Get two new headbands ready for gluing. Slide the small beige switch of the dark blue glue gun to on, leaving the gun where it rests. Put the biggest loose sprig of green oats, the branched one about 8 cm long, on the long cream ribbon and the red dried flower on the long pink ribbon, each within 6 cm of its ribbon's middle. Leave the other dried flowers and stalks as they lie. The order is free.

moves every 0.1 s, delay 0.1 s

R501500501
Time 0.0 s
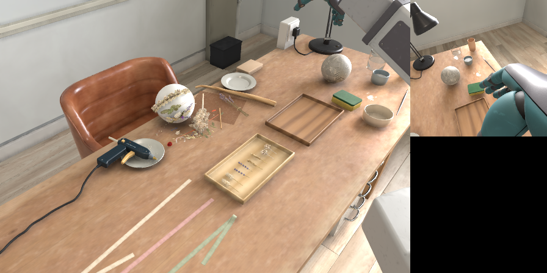C540 R574584484474576560597521516093t515490622i521603619m504605623r487605619l472601598e575553429

Rm500499500
Ri498500500m500485501r500493502l500498501
Ri496500500m500461494r500464501l501481507
Ri495500500m501442477r501442485l504457503
Rm502449466r503439464l509440482
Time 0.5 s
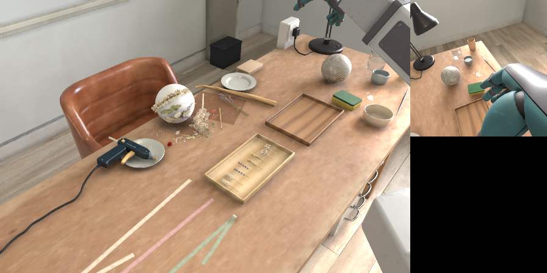C540 R574584484474576560597520516086t515490622i518603619m504578622r487583623l472591603e575553429

Rm502470470r504461462l509452468
Rr503484472l507474470
Rm501497493r501497489l503492483
Rm500499498r500499495
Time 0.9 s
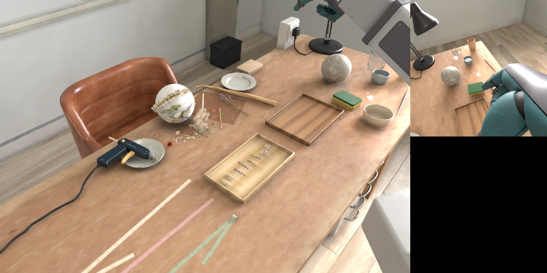C540 R574584484474576560597520516065t515490622i516603619m506537588r491532582l481534575e575553429

R499501502499498500500t500504500i499497501r500499497
R496503504497496499500t500508500i499494502
R493505506495493498500t500510500i499491503
R491507508494490497500t500510499i500490502
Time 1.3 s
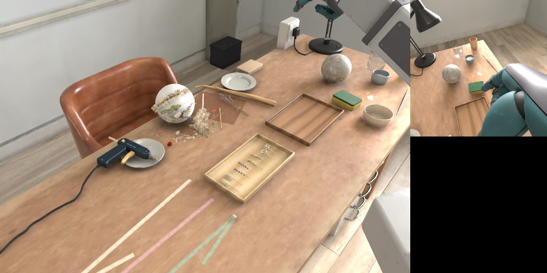C540 R573585485473578557596520519057t515496622i515599620m506536587r491531579l482532571e574553430

R488508509493487497500t500510496i500490497
R485510510492485496500t500511489i500490491
R484511510492484496500t500510487i500490486
R484512510492483496500t501509489i501490487
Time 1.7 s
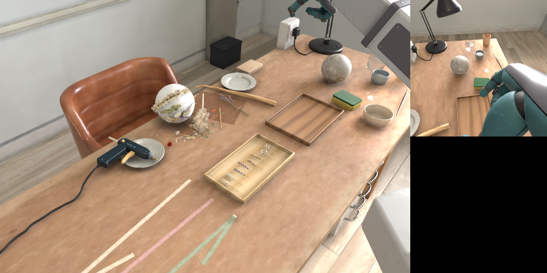C540 R567589488468585542592517535036t515510615i515585616m506536587r491531579l482532571e573553435

R484513510492483496500t501509493i502490492
R483513509492482496500t502510495i502490497
R484513509492482497500t501510497i501491499
R484513509492482497500t501511498i501490499
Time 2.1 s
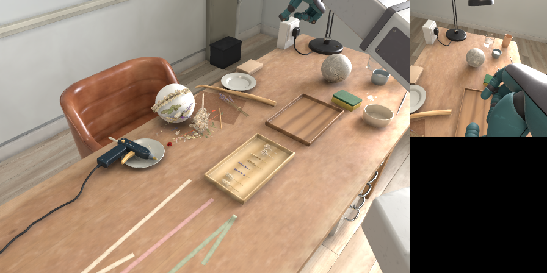C540 R559595490465591524582517555018t517521605i517573606m506536587r491531579l482532571e570555441

R484514509493482497500t500510499i501490499
R484514509494482498500t501508499i501495499
R485514508494482498500t500505500i501495499
R486515508494481498500t500497500m500500499r500500498l501500500
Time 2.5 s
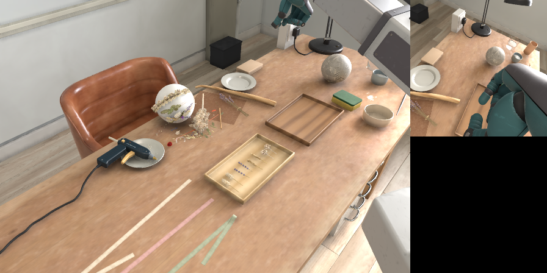C540 R552601493466594505566520573002t518533604i518563605m506536587r491531579l482532571e568557448

R486516508495481498500t500502497i502490495m500499497r500499496l501500497
R486516509495481498500t500498500i500499500m500501500r500500499l501500500
R486516508496481499500t500502501m500500501
R486516508496481500500t500502500
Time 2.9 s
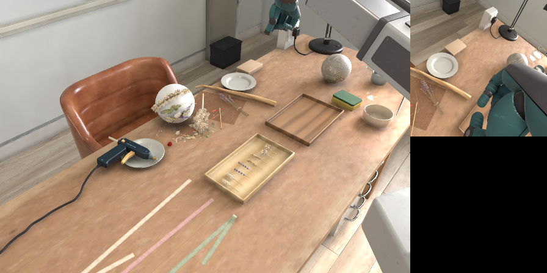C540 R545608495470595489544524586000t518533603i519558603m506536586r491531577l482532569e566561455

R487517508497481500500t500502500l500501501
R487518509497481500500
R487518509498481500500t500500501
R488518509498481500500
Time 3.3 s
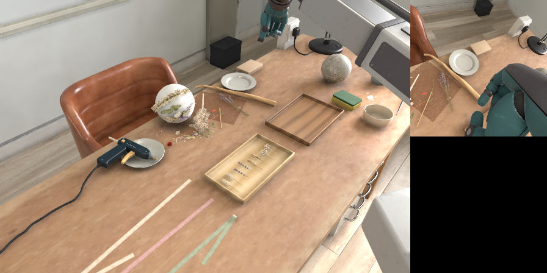C540 R539615498476594477519528594000t518535603i519560604m506536587r491532578l482532570e564566462

R488520509499481500500
R488520509499480501500
R488521510500480502500
R489521510500481502500
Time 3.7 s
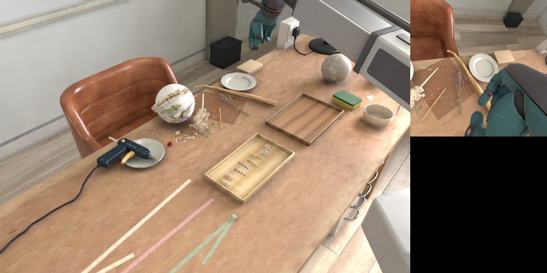C540 R534623501484594469491530595000t518535604i519560604m506536587r491532578l482532570e562573469

R489523511501481502500
R489524512502481503500
R490525512503481503500
R491525512503481503500
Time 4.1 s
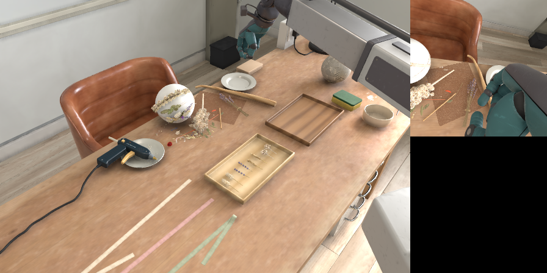C540 R529633506490594467464528589000t518535604i519560604m506536587r491532578l482532570e561581477

R491527513504481503500
R491529514505482504500
R491531514506482504500
R492531514506482504500
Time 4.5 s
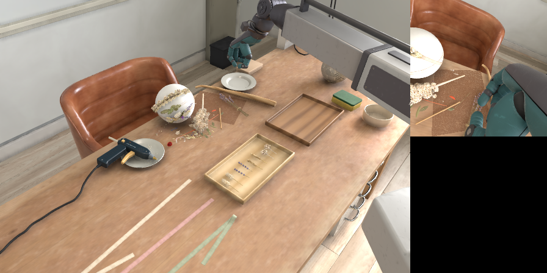C540 R525645511495595471440521577000t518535604i519560604m506536587r491532578l482532570e560592485

R494534512505485504500
R495541510504489503500
R497545506503494502500
R499545503501498501500
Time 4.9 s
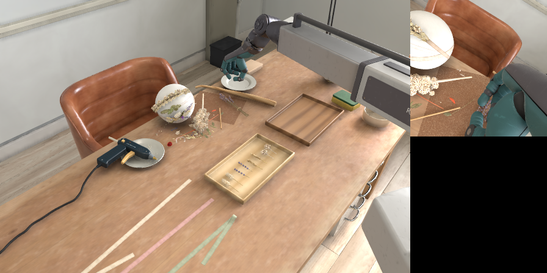C540 R522661516496597476425513565000t518535604i519560604m506536587r491532578l482532570e560606491

R501540500
R501534500
R501524500
R501516500
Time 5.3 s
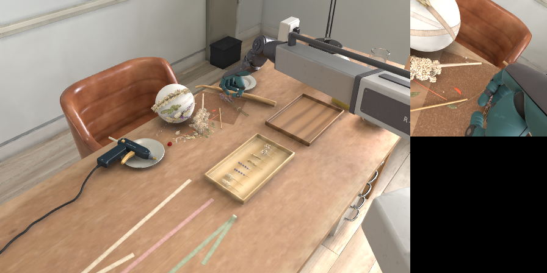C540 R522677516496597476424513564000t518535604i519560604m506536587r491532578l482532570e560621492

R501509500
hold
hold
hold
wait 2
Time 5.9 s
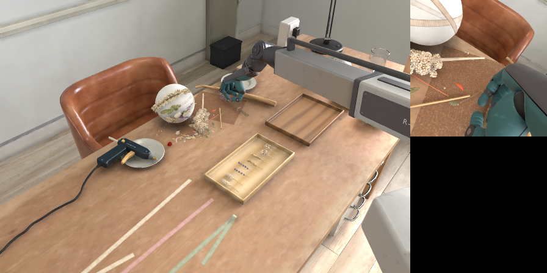C540 R522680516496597476425512564000t518535604i519560604m506536587r491532578l482532570e560625492

R501499501
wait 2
R500500499
R496503496501500501500
R491506492502500502500
R485509488502499503500
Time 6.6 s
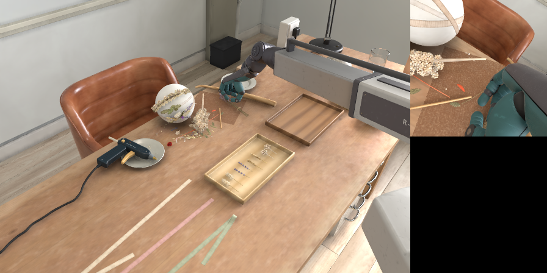C540 R520681515495597477424511565000t518535604i519560604m506536587r491532578l482532570e560626491

R483512487503499504500
R485514488503500503500
R489515491502500503500
R495512495
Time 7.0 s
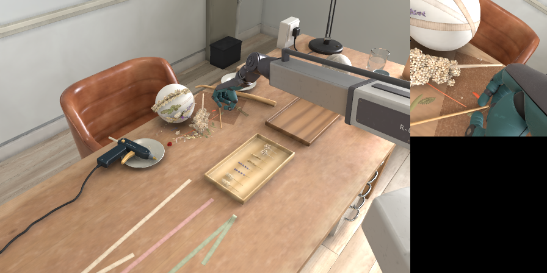C540 R513687510491598481424505564000t518535604i519560604m506536587r491532578l482532570e555633484

R499509499
R500505500
hold
hold
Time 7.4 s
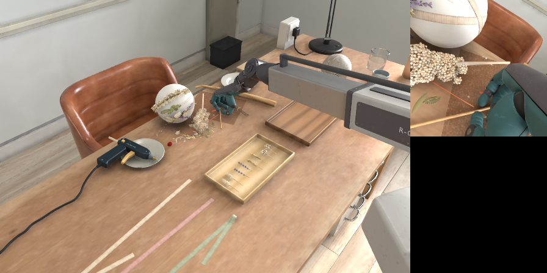C540 R512690510490598481423504564000t518535604i519560604m506536587r491532578l482532570e555635484

hold
R501500500
R501501500
R501503500
R501503501
R501503501
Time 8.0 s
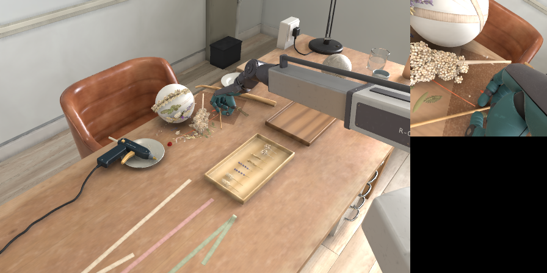C540 R512691509490598481423504564000t518535604i519560604m506536587r491532578l482532570e555636483

R501503501
R501503500
R501503500
R501503500
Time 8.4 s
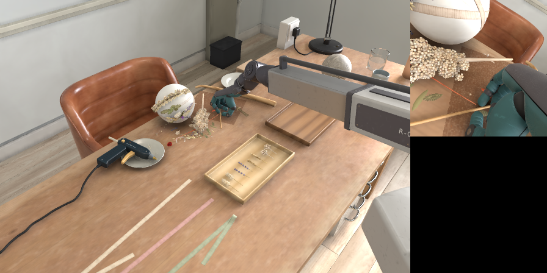C540 R513692509490598481423504564000t518535604i519560604m506536587r491532578l482532570e555637484

R500504500
R501499500
R501499500
hold
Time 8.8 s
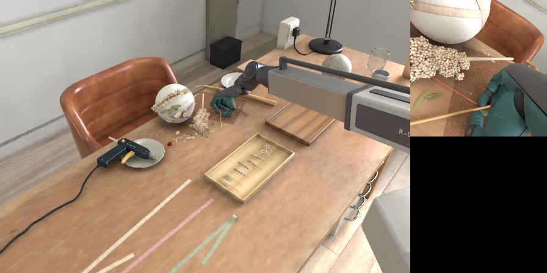C540 R513692509490598481423504564000t518535604i519560604m506536587r491532578l482532570e555638484

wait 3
R501499501
R500498501
R499498500
R497499500
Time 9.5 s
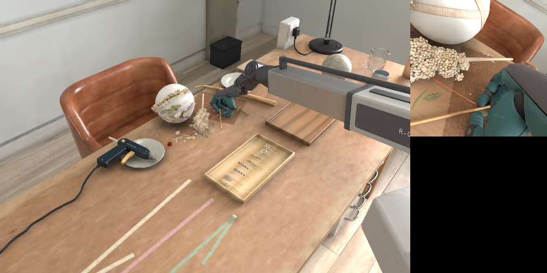C540 R512692510490598481423504564000t518535604i519560604m506536587r491532578l482532570e555637484

R496499500
R496499500
R498496500
R501494501
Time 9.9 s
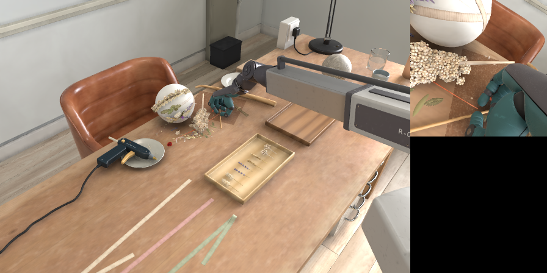C540 R511692509490598481423504564000t518535604i519560604m506536587r491532578l482532570e553637484

R506494503
R510495505
R513497508
R514499509
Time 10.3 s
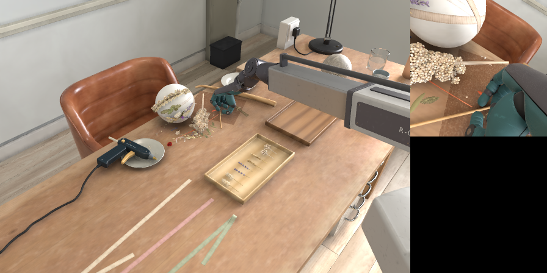C540 R513689511490598481423504564000t518535604i519560604m506536587r491532578l482532570e555635484

R513500508
R510500505
R507500503
hold
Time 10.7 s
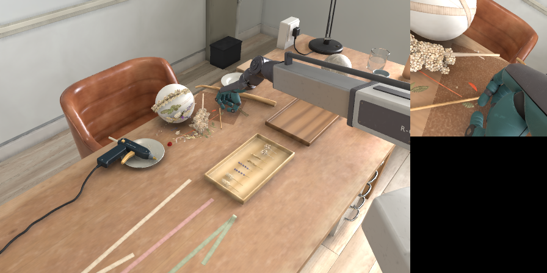C540 R518690513490598481423504564000t518535604i519560604m506536587r491532578l482532570e559635487

hold
hold
R495499497
R489499494
R486499492
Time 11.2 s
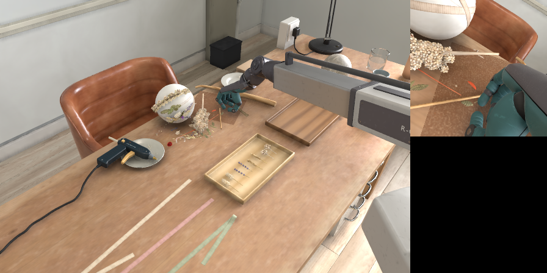C540 R517690513490598481423504564000t518535604i519560604m506536587r491532578l482532570e559635487

R487500491
R491502493
R495503497
hold
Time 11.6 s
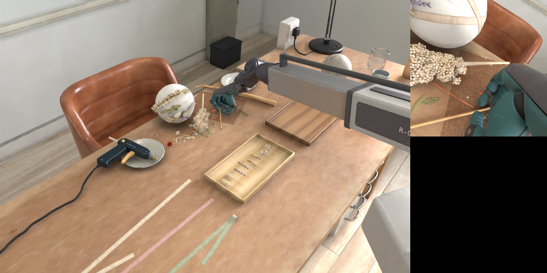C540 R512690510490598481423504564000t518535604i519560604m506536587r491532578l482532570e555635484

hold
R501500500
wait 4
R501502501
R501503501
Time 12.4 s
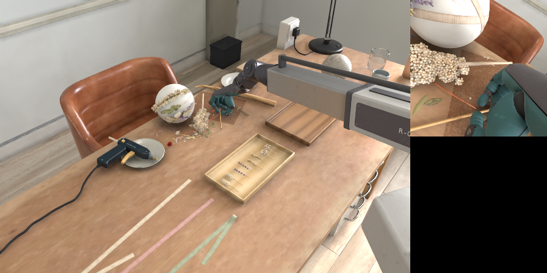C540 R511691509490598481423504564000t518535604i519560604m506536587r491532578l482532570e554636484

R501503500
R500503500
R500503500
R501503500
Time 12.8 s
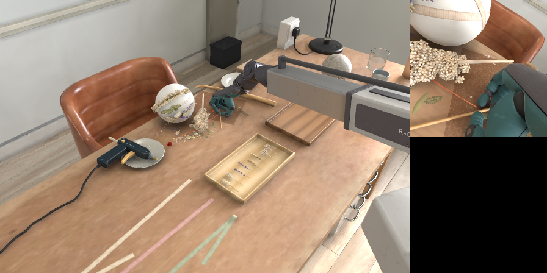C540 R511692509490598481423504564000t518535604i519560604m506536587r491532578l482532570e554637484

R501504500
R501499500
hold
hold
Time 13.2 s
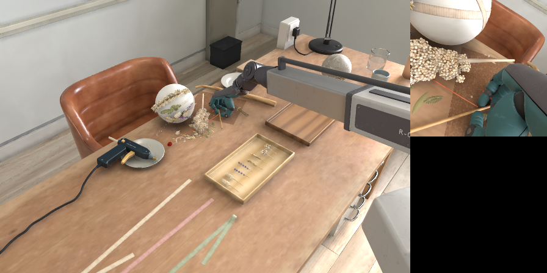C540 R511692509490598481423504564000t518535604i519560604m506536587r491532578l482532570e554638484

hold
hold
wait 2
R500499501
R499499501
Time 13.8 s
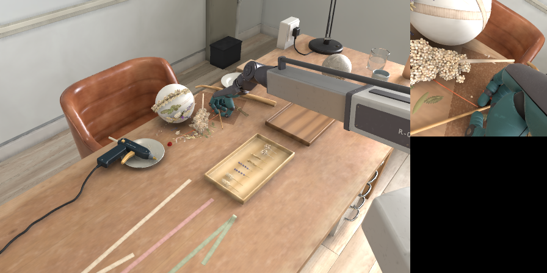C540 R511692509490598481423504564000t518535604i519560604m506536587r491532578l482532570e554638484

R497499500
R496499500
R496499500
R498496500
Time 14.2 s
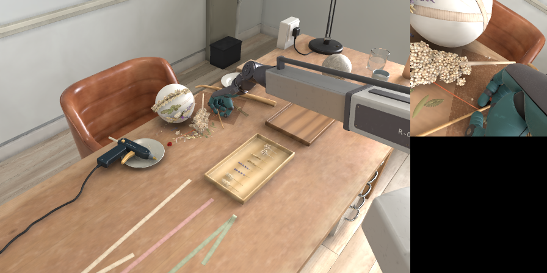C540 R510692509490598481423504564000t518535604i519560604m506536587r491532578l482532570e553637484

R501494501
R506494503
R511495506
R514497508
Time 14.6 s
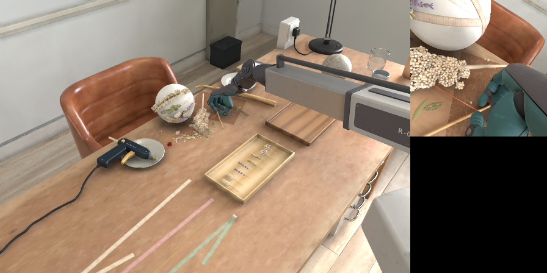C540 R510690510490598481423504564000t518535604i519560604m506536587r491532578l482532570e553636484

R515498508
R514499507
R512500506
R507500504
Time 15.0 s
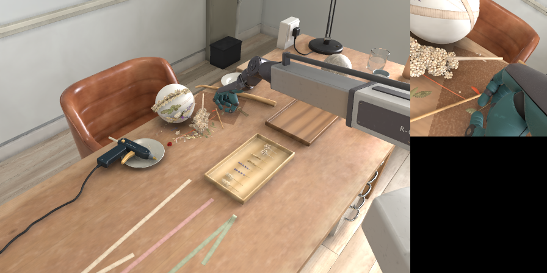C540 R516689513490598481423504564000t518535604i519560604m506536587r491532578l482532570e558635486

hold
hold
hold
R500500500500501499500
R500500499500503499500
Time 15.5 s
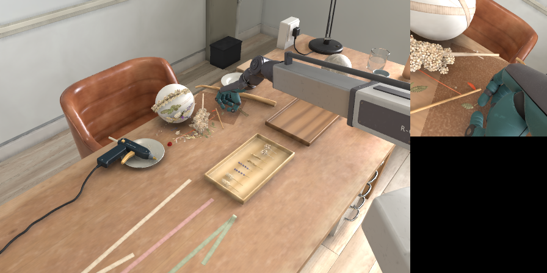C540 R517690514490598481423504564000t518535604i519560604m506536587r491532578l482532570e559635487

R499500499499504499500
R498500498499504499500
R497500498499505499500
R497500498498506499500
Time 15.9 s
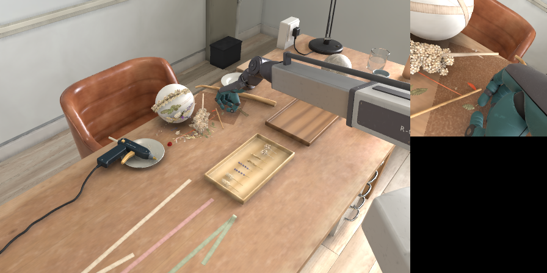C540 R517690513491598481427506568000t518535604i519560604m506536587r491532578l482532570e558635486

R498500498498506499500
R498500498499506499500
R499500499499505499500
R499501499499504499500
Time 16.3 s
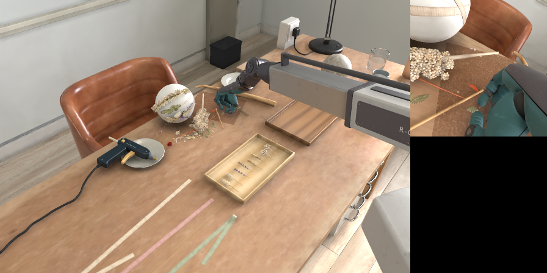C540 R515690512490597480433509574000t518535604i519560604m506536587r491532578l482532570e555635484

R499502499499503499500
R499504499
R500505500
R500504500
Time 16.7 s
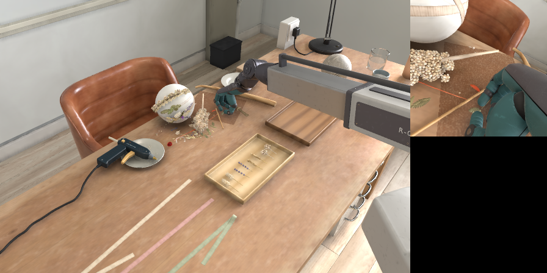C540 R515691512491597479437511577000t518535604i519560604m506536587r491532578l482532570e554635483

R500502500
hold
hold
R501500501t500501500i500499500
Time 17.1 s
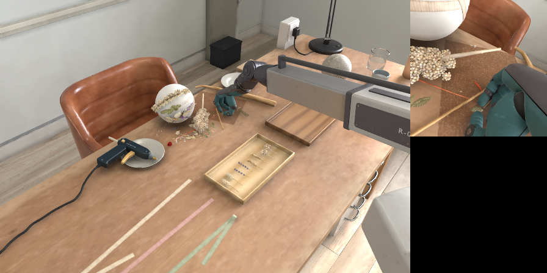C540 R515692512491597479437511577000t518535604i519560604m506536587r491532578l482532570e554636483

R500501502t500504499i500497499m500499498r500499497l501500499
Rt500502500i500499500m500501500r500500499l500500501
R499501502t500502499i500499500m500501500l501500500
Rt500500501i500501501m500501501r500500501l500500501
hold
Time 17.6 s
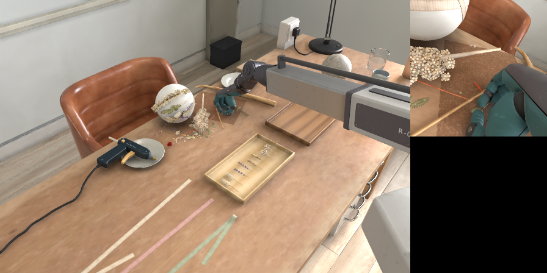C540 R514692512491597479436511577000t518537604i519558603m506536586r491532578l482532570e553636484

hold
Rt500499500
Ri499502501
hold
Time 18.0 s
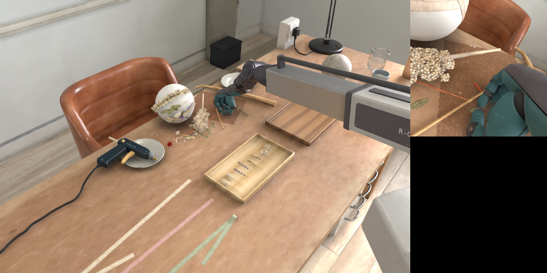C540 R514692512491597479437511577000t518538604i519558603m506537587r491531579l482532570e553636484

Rt500501500i500500501
R500501501t500505500i501496500
R500502502
R499502502i501496499
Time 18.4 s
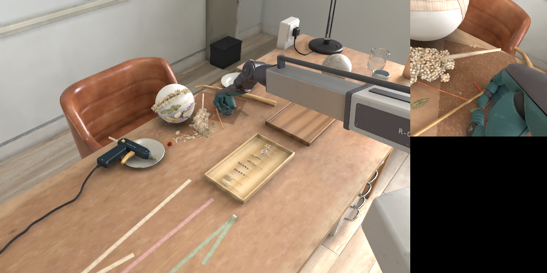C540 R514692512491597479436511577000t518539604i519556603m506537587r491531579l482532570e553637484

R499502502i500495499
Ri500495498
hold
Rt500502501
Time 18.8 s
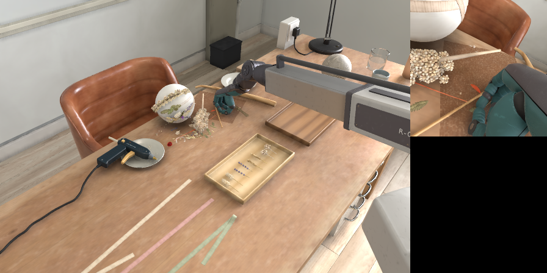C540 R513693513491597479437510577000t517541603i520553604m506537587r491531579l482532570e553637484

hold
Rt500503501
hold
hold
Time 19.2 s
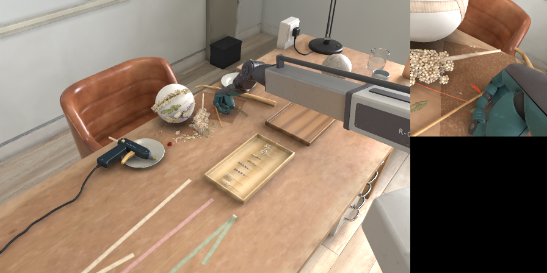C540 R513692513490597479437510577000t517541603i519553604m506537587r491531579l482532570e553637484

hold
R500501501t501498500i501498498r500500499
R500500501t501501499i501496497m500499498r500499497l501500499
R501498501t501502498i501495496m500498496r500499496l502499496
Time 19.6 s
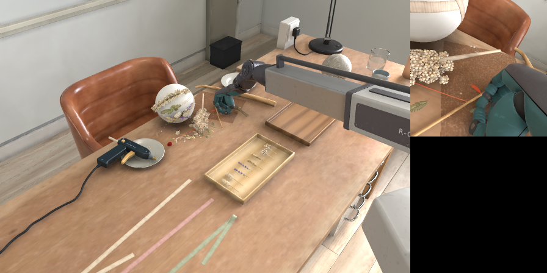C540 R513692513491597479437511577000t517541603i519553604m506537587r491531579l482532570e552637484

R501495501m500498496r500499496
R501493501m500498496r500499496l502499496
R501491500m500498496r500499496l501499496
R501489500m500499496r500499496l501499496
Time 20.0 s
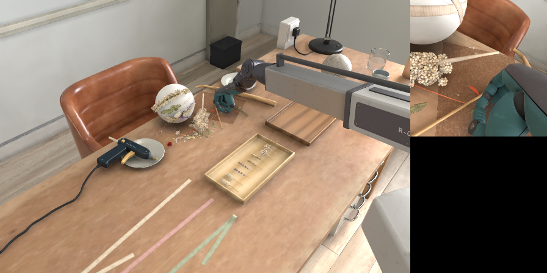C540 R513691513491597479436511577000t517541602i520553603m506534582r492530575l483531566e552635485

R501487500m500499496r500499496l501500497
R500485501m500499496r500499496l501500498
R500485501m500499496r500499496l500500498
R501490500
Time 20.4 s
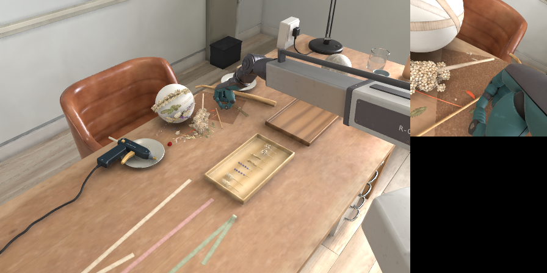C540 R513685513491597479437511577000t517541602i520553603m507533577r492529570l484530561e553629484

R501496500m500500497r500500496l500501499
hold
hold
R498495494501502501500
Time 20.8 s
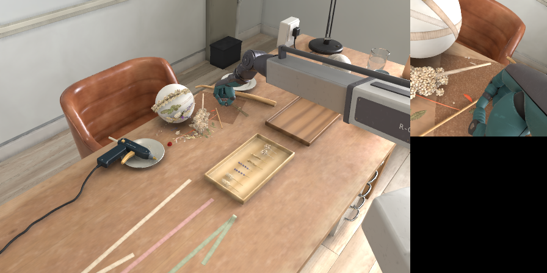C540 R513683513491597479437511577000t517541602i520553603m507533574r492529567l483531559e553628484

R494490486502504502500
R490484478503506502500m500500499r500500497
R488481473503508502500
R483479465504509503500
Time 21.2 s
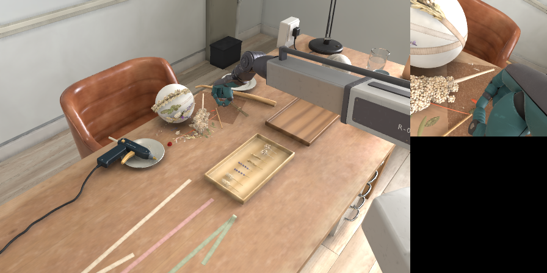C540 R510679507487598483442507581000t517541602i520553603m507533573r492529566l483531559e551626477

R480479460505510504500
R478482455505511504500
R477486452505511505500r500501498
R476490451505511505500
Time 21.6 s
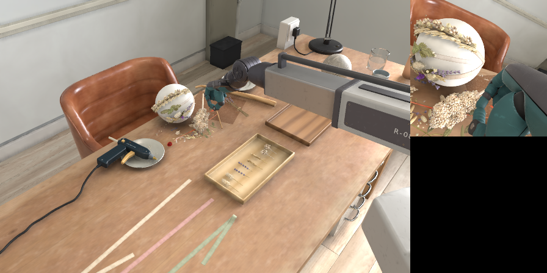C540 R501671489480598492454498589000t517541602i520552603m507533573r492529566l483531559e546620456

R476493451505511504500
R475495451505511504500
R475496450505511504500
R475497450505512504500
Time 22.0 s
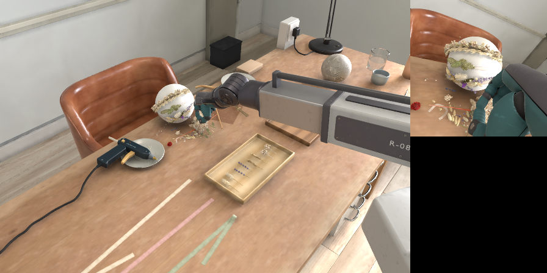C540 R491668469473596503470488595000t517541602i520552603m507533573r492530566l483531559e537620430

R475498451505512505500
R475499451505511505500
R476501451504511504500
R475502451501511502500
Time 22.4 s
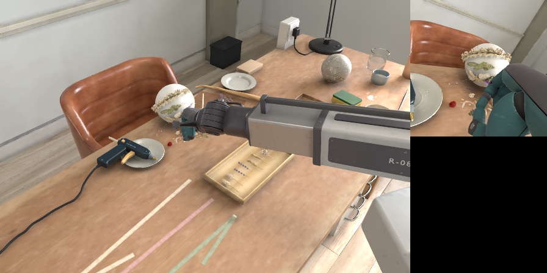C540 R481667448469594516487479597000t517541602i520552603m507533573r492530566l483531559e527622407

R475503453497511501500
R475505453494510500500
R475506453492510500500
R475508453492510499500
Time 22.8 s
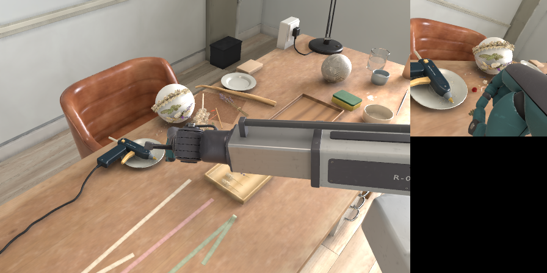C540 R470669428470594517502483599000t517541602i520552603m507533573r492530566l483531559e514623387

R475509453492510499500
R475510453492510499500
R476510454492510499500
R476511453492510499500
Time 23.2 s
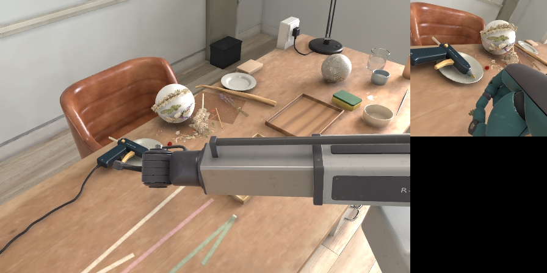C540 R460673407473596512517493598000t517541602i520552603m507533573r492530566l483531559e499624372

R476511454492510499500
R475511454492510500500
R476512455492510500500
R479514459492509499500
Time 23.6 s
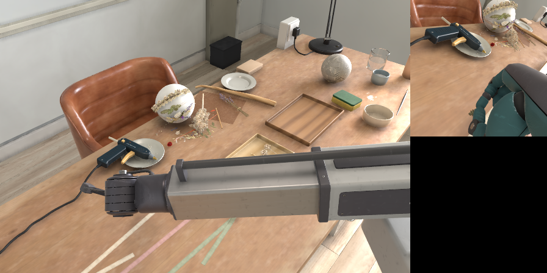C540 R450678387475597506531502595000t517541602i520552603m507533573r492530566l483531559e484625358

R482516465493508499500
R486516474494506500500
R490515480495505500500
R493512487
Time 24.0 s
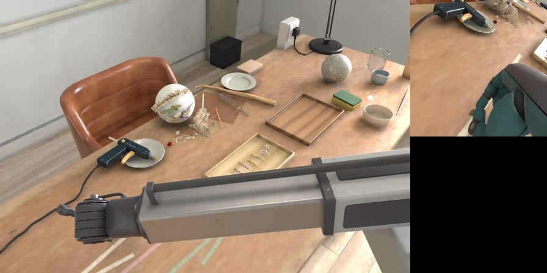C540 R443684373476597500542510590000t517541602i520552603m507533573r492530566l483531559e473629348

R496507492498502500500
R498503497
hold
R501499501
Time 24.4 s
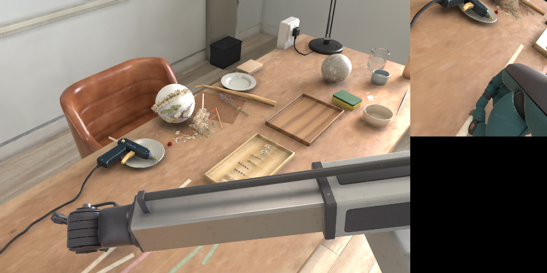C540 R441688370476597499544512589000t517541602i520552603m507533573r492530566l483531559e469632345

hold
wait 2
R501503500
R502507500
R502509499
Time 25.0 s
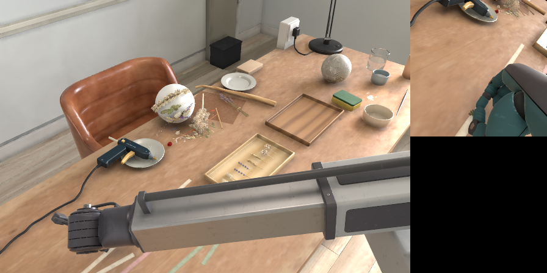C540 R441688369476597499544512589000t517541602i520552603m507533573r492530566l483531559e469632345

R502507500
R502504500
hold
hold
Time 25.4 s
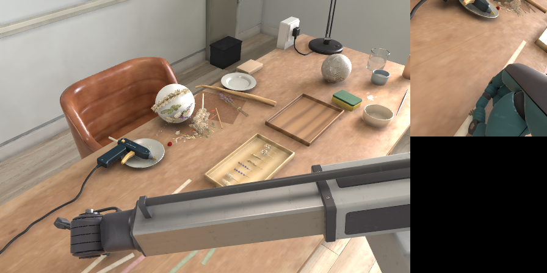C540 R442691369476597499544512589000t517541602i520552603m507533573r492530566l483531559e470635345

hold
R501500501
R501501501
R500502501
R500503501
R501503501
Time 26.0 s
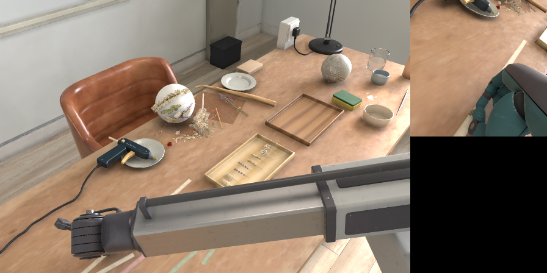C540 R442692369476597499544512589000t517541602i520552603m507533573r492530566l483531559e470635345

R501503501
R501499501
hold
hold
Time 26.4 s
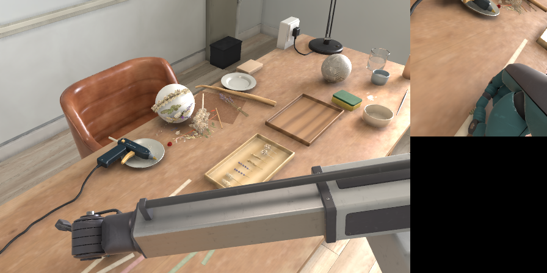C540 R442693369476597499544512589000t517541602i520552603m507533573r492530566l483531559e470636345

hold
hold
hold
R500499500
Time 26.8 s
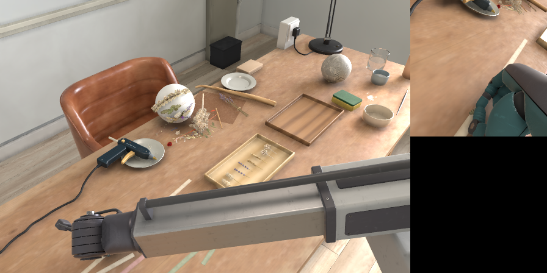C540 R442693369476597499544512589000t517541602i520552603m507533573r492530566l483531559e470636345

R500498500t500500501i500499498m500500501r499500500l501500502
R500497500t500493503i499508501m500502504r499500503l500500502
R500497499t499486503i498517503m500502510r499502506l500501507
R500498498t499486501i497518503m500501507r499502507l500501510
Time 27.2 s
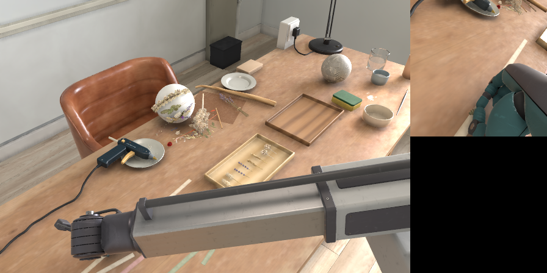C540 R442692369476597499544512589000t517540603i520554602m507533574r492529567l483531559e470636345

R500498498t499489500m500501504r500501506
R499499498t500494500i499508501m500501503r500501503l500501505
Ri499506501r500500502
R500500499m499501503r500500502l500501502
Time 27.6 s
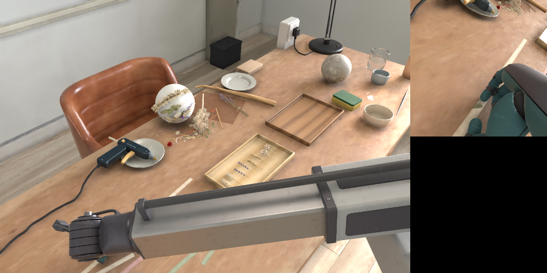C540 R441691368476597499544512589013t516525604i517570605m507535582r492531576l482532568e469635344

R500500499m499501503
R500499499
R500497499m500501502
R500493499
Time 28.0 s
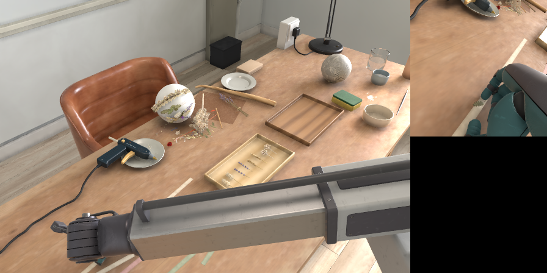C540 R441691367476597499544512589016t517524604i517574605m506536585r492531578l482532570e469635343

R499488498i500499500m500500501
R499483498i500498500
R499482498i500497500
R499483498
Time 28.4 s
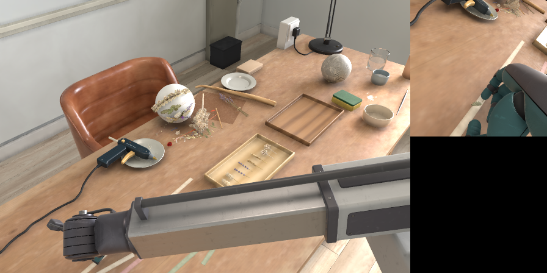C540 R440687366476597499544512589017t517523604i517574606m506536587r492531578l482532570e468631342

R500489499
hold
hold
hold
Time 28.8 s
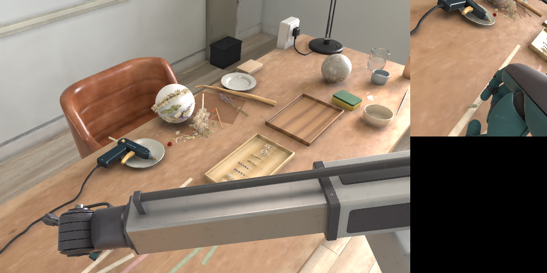C540 R440683365476597499544512589016t517524604i517572606m506536587r492531578l482532570e468627342

R502495508500497499500
R505490516501494498500
R507485524502491496500
R509482529502488495500
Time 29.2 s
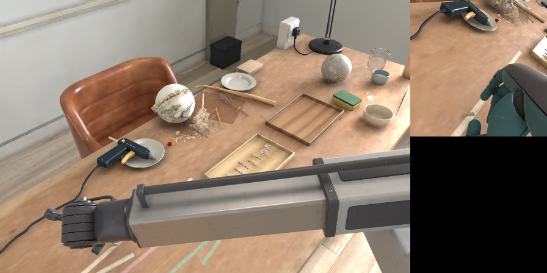C540 R441680369478598498539510591016t517524604i517572606m506536587r492531578l482532570e469626344

R511481536502485495500
R513482542503484494500
R514484545503483494500
R514488547504482494500
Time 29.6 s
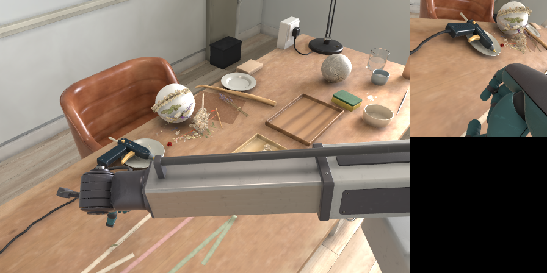C540 R446673385487599498519504598016t517524604i517572606m506536587r492531578l482532570e475620356

R515493549504482494500
R515498549504482493500
R515500550504482493500
R515501550503482494500
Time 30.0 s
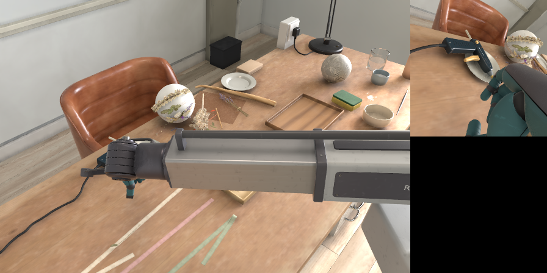C540 R452671405497600501493499600016t517524604i517572606m506536587r492531578l482532570e483618372

R515501550503482494500
R516502550504482494500
R516502550504482494500
R516501550504482494500
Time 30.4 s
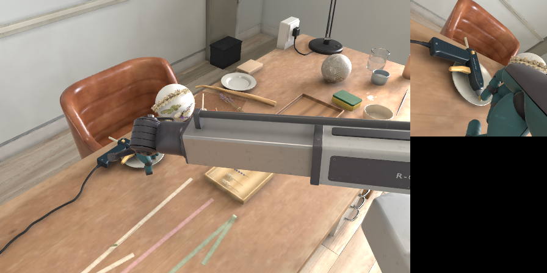C540 R458672426506600506467496594016t517524604i517572606m506536587r492531578l482532570e491619389

R515502550504482494500
R515504549503482493500
R515507548503482493500
R515510547503483494500
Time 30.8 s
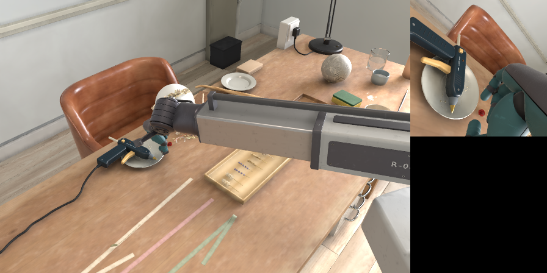C540 R464673447513598513443497582016t517524604i517572606m506536587r492531578l482532570e498620408

R514513542503484495500
R513515537503485495500
R510515530503488496500
R508513524502490497500
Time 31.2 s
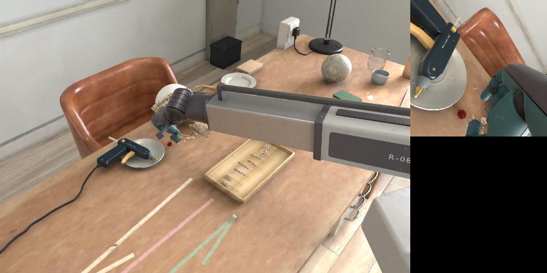C540 R469679463518596521425499567016t517524604i517572606m506536587r492531578l482532570e505625424

R506510517502493498500
R504506511501496499500
R503503505
R501500502500499500500
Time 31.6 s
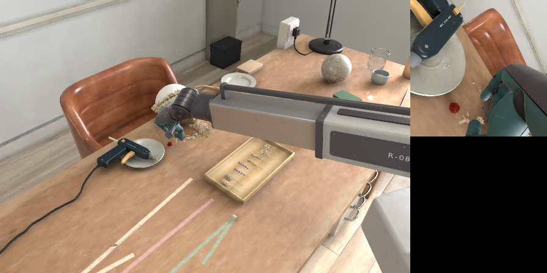C540 R471682470518595525420500560016t517524604i517572606m506536587r492531578l482532570e507629431

hold
hold
R499503497
R497507494
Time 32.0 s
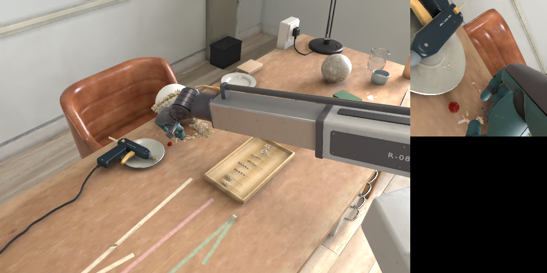C540 R471682470518595525419500559016t517524604i517572606m506536587r492531578l482532570e508629431

R496512492
R496515493
R498515496
R500511499
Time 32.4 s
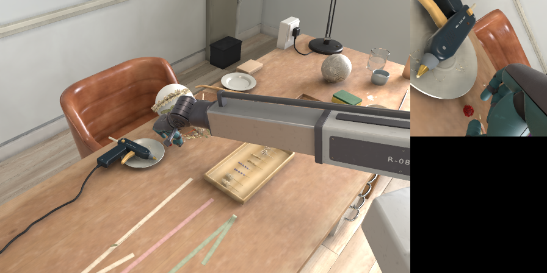C540 R469688467518595525419500559016t517524604i517572606m506536587r492531578l482532570e506633429

R500505500
hold
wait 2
R501501501
R501502501
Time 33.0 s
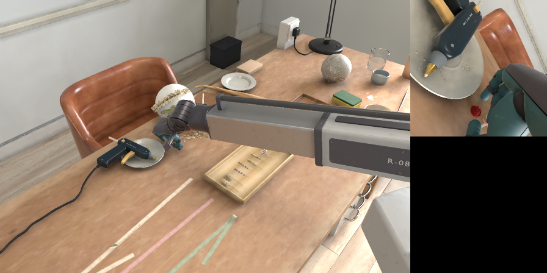C540 R469690466518595525419500559016t517524604i517572606m506536587r492531578l482532570e506636428

R501503501
R501503501
R501503501
R501503500
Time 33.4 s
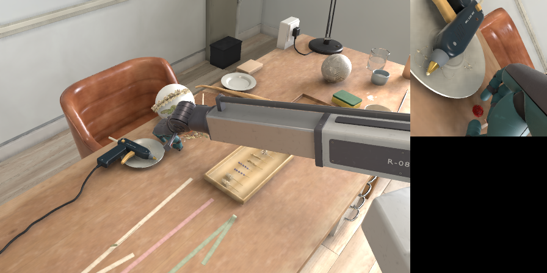C540 R469691466518595525419500559016t517524604i517572606m506536587r492531578l482532570e506637429

R501500501
hold
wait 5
R501499500t501503500i501496500
Rt501504500i501495500
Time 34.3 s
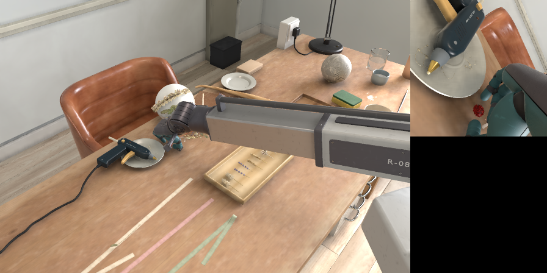C540 R469691466518595525419500559016t517524604i517572606m506536587r492531578l482532570e506637429

Ri501495500
Rt500503499i500495499
Ri500495499
Rt500502500i501495499
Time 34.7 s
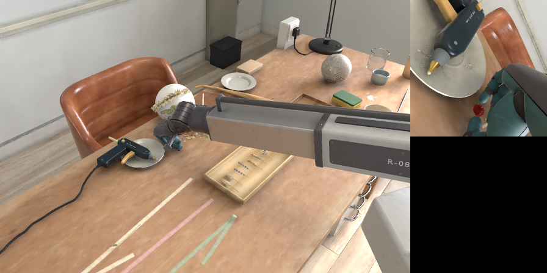C540 R469691466518595525419500559008t517528604i518566605m506536587r492531578l482532570e506637428

Rt500503500i501495499
Rt500503500i501495499
Rt500504500i500495499
Rt500499500i500499500
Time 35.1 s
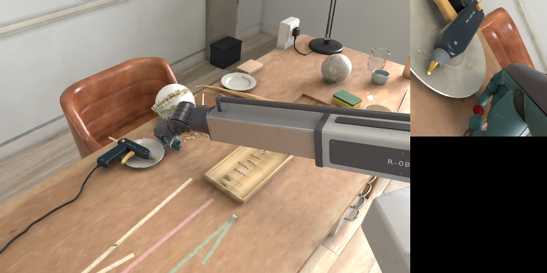C540 R469691466518595525419500559002t517531604i519560604m506536587r492531578l482532570e506637428

Rt500502499i500498499m500499498r500499498l501500499
Ri501498498m500498496r500499496l501499496
Rt501504499i501496498m500498496
Rm500498496r500499496l501499496
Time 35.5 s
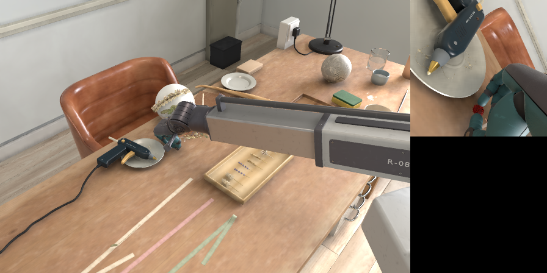C540 R469691466518595525419500559000t517532604i519560604m506535584r492531575l482532567e506637428

Rm501498496r500499496l501500496
Rm501499496r500499496
Rm500499496r500499496l501500497
R501500501
Rm500500497r500500497
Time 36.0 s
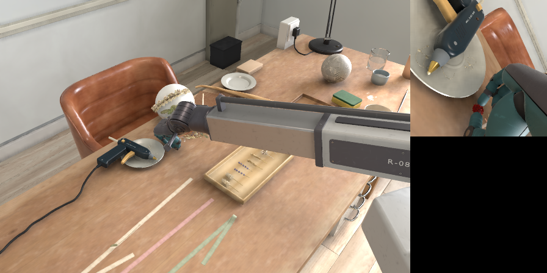C540 R469691466518595525419500559000t518533604i519560604m507533579r492530571l483531562e506637428

hold
hold
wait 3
R501499501
R501496501
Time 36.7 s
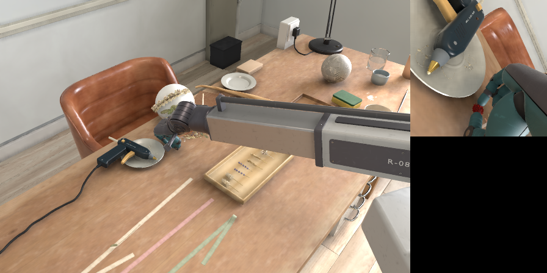C540 R469691466518595525419500559000t518533604i519560604m507533576r492529569l483531561e506637428

R501492501
R501489500t499501498r500500498
R500486500t499502499i500497499m500500501r500500499l501500501
R500484501l501500502
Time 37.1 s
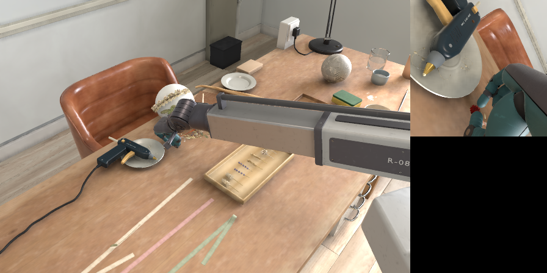C540 R469688466518595525419500559000t518534603i520557603m507533576r492529569l483531561e506634428

R501487501t500502500m500501502r499500500
Rt500502501i500498500m499504511r499502509l499501510
Rt500504501i500497500
Rt500504501
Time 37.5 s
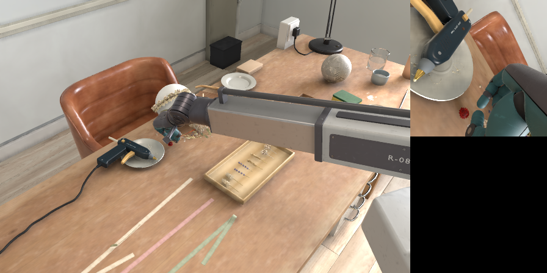C540 R469684466518595525419500559000t517536603i519555603m507534579r492530572l483531564e506630428

Rt500499500i499506501m500501502l500501502
R501500501t500494500i498510502l500501501
R502501502t500490501i498512502
R502503502t500491501i499509502
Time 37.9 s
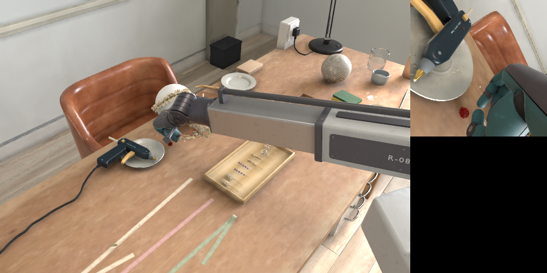C540 R469684466518595525419500559000t517537604i519558604m506537587r491532578l482532570e506630428

R501504502
R501505502t500497499
R501506501
R501507501
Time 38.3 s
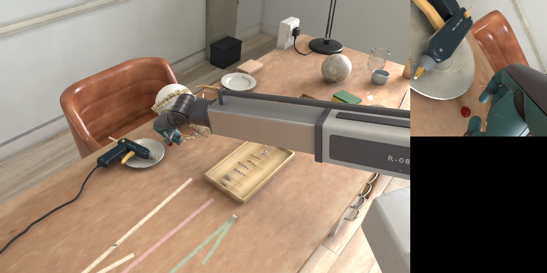C540 R469685467518595525419500559009t518528604i518567606m506537587r491532578l481532571e506632429

R501508501
R501509501
R501508500
R501506500
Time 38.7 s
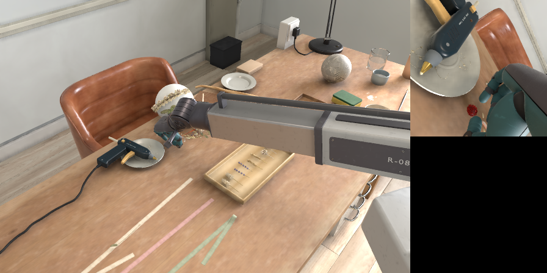C540 R469689467518595525419500559009t517528604i518567606m506537587r491532578l481532571e506635429

R501505501
hold
R501501501
hold
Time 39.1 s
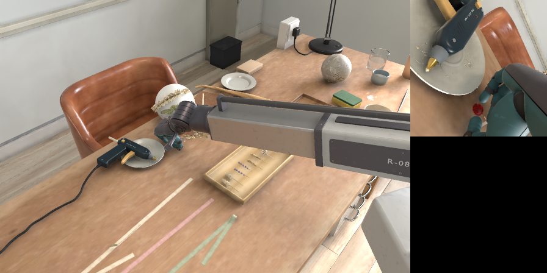C540 R469691467518595525419500559009t517528604i518567606m506537587r491532578l481532571e506637429

hold
Rt500502500i500497499
Rt500505501i500495499
Ri500495499
Ri501495499
Rt500502500i501495499
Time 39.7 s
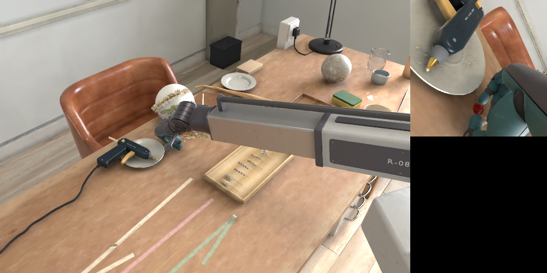C540 R469691467518595525419500559004t517531604i518563605m506537587r491532578l481532571e506637429

Ri500498500
Rt500500498i500499499m500499499r500499499l501500499
Rt500501498i500498498m500498496r500499496l502499496
hold
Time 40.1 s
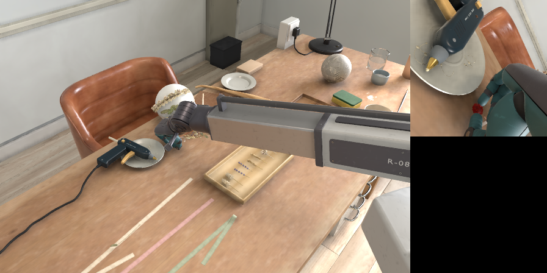C540 R469691467518595525419500559002t517532604i518561605m506536587r491531578l482532570e506637429

R500500501t501504499i501496498m500498496r500499496l502499496
Rm500498496r500499496l501499496
R501501500m500498496r500499496l501499496
Ri500496499m500499496r500499496l501500497
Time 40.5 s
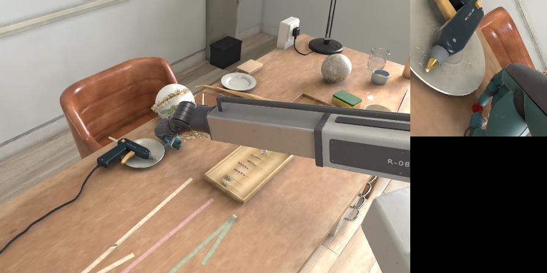C540 R469691467518595525419500559000t518533604i519560604m506534582r492530574l483531565e506637429

Rm500499496r500499496l501500497
Rt500502499m500499496r500499496
hold
Ri501495498m500500497r500500496l500501499
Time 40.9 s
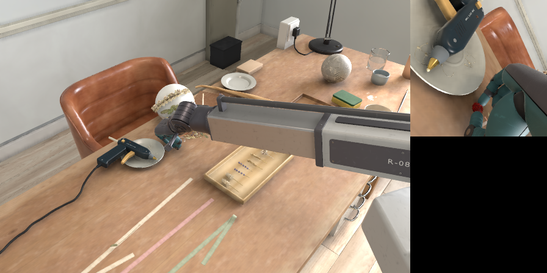C540 R469691467518595525419500559000t518534604i519560604m507532576r492529569l484530560e506637429

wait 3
Rm500500499r500500497
hold
hold
R501498501500498500500
R501493501500496500500
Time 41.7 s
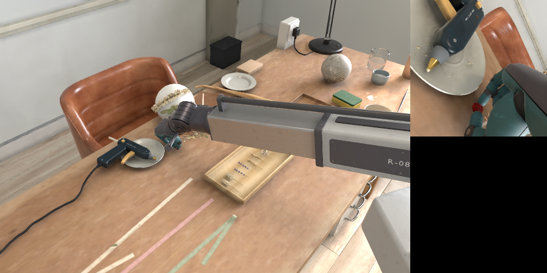C540 R469691467518595525419500559000t518534604i519560604m507532573r492529566l483531559e506637429

R501485501500493500500
R501479500500490500500
R500475495500487500500
R500473488500485500500
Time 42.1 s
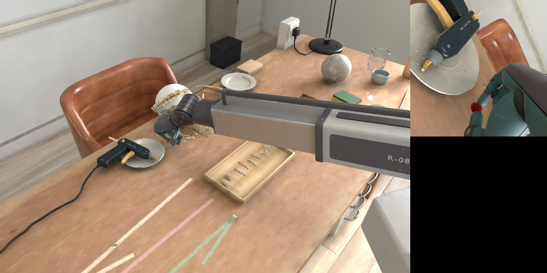C540 R469685466515595527413500549000t518534604i519560604m507532573r492529566l483531559e509632430

R499473479499483500500
R498475472499481501500
R497479467500480501500
R496483466500480500500
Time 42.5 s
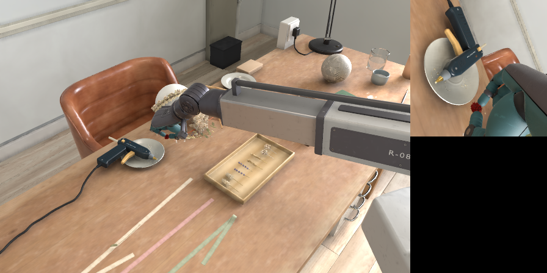C540 R468674457508595530403500526000t518534604i519560604m507532573r492529566l483531559e513623426

R496489464499480500500
R496495463499480500500
R497500461499480500500
R496502460499480500500
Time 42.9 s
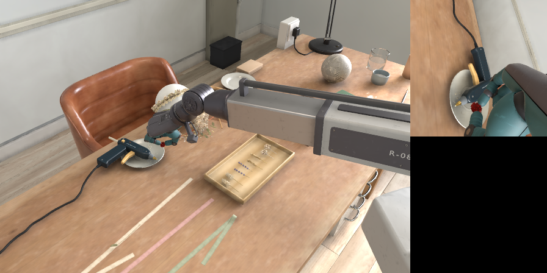C540 R466670441499595532400500497000t518534604i519560604m507532573r492529566l483531559e516619419

R496503460499480500500
R496504459499480500500
R497504460499480500500
R496504460499480500500
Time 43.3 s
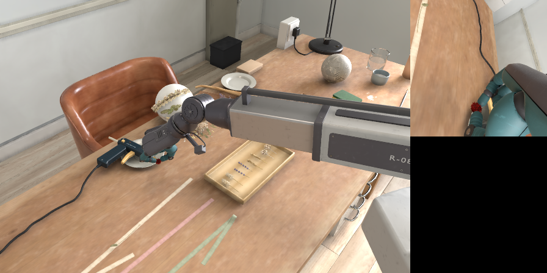C540 R464672424490595530405500469000t518534604i519560604m507532573r492529566l483531559e517619411

R496504460499480500500
R496504460499480500500
R496503460499480500500
R496503460499480499500
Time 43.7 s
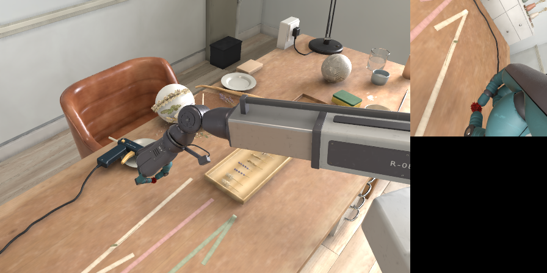C540 R462673407482595527418500443000t518534604i519560604m507532573r492529566l483531559e516620404

R496504460499480499500
R496504461499480500500
R496506461498480500500
R496508462499480499500
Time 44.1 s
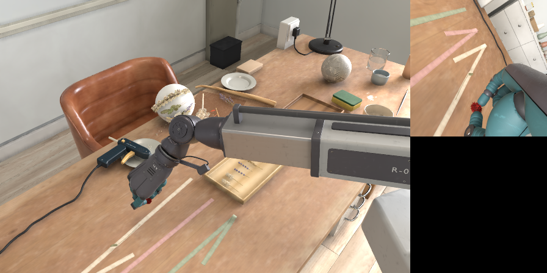C540 R460675390475595520437500422000t518534604i519560604m507532573r492529566l483531559e512622397

R496511463499480499500
R496513464499480500500
R497515468499482500500
R497515472499484500500
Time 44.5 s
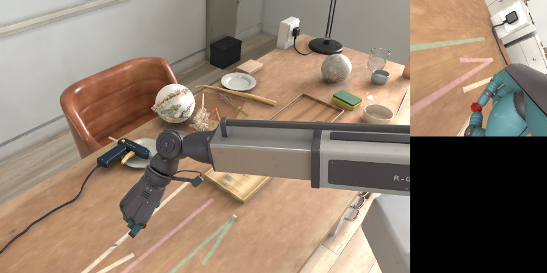C540 R458679374471595513461500408000t518534604i519560604m507532573r492529566l483531559e505625390

R498513477499486500500
R498511482499489500500
R499508488500493499500
R500505493500495499500
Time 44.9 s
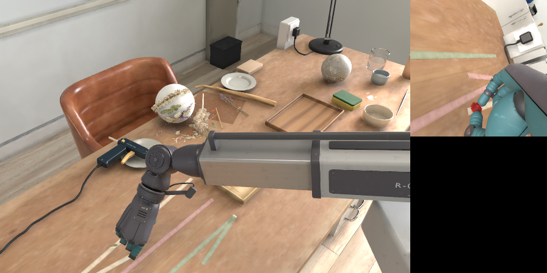C540 R457685365469595507479500402000t518534604i519560604m507532573r492529566l483531559e500630385

R500502497
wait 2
R501499501
hold
R503503500
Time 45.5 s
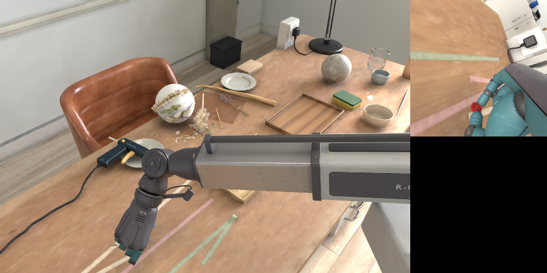C540 R457686364470595506482500402000t518534604i519560604m507532573r492529566l483531559e498632384

R505507500
R506509500
R506508500
R504505500
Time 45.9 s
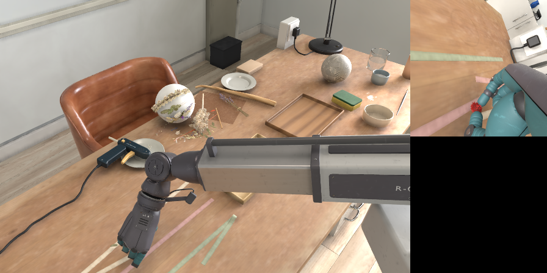C540 R459689363470595506482500402000t518534604i519560604m507532573r492529566l483531559e499634383

hold
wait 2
R501500501
R501501501
R501502501
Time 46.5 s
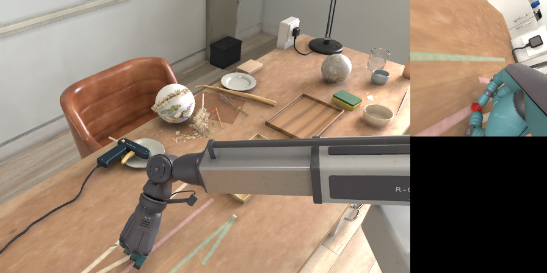C540 R459690363470595506482500402000t518534604i519560604m507532573r492529566l483531559e500635383

R500503501
R500503501
R501499501
hold
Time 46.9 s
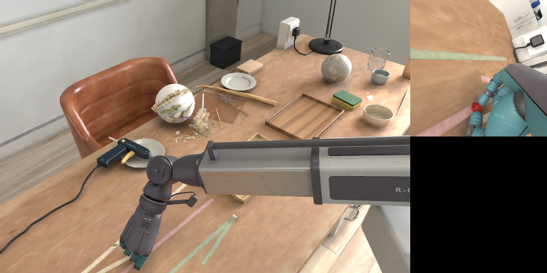C540 R459691363470595506482500402000t518534604i519559604m507532573r492529566l483531559e500636383

hold
hold
hold
hold
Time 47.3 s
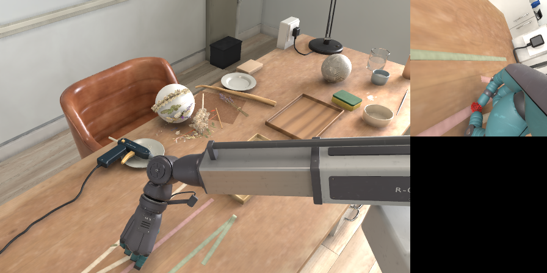C540 R459691363470595506482500402000t518534604i519560604m507532573r492529566l483531559e500636383

Rt499501499
Ri500498499r500500499l501500500
Rt501500500i500501500r499500500l499500500
Rt500499500r499500500l500500501
Rr500500499l500500501
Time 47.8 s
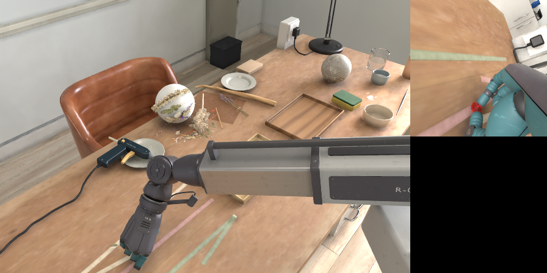C540 R459691363470595506482500402000t518534604i519560604m507532573r492529566l483531558e500636383

Rt500498500i500501500r501500500l501500500
Rt500498500
Rt500494501i499506501m500500502r500500501l500500501
Rt500493501i499508501m500502507r499501506l500500506
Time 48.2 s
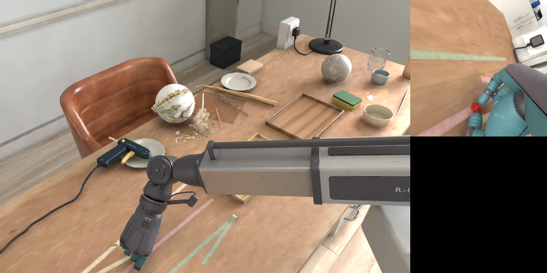C540 R459691363470595506482500402000t518532604i519562604m507532573r492529567l483531558e500636383

Rt500495501i499506501r499501507l500501505
Rt499498499m500503509r499501506l500501508
Rm500502507r500500504l500501504
Rr500501503l500500503
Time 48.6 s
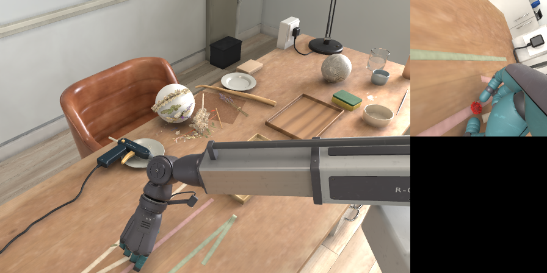C540 R459691363470595506482500402011t518526605i518569606m507534581r491530573l482532564e500636383

Rr500501503l500501502
R500498501m500501502l500500504
hold
R501498500l500500502
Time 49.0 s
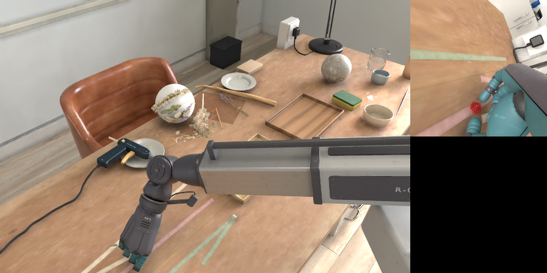C540 R459691363470595506482500402012t517526604i518569606m507536586r491531578l482532569e500636383

R501498500l500500501
R501498501
R501496501
R501492501
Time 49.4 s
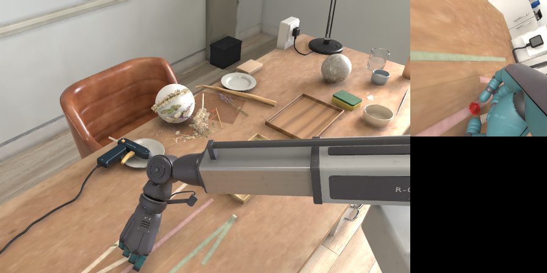C540 R459690363470595506482500402012t517526604i518569606m507536587r491531578l482532570e500635383

R501485501
R501480501
R501474501
R500469501
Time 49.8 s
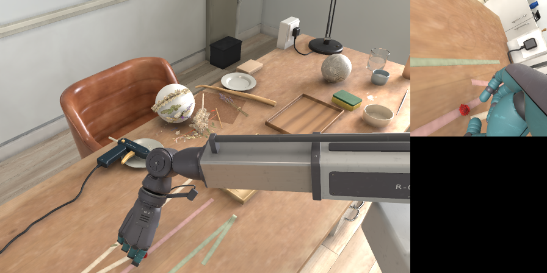C540 R459684363470595506482500402012t517526604i518569606m507536587r491531578l482532570e500631383

R500475501
hold
hold
hold
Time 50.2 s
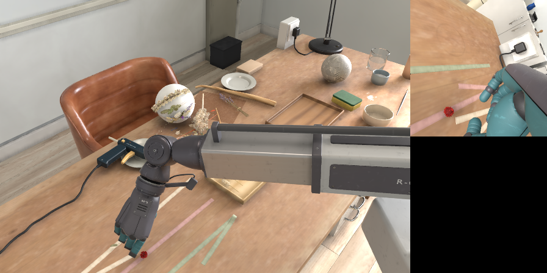C540 R459676363470595506482500402012t517526604i518569606m507536587r491531578l482532570e500623383

R501499500
Rt501501500i500501500
Rt515508503i499509504m499503507r500501502
Rt537525500i498535506m497527530r498508517l498504509
Rt546543489i505558496m497577533r493551539l490524528
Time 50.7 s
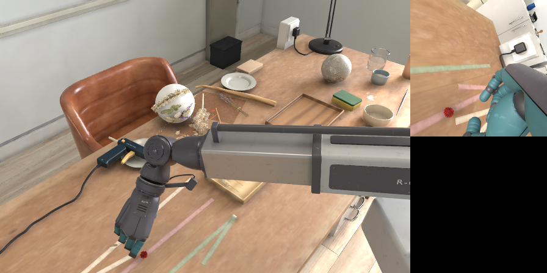C540 R459676363470595506482500402012t521528605i517571607m506537588r491531579l482532570e500623383

Rt534555476i506557484m499602506r492589526l482561528
Rt506555468i508534484r493597496l478575507
Rt489539476i507514489l484560487
Rt493518487i504504496m500509492l494529485
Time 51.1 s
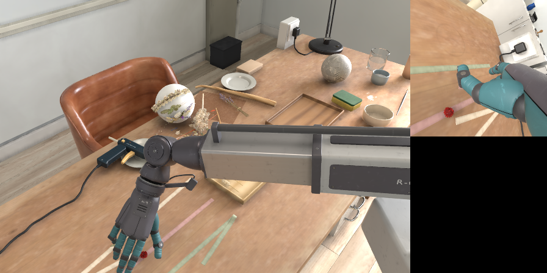C540 R459676363470595506482500402036t570584586i522634598m504634612r483614613l464586602e500623383

Rt497501501i499491509m500495504r500504496l501509493
Rt498483511i491462525m499460519r501479515l502495504
Rt486470514i492430526m500416508r504430519l507463516
Rt474459507i495430514m501410485r507406495l515431504
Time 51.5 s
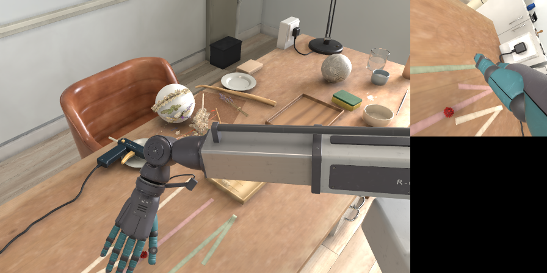C540 R459676363470595506482500402017t560597580i522625607m504632613r482634601l460614588e500623383

Rt466459495i500449500m503435466r508419466l518430482
Rt477472493i501477496l508454474
Rt487486496i500491498m501491486l506483478
Rt496496498m500497494r501497492l505496490
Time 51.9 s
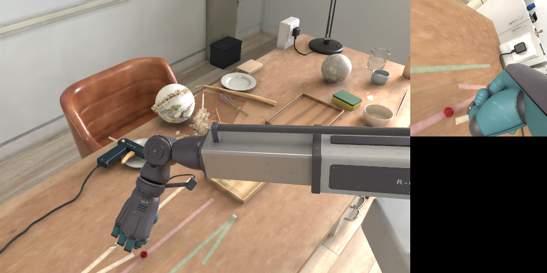C540 R459676363470595506482500402000t527551584i518554620m506539593r491535586l475537582e500623383

R500498503500501501500t497497498i500496499l503498494
R499494510499503501500t498498498i500499500r500499498l502499497
R497489519498506502500i500498499
R494485528498508503500
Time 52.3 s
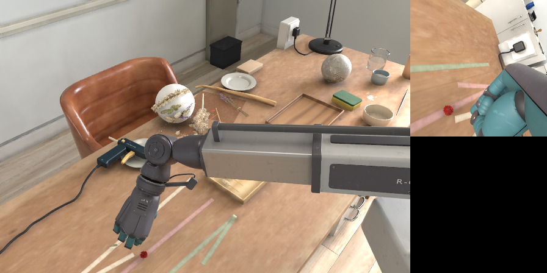C540 R459675365469595506480500402000t522545581i518550619m506536587r491532578l480532572e501623384

R493481535497511504500
R491478543497514504500i500499500
R490477548497516504500i500498500
R489479552497516505500i500499500
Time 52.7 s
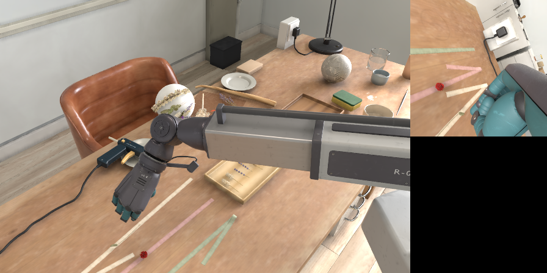C540 R455668378466594507465495406000t522545580i518549619m506536587r491531578l480532571e503618395

R489483555496517506500i500501500
R489489556496517506500
R488494557497517505500
R488498557497517505500
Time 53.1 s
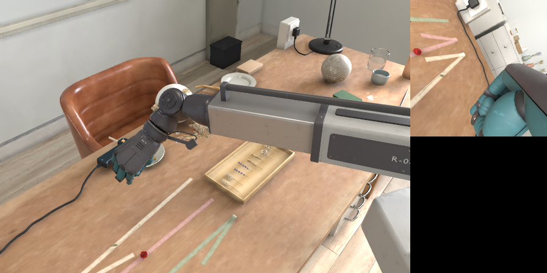C540 R450661401462592510445486418000t521545580i518549619m506536587r491531578l480532571e505615411

R488499558497517505500
R488500557497517505500
R488501557497517506500
R488502557497517506500
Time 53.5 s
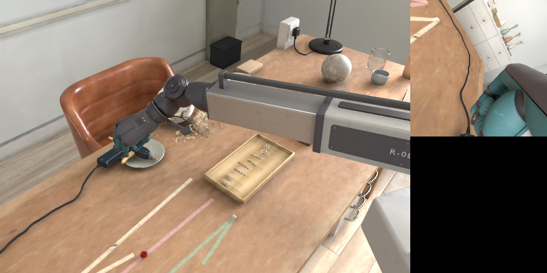C540 R444660424459590515428479434000t521545580i518550619m506536587r491531578l480532571e504617426

R488504556497516505500
R488506552497515505500
R490507547497514505500
R492508538498512504500
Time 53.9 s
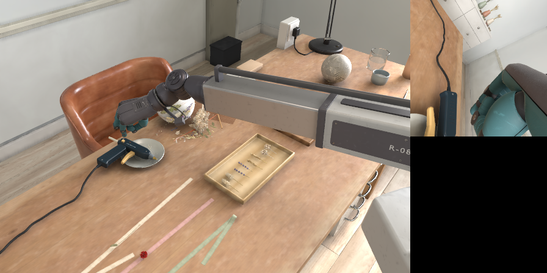C540 R438662447457588520417470453000t521545580i518550619m506536587r491531578l480532571e503621440

R494508529499510503500
R496506521499507502500
R498503513500504501500
R499501506500502501500
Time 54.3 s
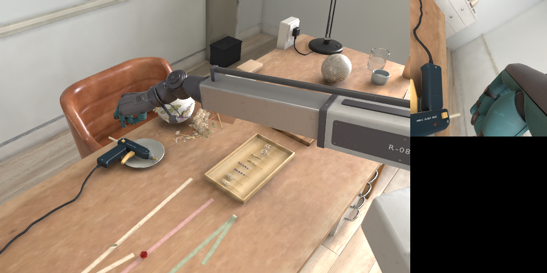C540 R435665460456587523413465466000t521545580i518550619m506536587r491531578l480532571e501626448

hold
hold
R500501500
R498505498
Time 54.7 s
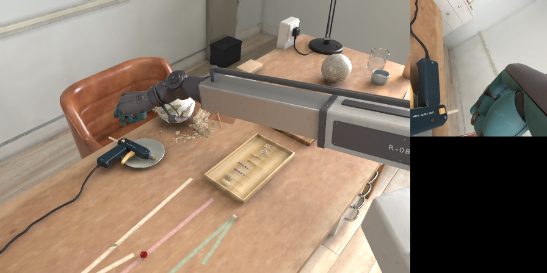C540 R435665462456587524412464468000t521545580i518550619m506536587r491531578l480532571e501627448

R495510495
R493515493
R492518493
R495517495
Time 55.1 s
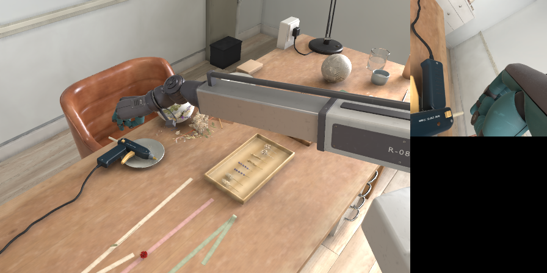C540 R432669460456587524412465468000t521545580i518550619m506536587r491531578l480532571e499630447

R498512498
hold
hold
R501500501
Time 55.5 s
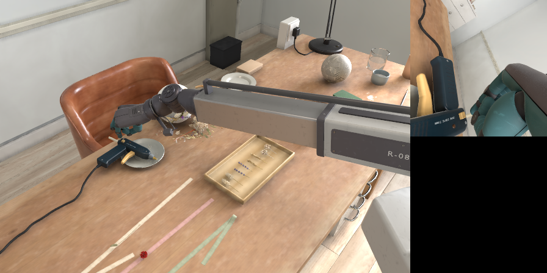C540 R431674458456587524412464468000t521545580i518550619m506536587r491531578l480532571e498635446

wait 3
R501500500
R501501500
R501503500
R501503501
R501503501
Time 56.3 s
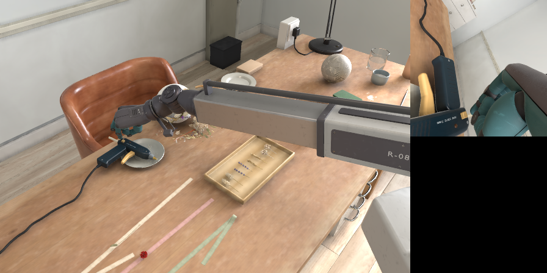C540 R431675458456587524412465468000t521545580i518550619m506536587r491531578l480532571e498635445

R501503501
R501503501
R501503501i499503501
R501503501
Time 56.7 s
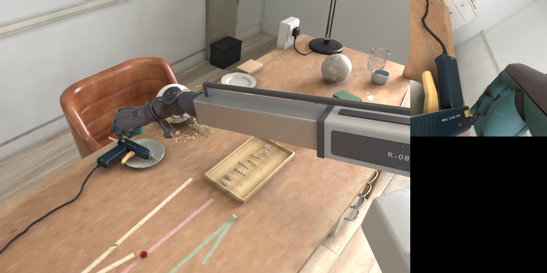C540 R431677458456587524412465468000t521545580i518550619m506536587r491531578l480532571e498637446

R500498501
hold
R501498500i501496499
Ri500497499
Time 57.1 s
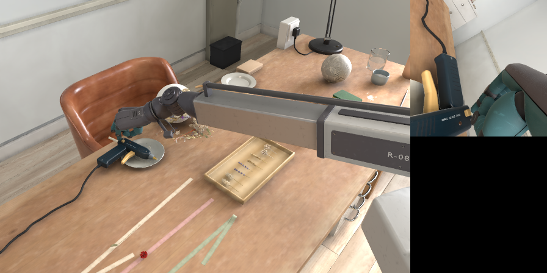C540 R431677458456587524412465468000t521545580i517553620m506536587r491531578l480532571e497637446

Ri501497499
hold
Ri500497499
R503499500
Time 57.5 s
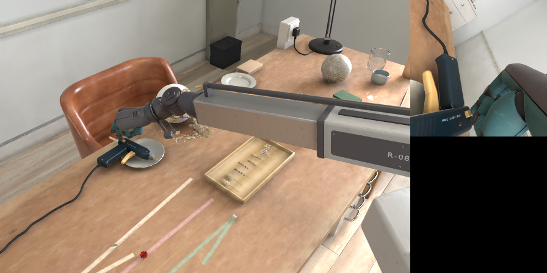C540 R431677458456587524412465468000t521545580i518550619m506536587r491531578l480532571e498637445

R505500499
R506500498
R505500498i500498499
R505500499
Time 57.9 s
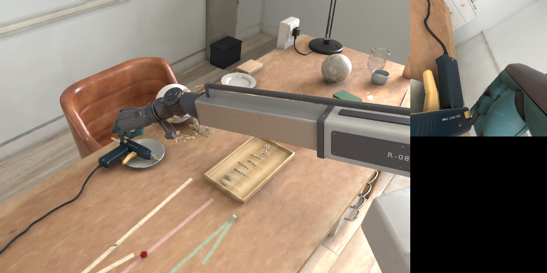C540 R432677458456587524412464468000t521545580i518548619m506536587r491531578l480532571e499637445

R504500499
Ri500500501
R500496501
R499491502
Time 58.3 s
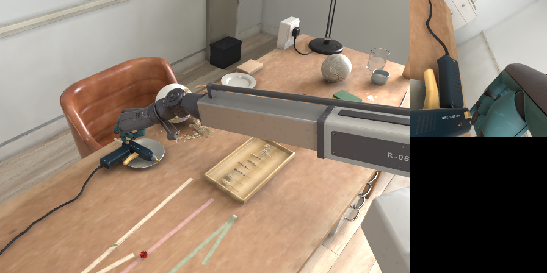C540 R434677457456587524412464468000t521545580i518548618m506536587r491531578l480532571e500637444

R499483502i500501500
R500477501i500501500
R501479500
R501488500
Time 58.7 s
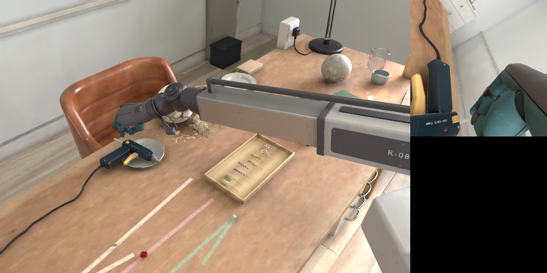C540 R433671457456587524412465468000t521545580i518549619m506536587r491531578l480532571e500632444

hold
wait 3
Rt499500502i499503501
Rt499498513i498516504
Rt496480535i497533504
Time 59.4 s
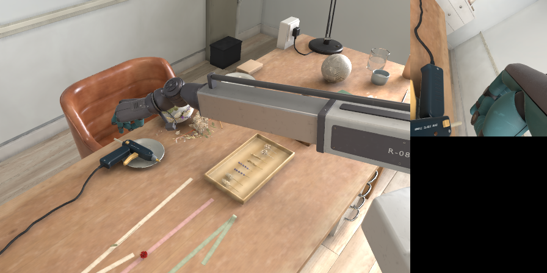C540 R433668457456587524412465468000t521545580i518550619m506536587r491531578l480532571e500629444

Rt495458539i499545499l501500500
Rt495448527i500538496
hold
Rl501500500
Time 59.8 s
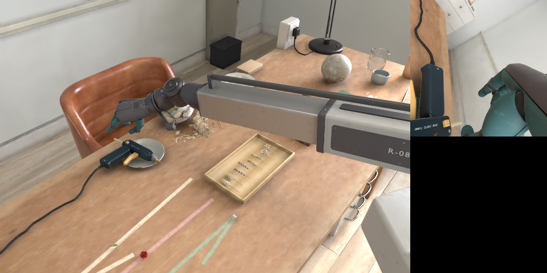C540 R433668457456587524412465468041t516510622i516595621m506536587r491531578l481532571e500629444

hold
hold
R501499501499503499500t500503500i500497501
R502499500497506498500t500507500i500493502
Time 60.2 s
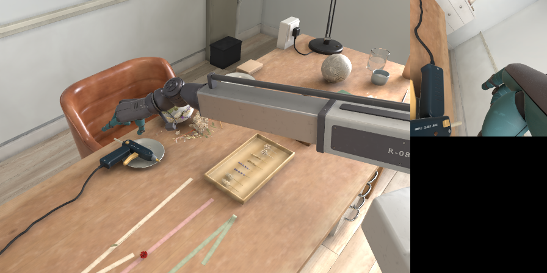C540 R433668457456587524412465468064t515490622i516603619m506536587r491531578l481532571e500629444

R503499499495509498500t500510500i499491503
R503499499494511497500t500511500i500491502
R504499499493513496500t500511500i500492502
R504499499492515495500t500511500i500491502
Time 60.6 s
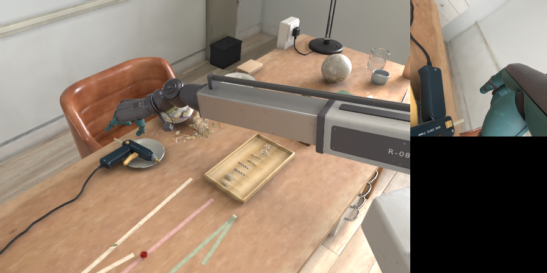C540 R434668457462590523408466481050t515500622i515594621m506536587r491531578l481532571e500628441

R505499499492517495500t500510500i500492501
R504499499492517495500t500507500i500491501
R504500499491517495500t500506500i500496500
R505501499491517495500i499495500
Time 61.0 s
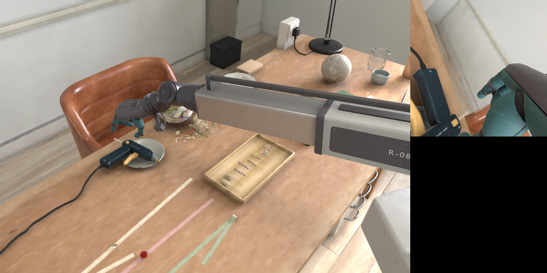C540 R436669456474594520404472506033t515512622i516584623m506536587r491531578l481532571e498625436

R505501499491517495500t500497500i500495500m500500499l501500499
R504501499492517495500t501510498i501480499m501499497r500499497l502500497
R504501499492516495500t500497500i500498500m501500500r500501500l501500500
R504501500493515496500t499501500m500500501r500500501
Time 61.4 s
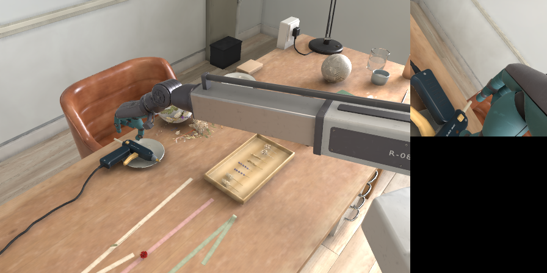C540 R438670455485598513407482532025t515515622i516575623m506536586r491531577l481532570e495622432

R503501500494512496500t499498500i499509500r500500501
R502501500495509497500
R502500500496506498500t500501500
R502500500498504499500
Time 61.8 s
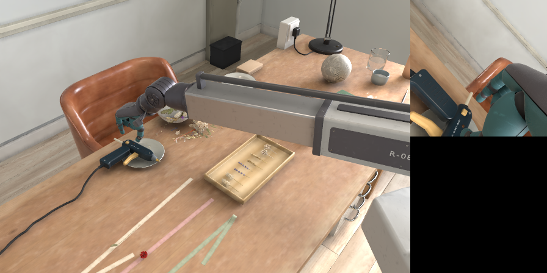C540 R439670455492600506414490549025t515517622i515577623m506536587r491531578l481532571e492620430

R501500501499502499500
hold
hold
R501499500
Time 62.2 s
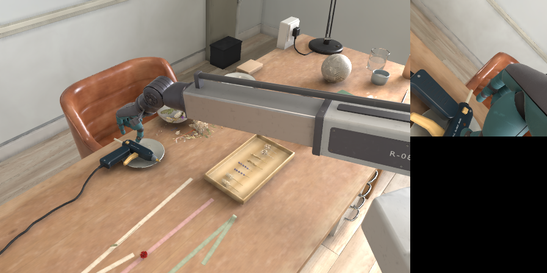C540 R440671454494600504416493553025t515517622i515578623m506536587r491531578l481532571e491620430

hold
R500501500500499500500
R500504501500497501500
R500507500500496501500
R500509500500496501500
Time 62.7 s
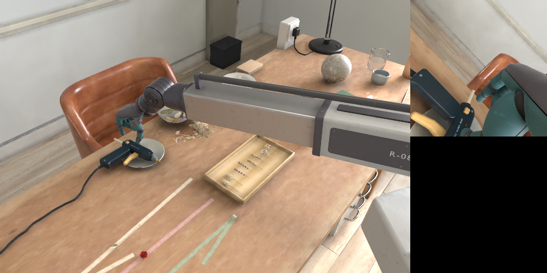C540 R439672454493600504414492551025t515517622i515578623m506536587r491531578l481532571e491621430

R500508500
R501507501500499500500
R501504501
hold
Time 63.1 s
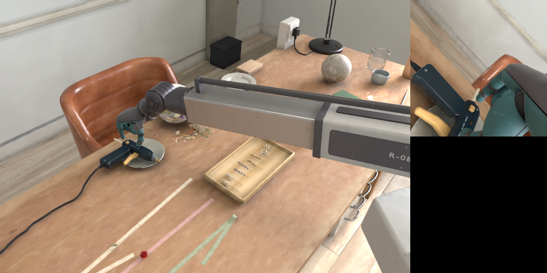C540 R439675454493600504413492548025t515517622i515578623m506536587r491531578l481532571e491624431

hold
R501500500
R501501500
R501503501
R501503501
R500503501
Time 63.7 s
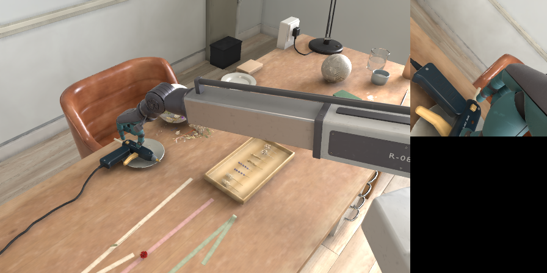C540 R439676454493600504413492548025t515517622i515578623m506536587r491531578l481532571e491625431

R500503501
R501503501
R501499501
hold
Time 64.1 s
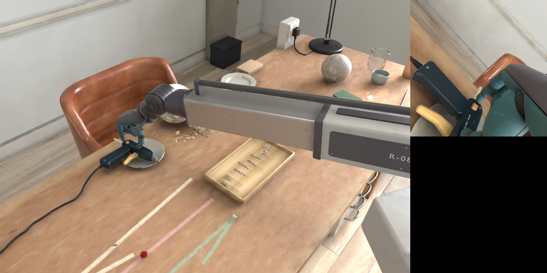C540 R439677454493600504413492548025t515517622i515578623m506536587r491531578l481532571e491626431

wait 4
R501500501
R501501501
hold
R501502500
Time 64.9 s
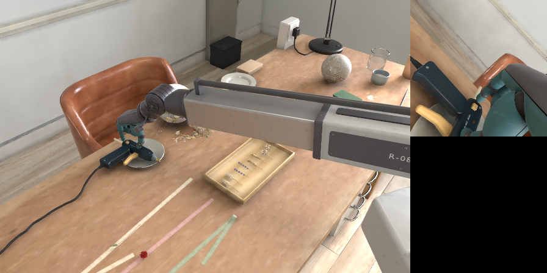C540 R439677454493600504413492548025t515517622i515578623m506536587r491531578l481532571e491626431

hold
Rt500499500
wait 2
R500502501t500502500i500496500
R501503501t500506500i500492500
R501503501t500509501i500490500
Rt500510501
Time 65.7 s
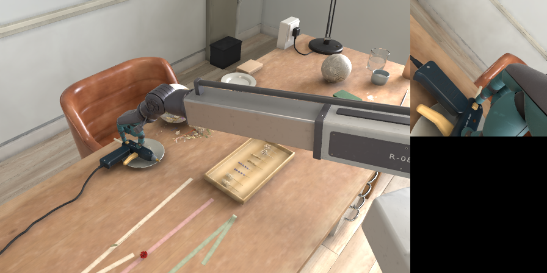C540 R439677454493600504413492548021t515519622i515573623m506536587r491531578l481532571e491626431

Rt500511500i500501500
Rt501503499i501495500m500500499l501501500
Rt501505498i501491499m500499497r500499497l501500497
R500504501m500498496r500499496l502499496
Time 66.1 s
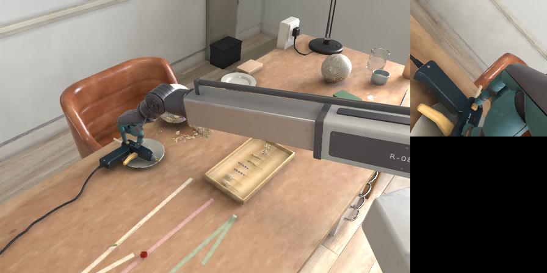C540 R439677454493600503413492548015t515523622i515571623m506536586r491531578l482532571e491626431

Rt501507499i501491499m500498496r500499496
Rt501507499m500498496r500499496l501499496
Ri501492499m500499496r500499496l501500497
Rt501505499r500499496
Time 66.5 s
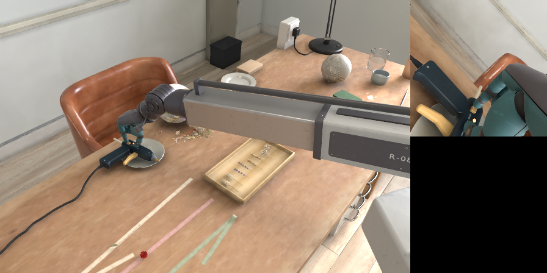C540 R439677454493600504413492548007t515527621i516565623m506534581r492530574l483531565e491626431

Rm500500497r500500496l501500498
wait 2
Rt500501500m500500499r500500498
R502501500t500499500i500497499m501500500r500500499l500501501
R502499500t500494501i500504500m500501504r499501503l500501504
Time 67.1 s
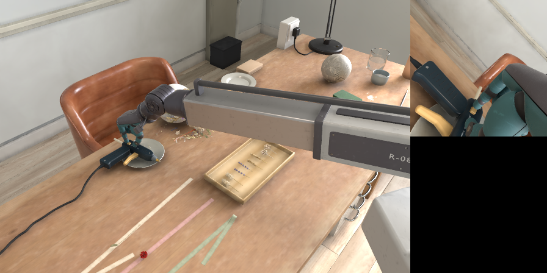C540 R439677454493600504413492548003t516531620i516563622m506533578r492530570l483531562e491626431

R501496501t499488502i499512501m500502508r499500505l500501506
R501492501t499488502i499514501m499503508r500500505l500501505
R501487501501500501500r500501503l500501504
R502483500502500503500m500501502r500501502
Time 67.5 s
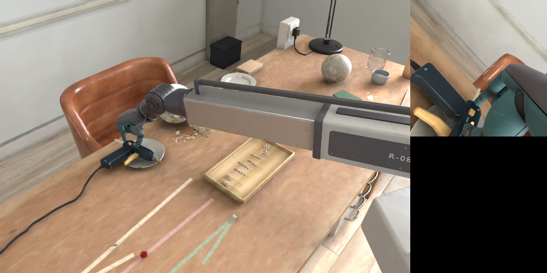C540 R439676454493600504413492548018t515521622i515573623m506535585r491530575l482531567e491625431

R505476498503500505500r500501502l500501502
R509470496503500507500l500500502
R517464492504500508500l500500502
R525462487505500509500
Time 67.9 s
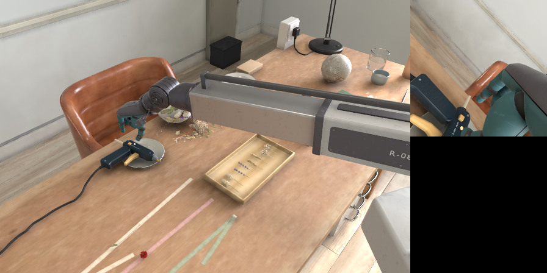C540 R441666453486599508413484548024t515518622i515577623m506536587r492531578l482532569e496618428

R531464484505500510500
R532470483505500509500
R528477485504500507500
R523481488503500506500
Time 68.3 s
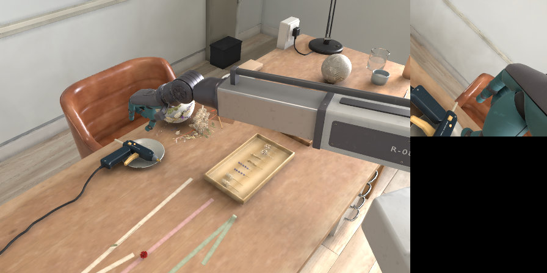C540 R452652447473595515417470546024t515518622i515577623m506536587r492531578l482532570e512611419

R516487493502500504500
R511491496501500502500
R505495499501500501500
R502498500
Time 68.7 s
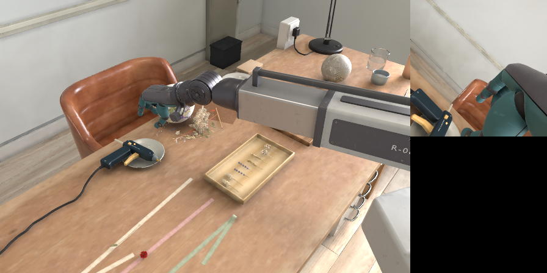C540 R459646443468593518419463545024t515518622i515577623m506536587r492531578l482532570e522608413

hold
hold
hold
hold
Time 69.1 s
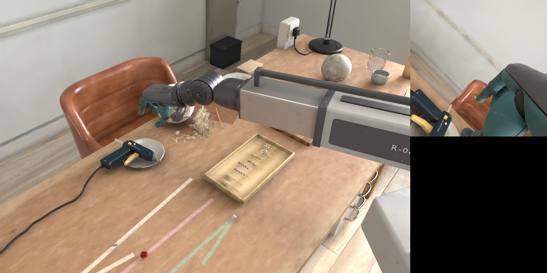C540 R459645443467593519419462545024t515518622i515577623m506536587r492531578l482532570e522608413

hold
hold
hold
hold
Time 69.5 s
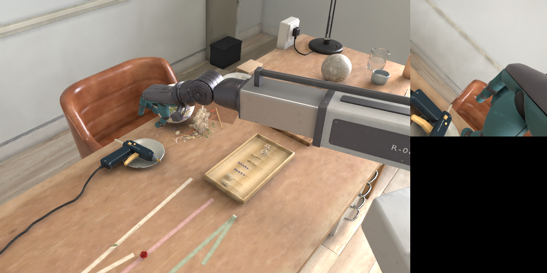C540 R459645443467593518419463545024t515518622i515577623m506536587r492531578l482532570e522608413

hold
hold
hold
hold
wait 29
done
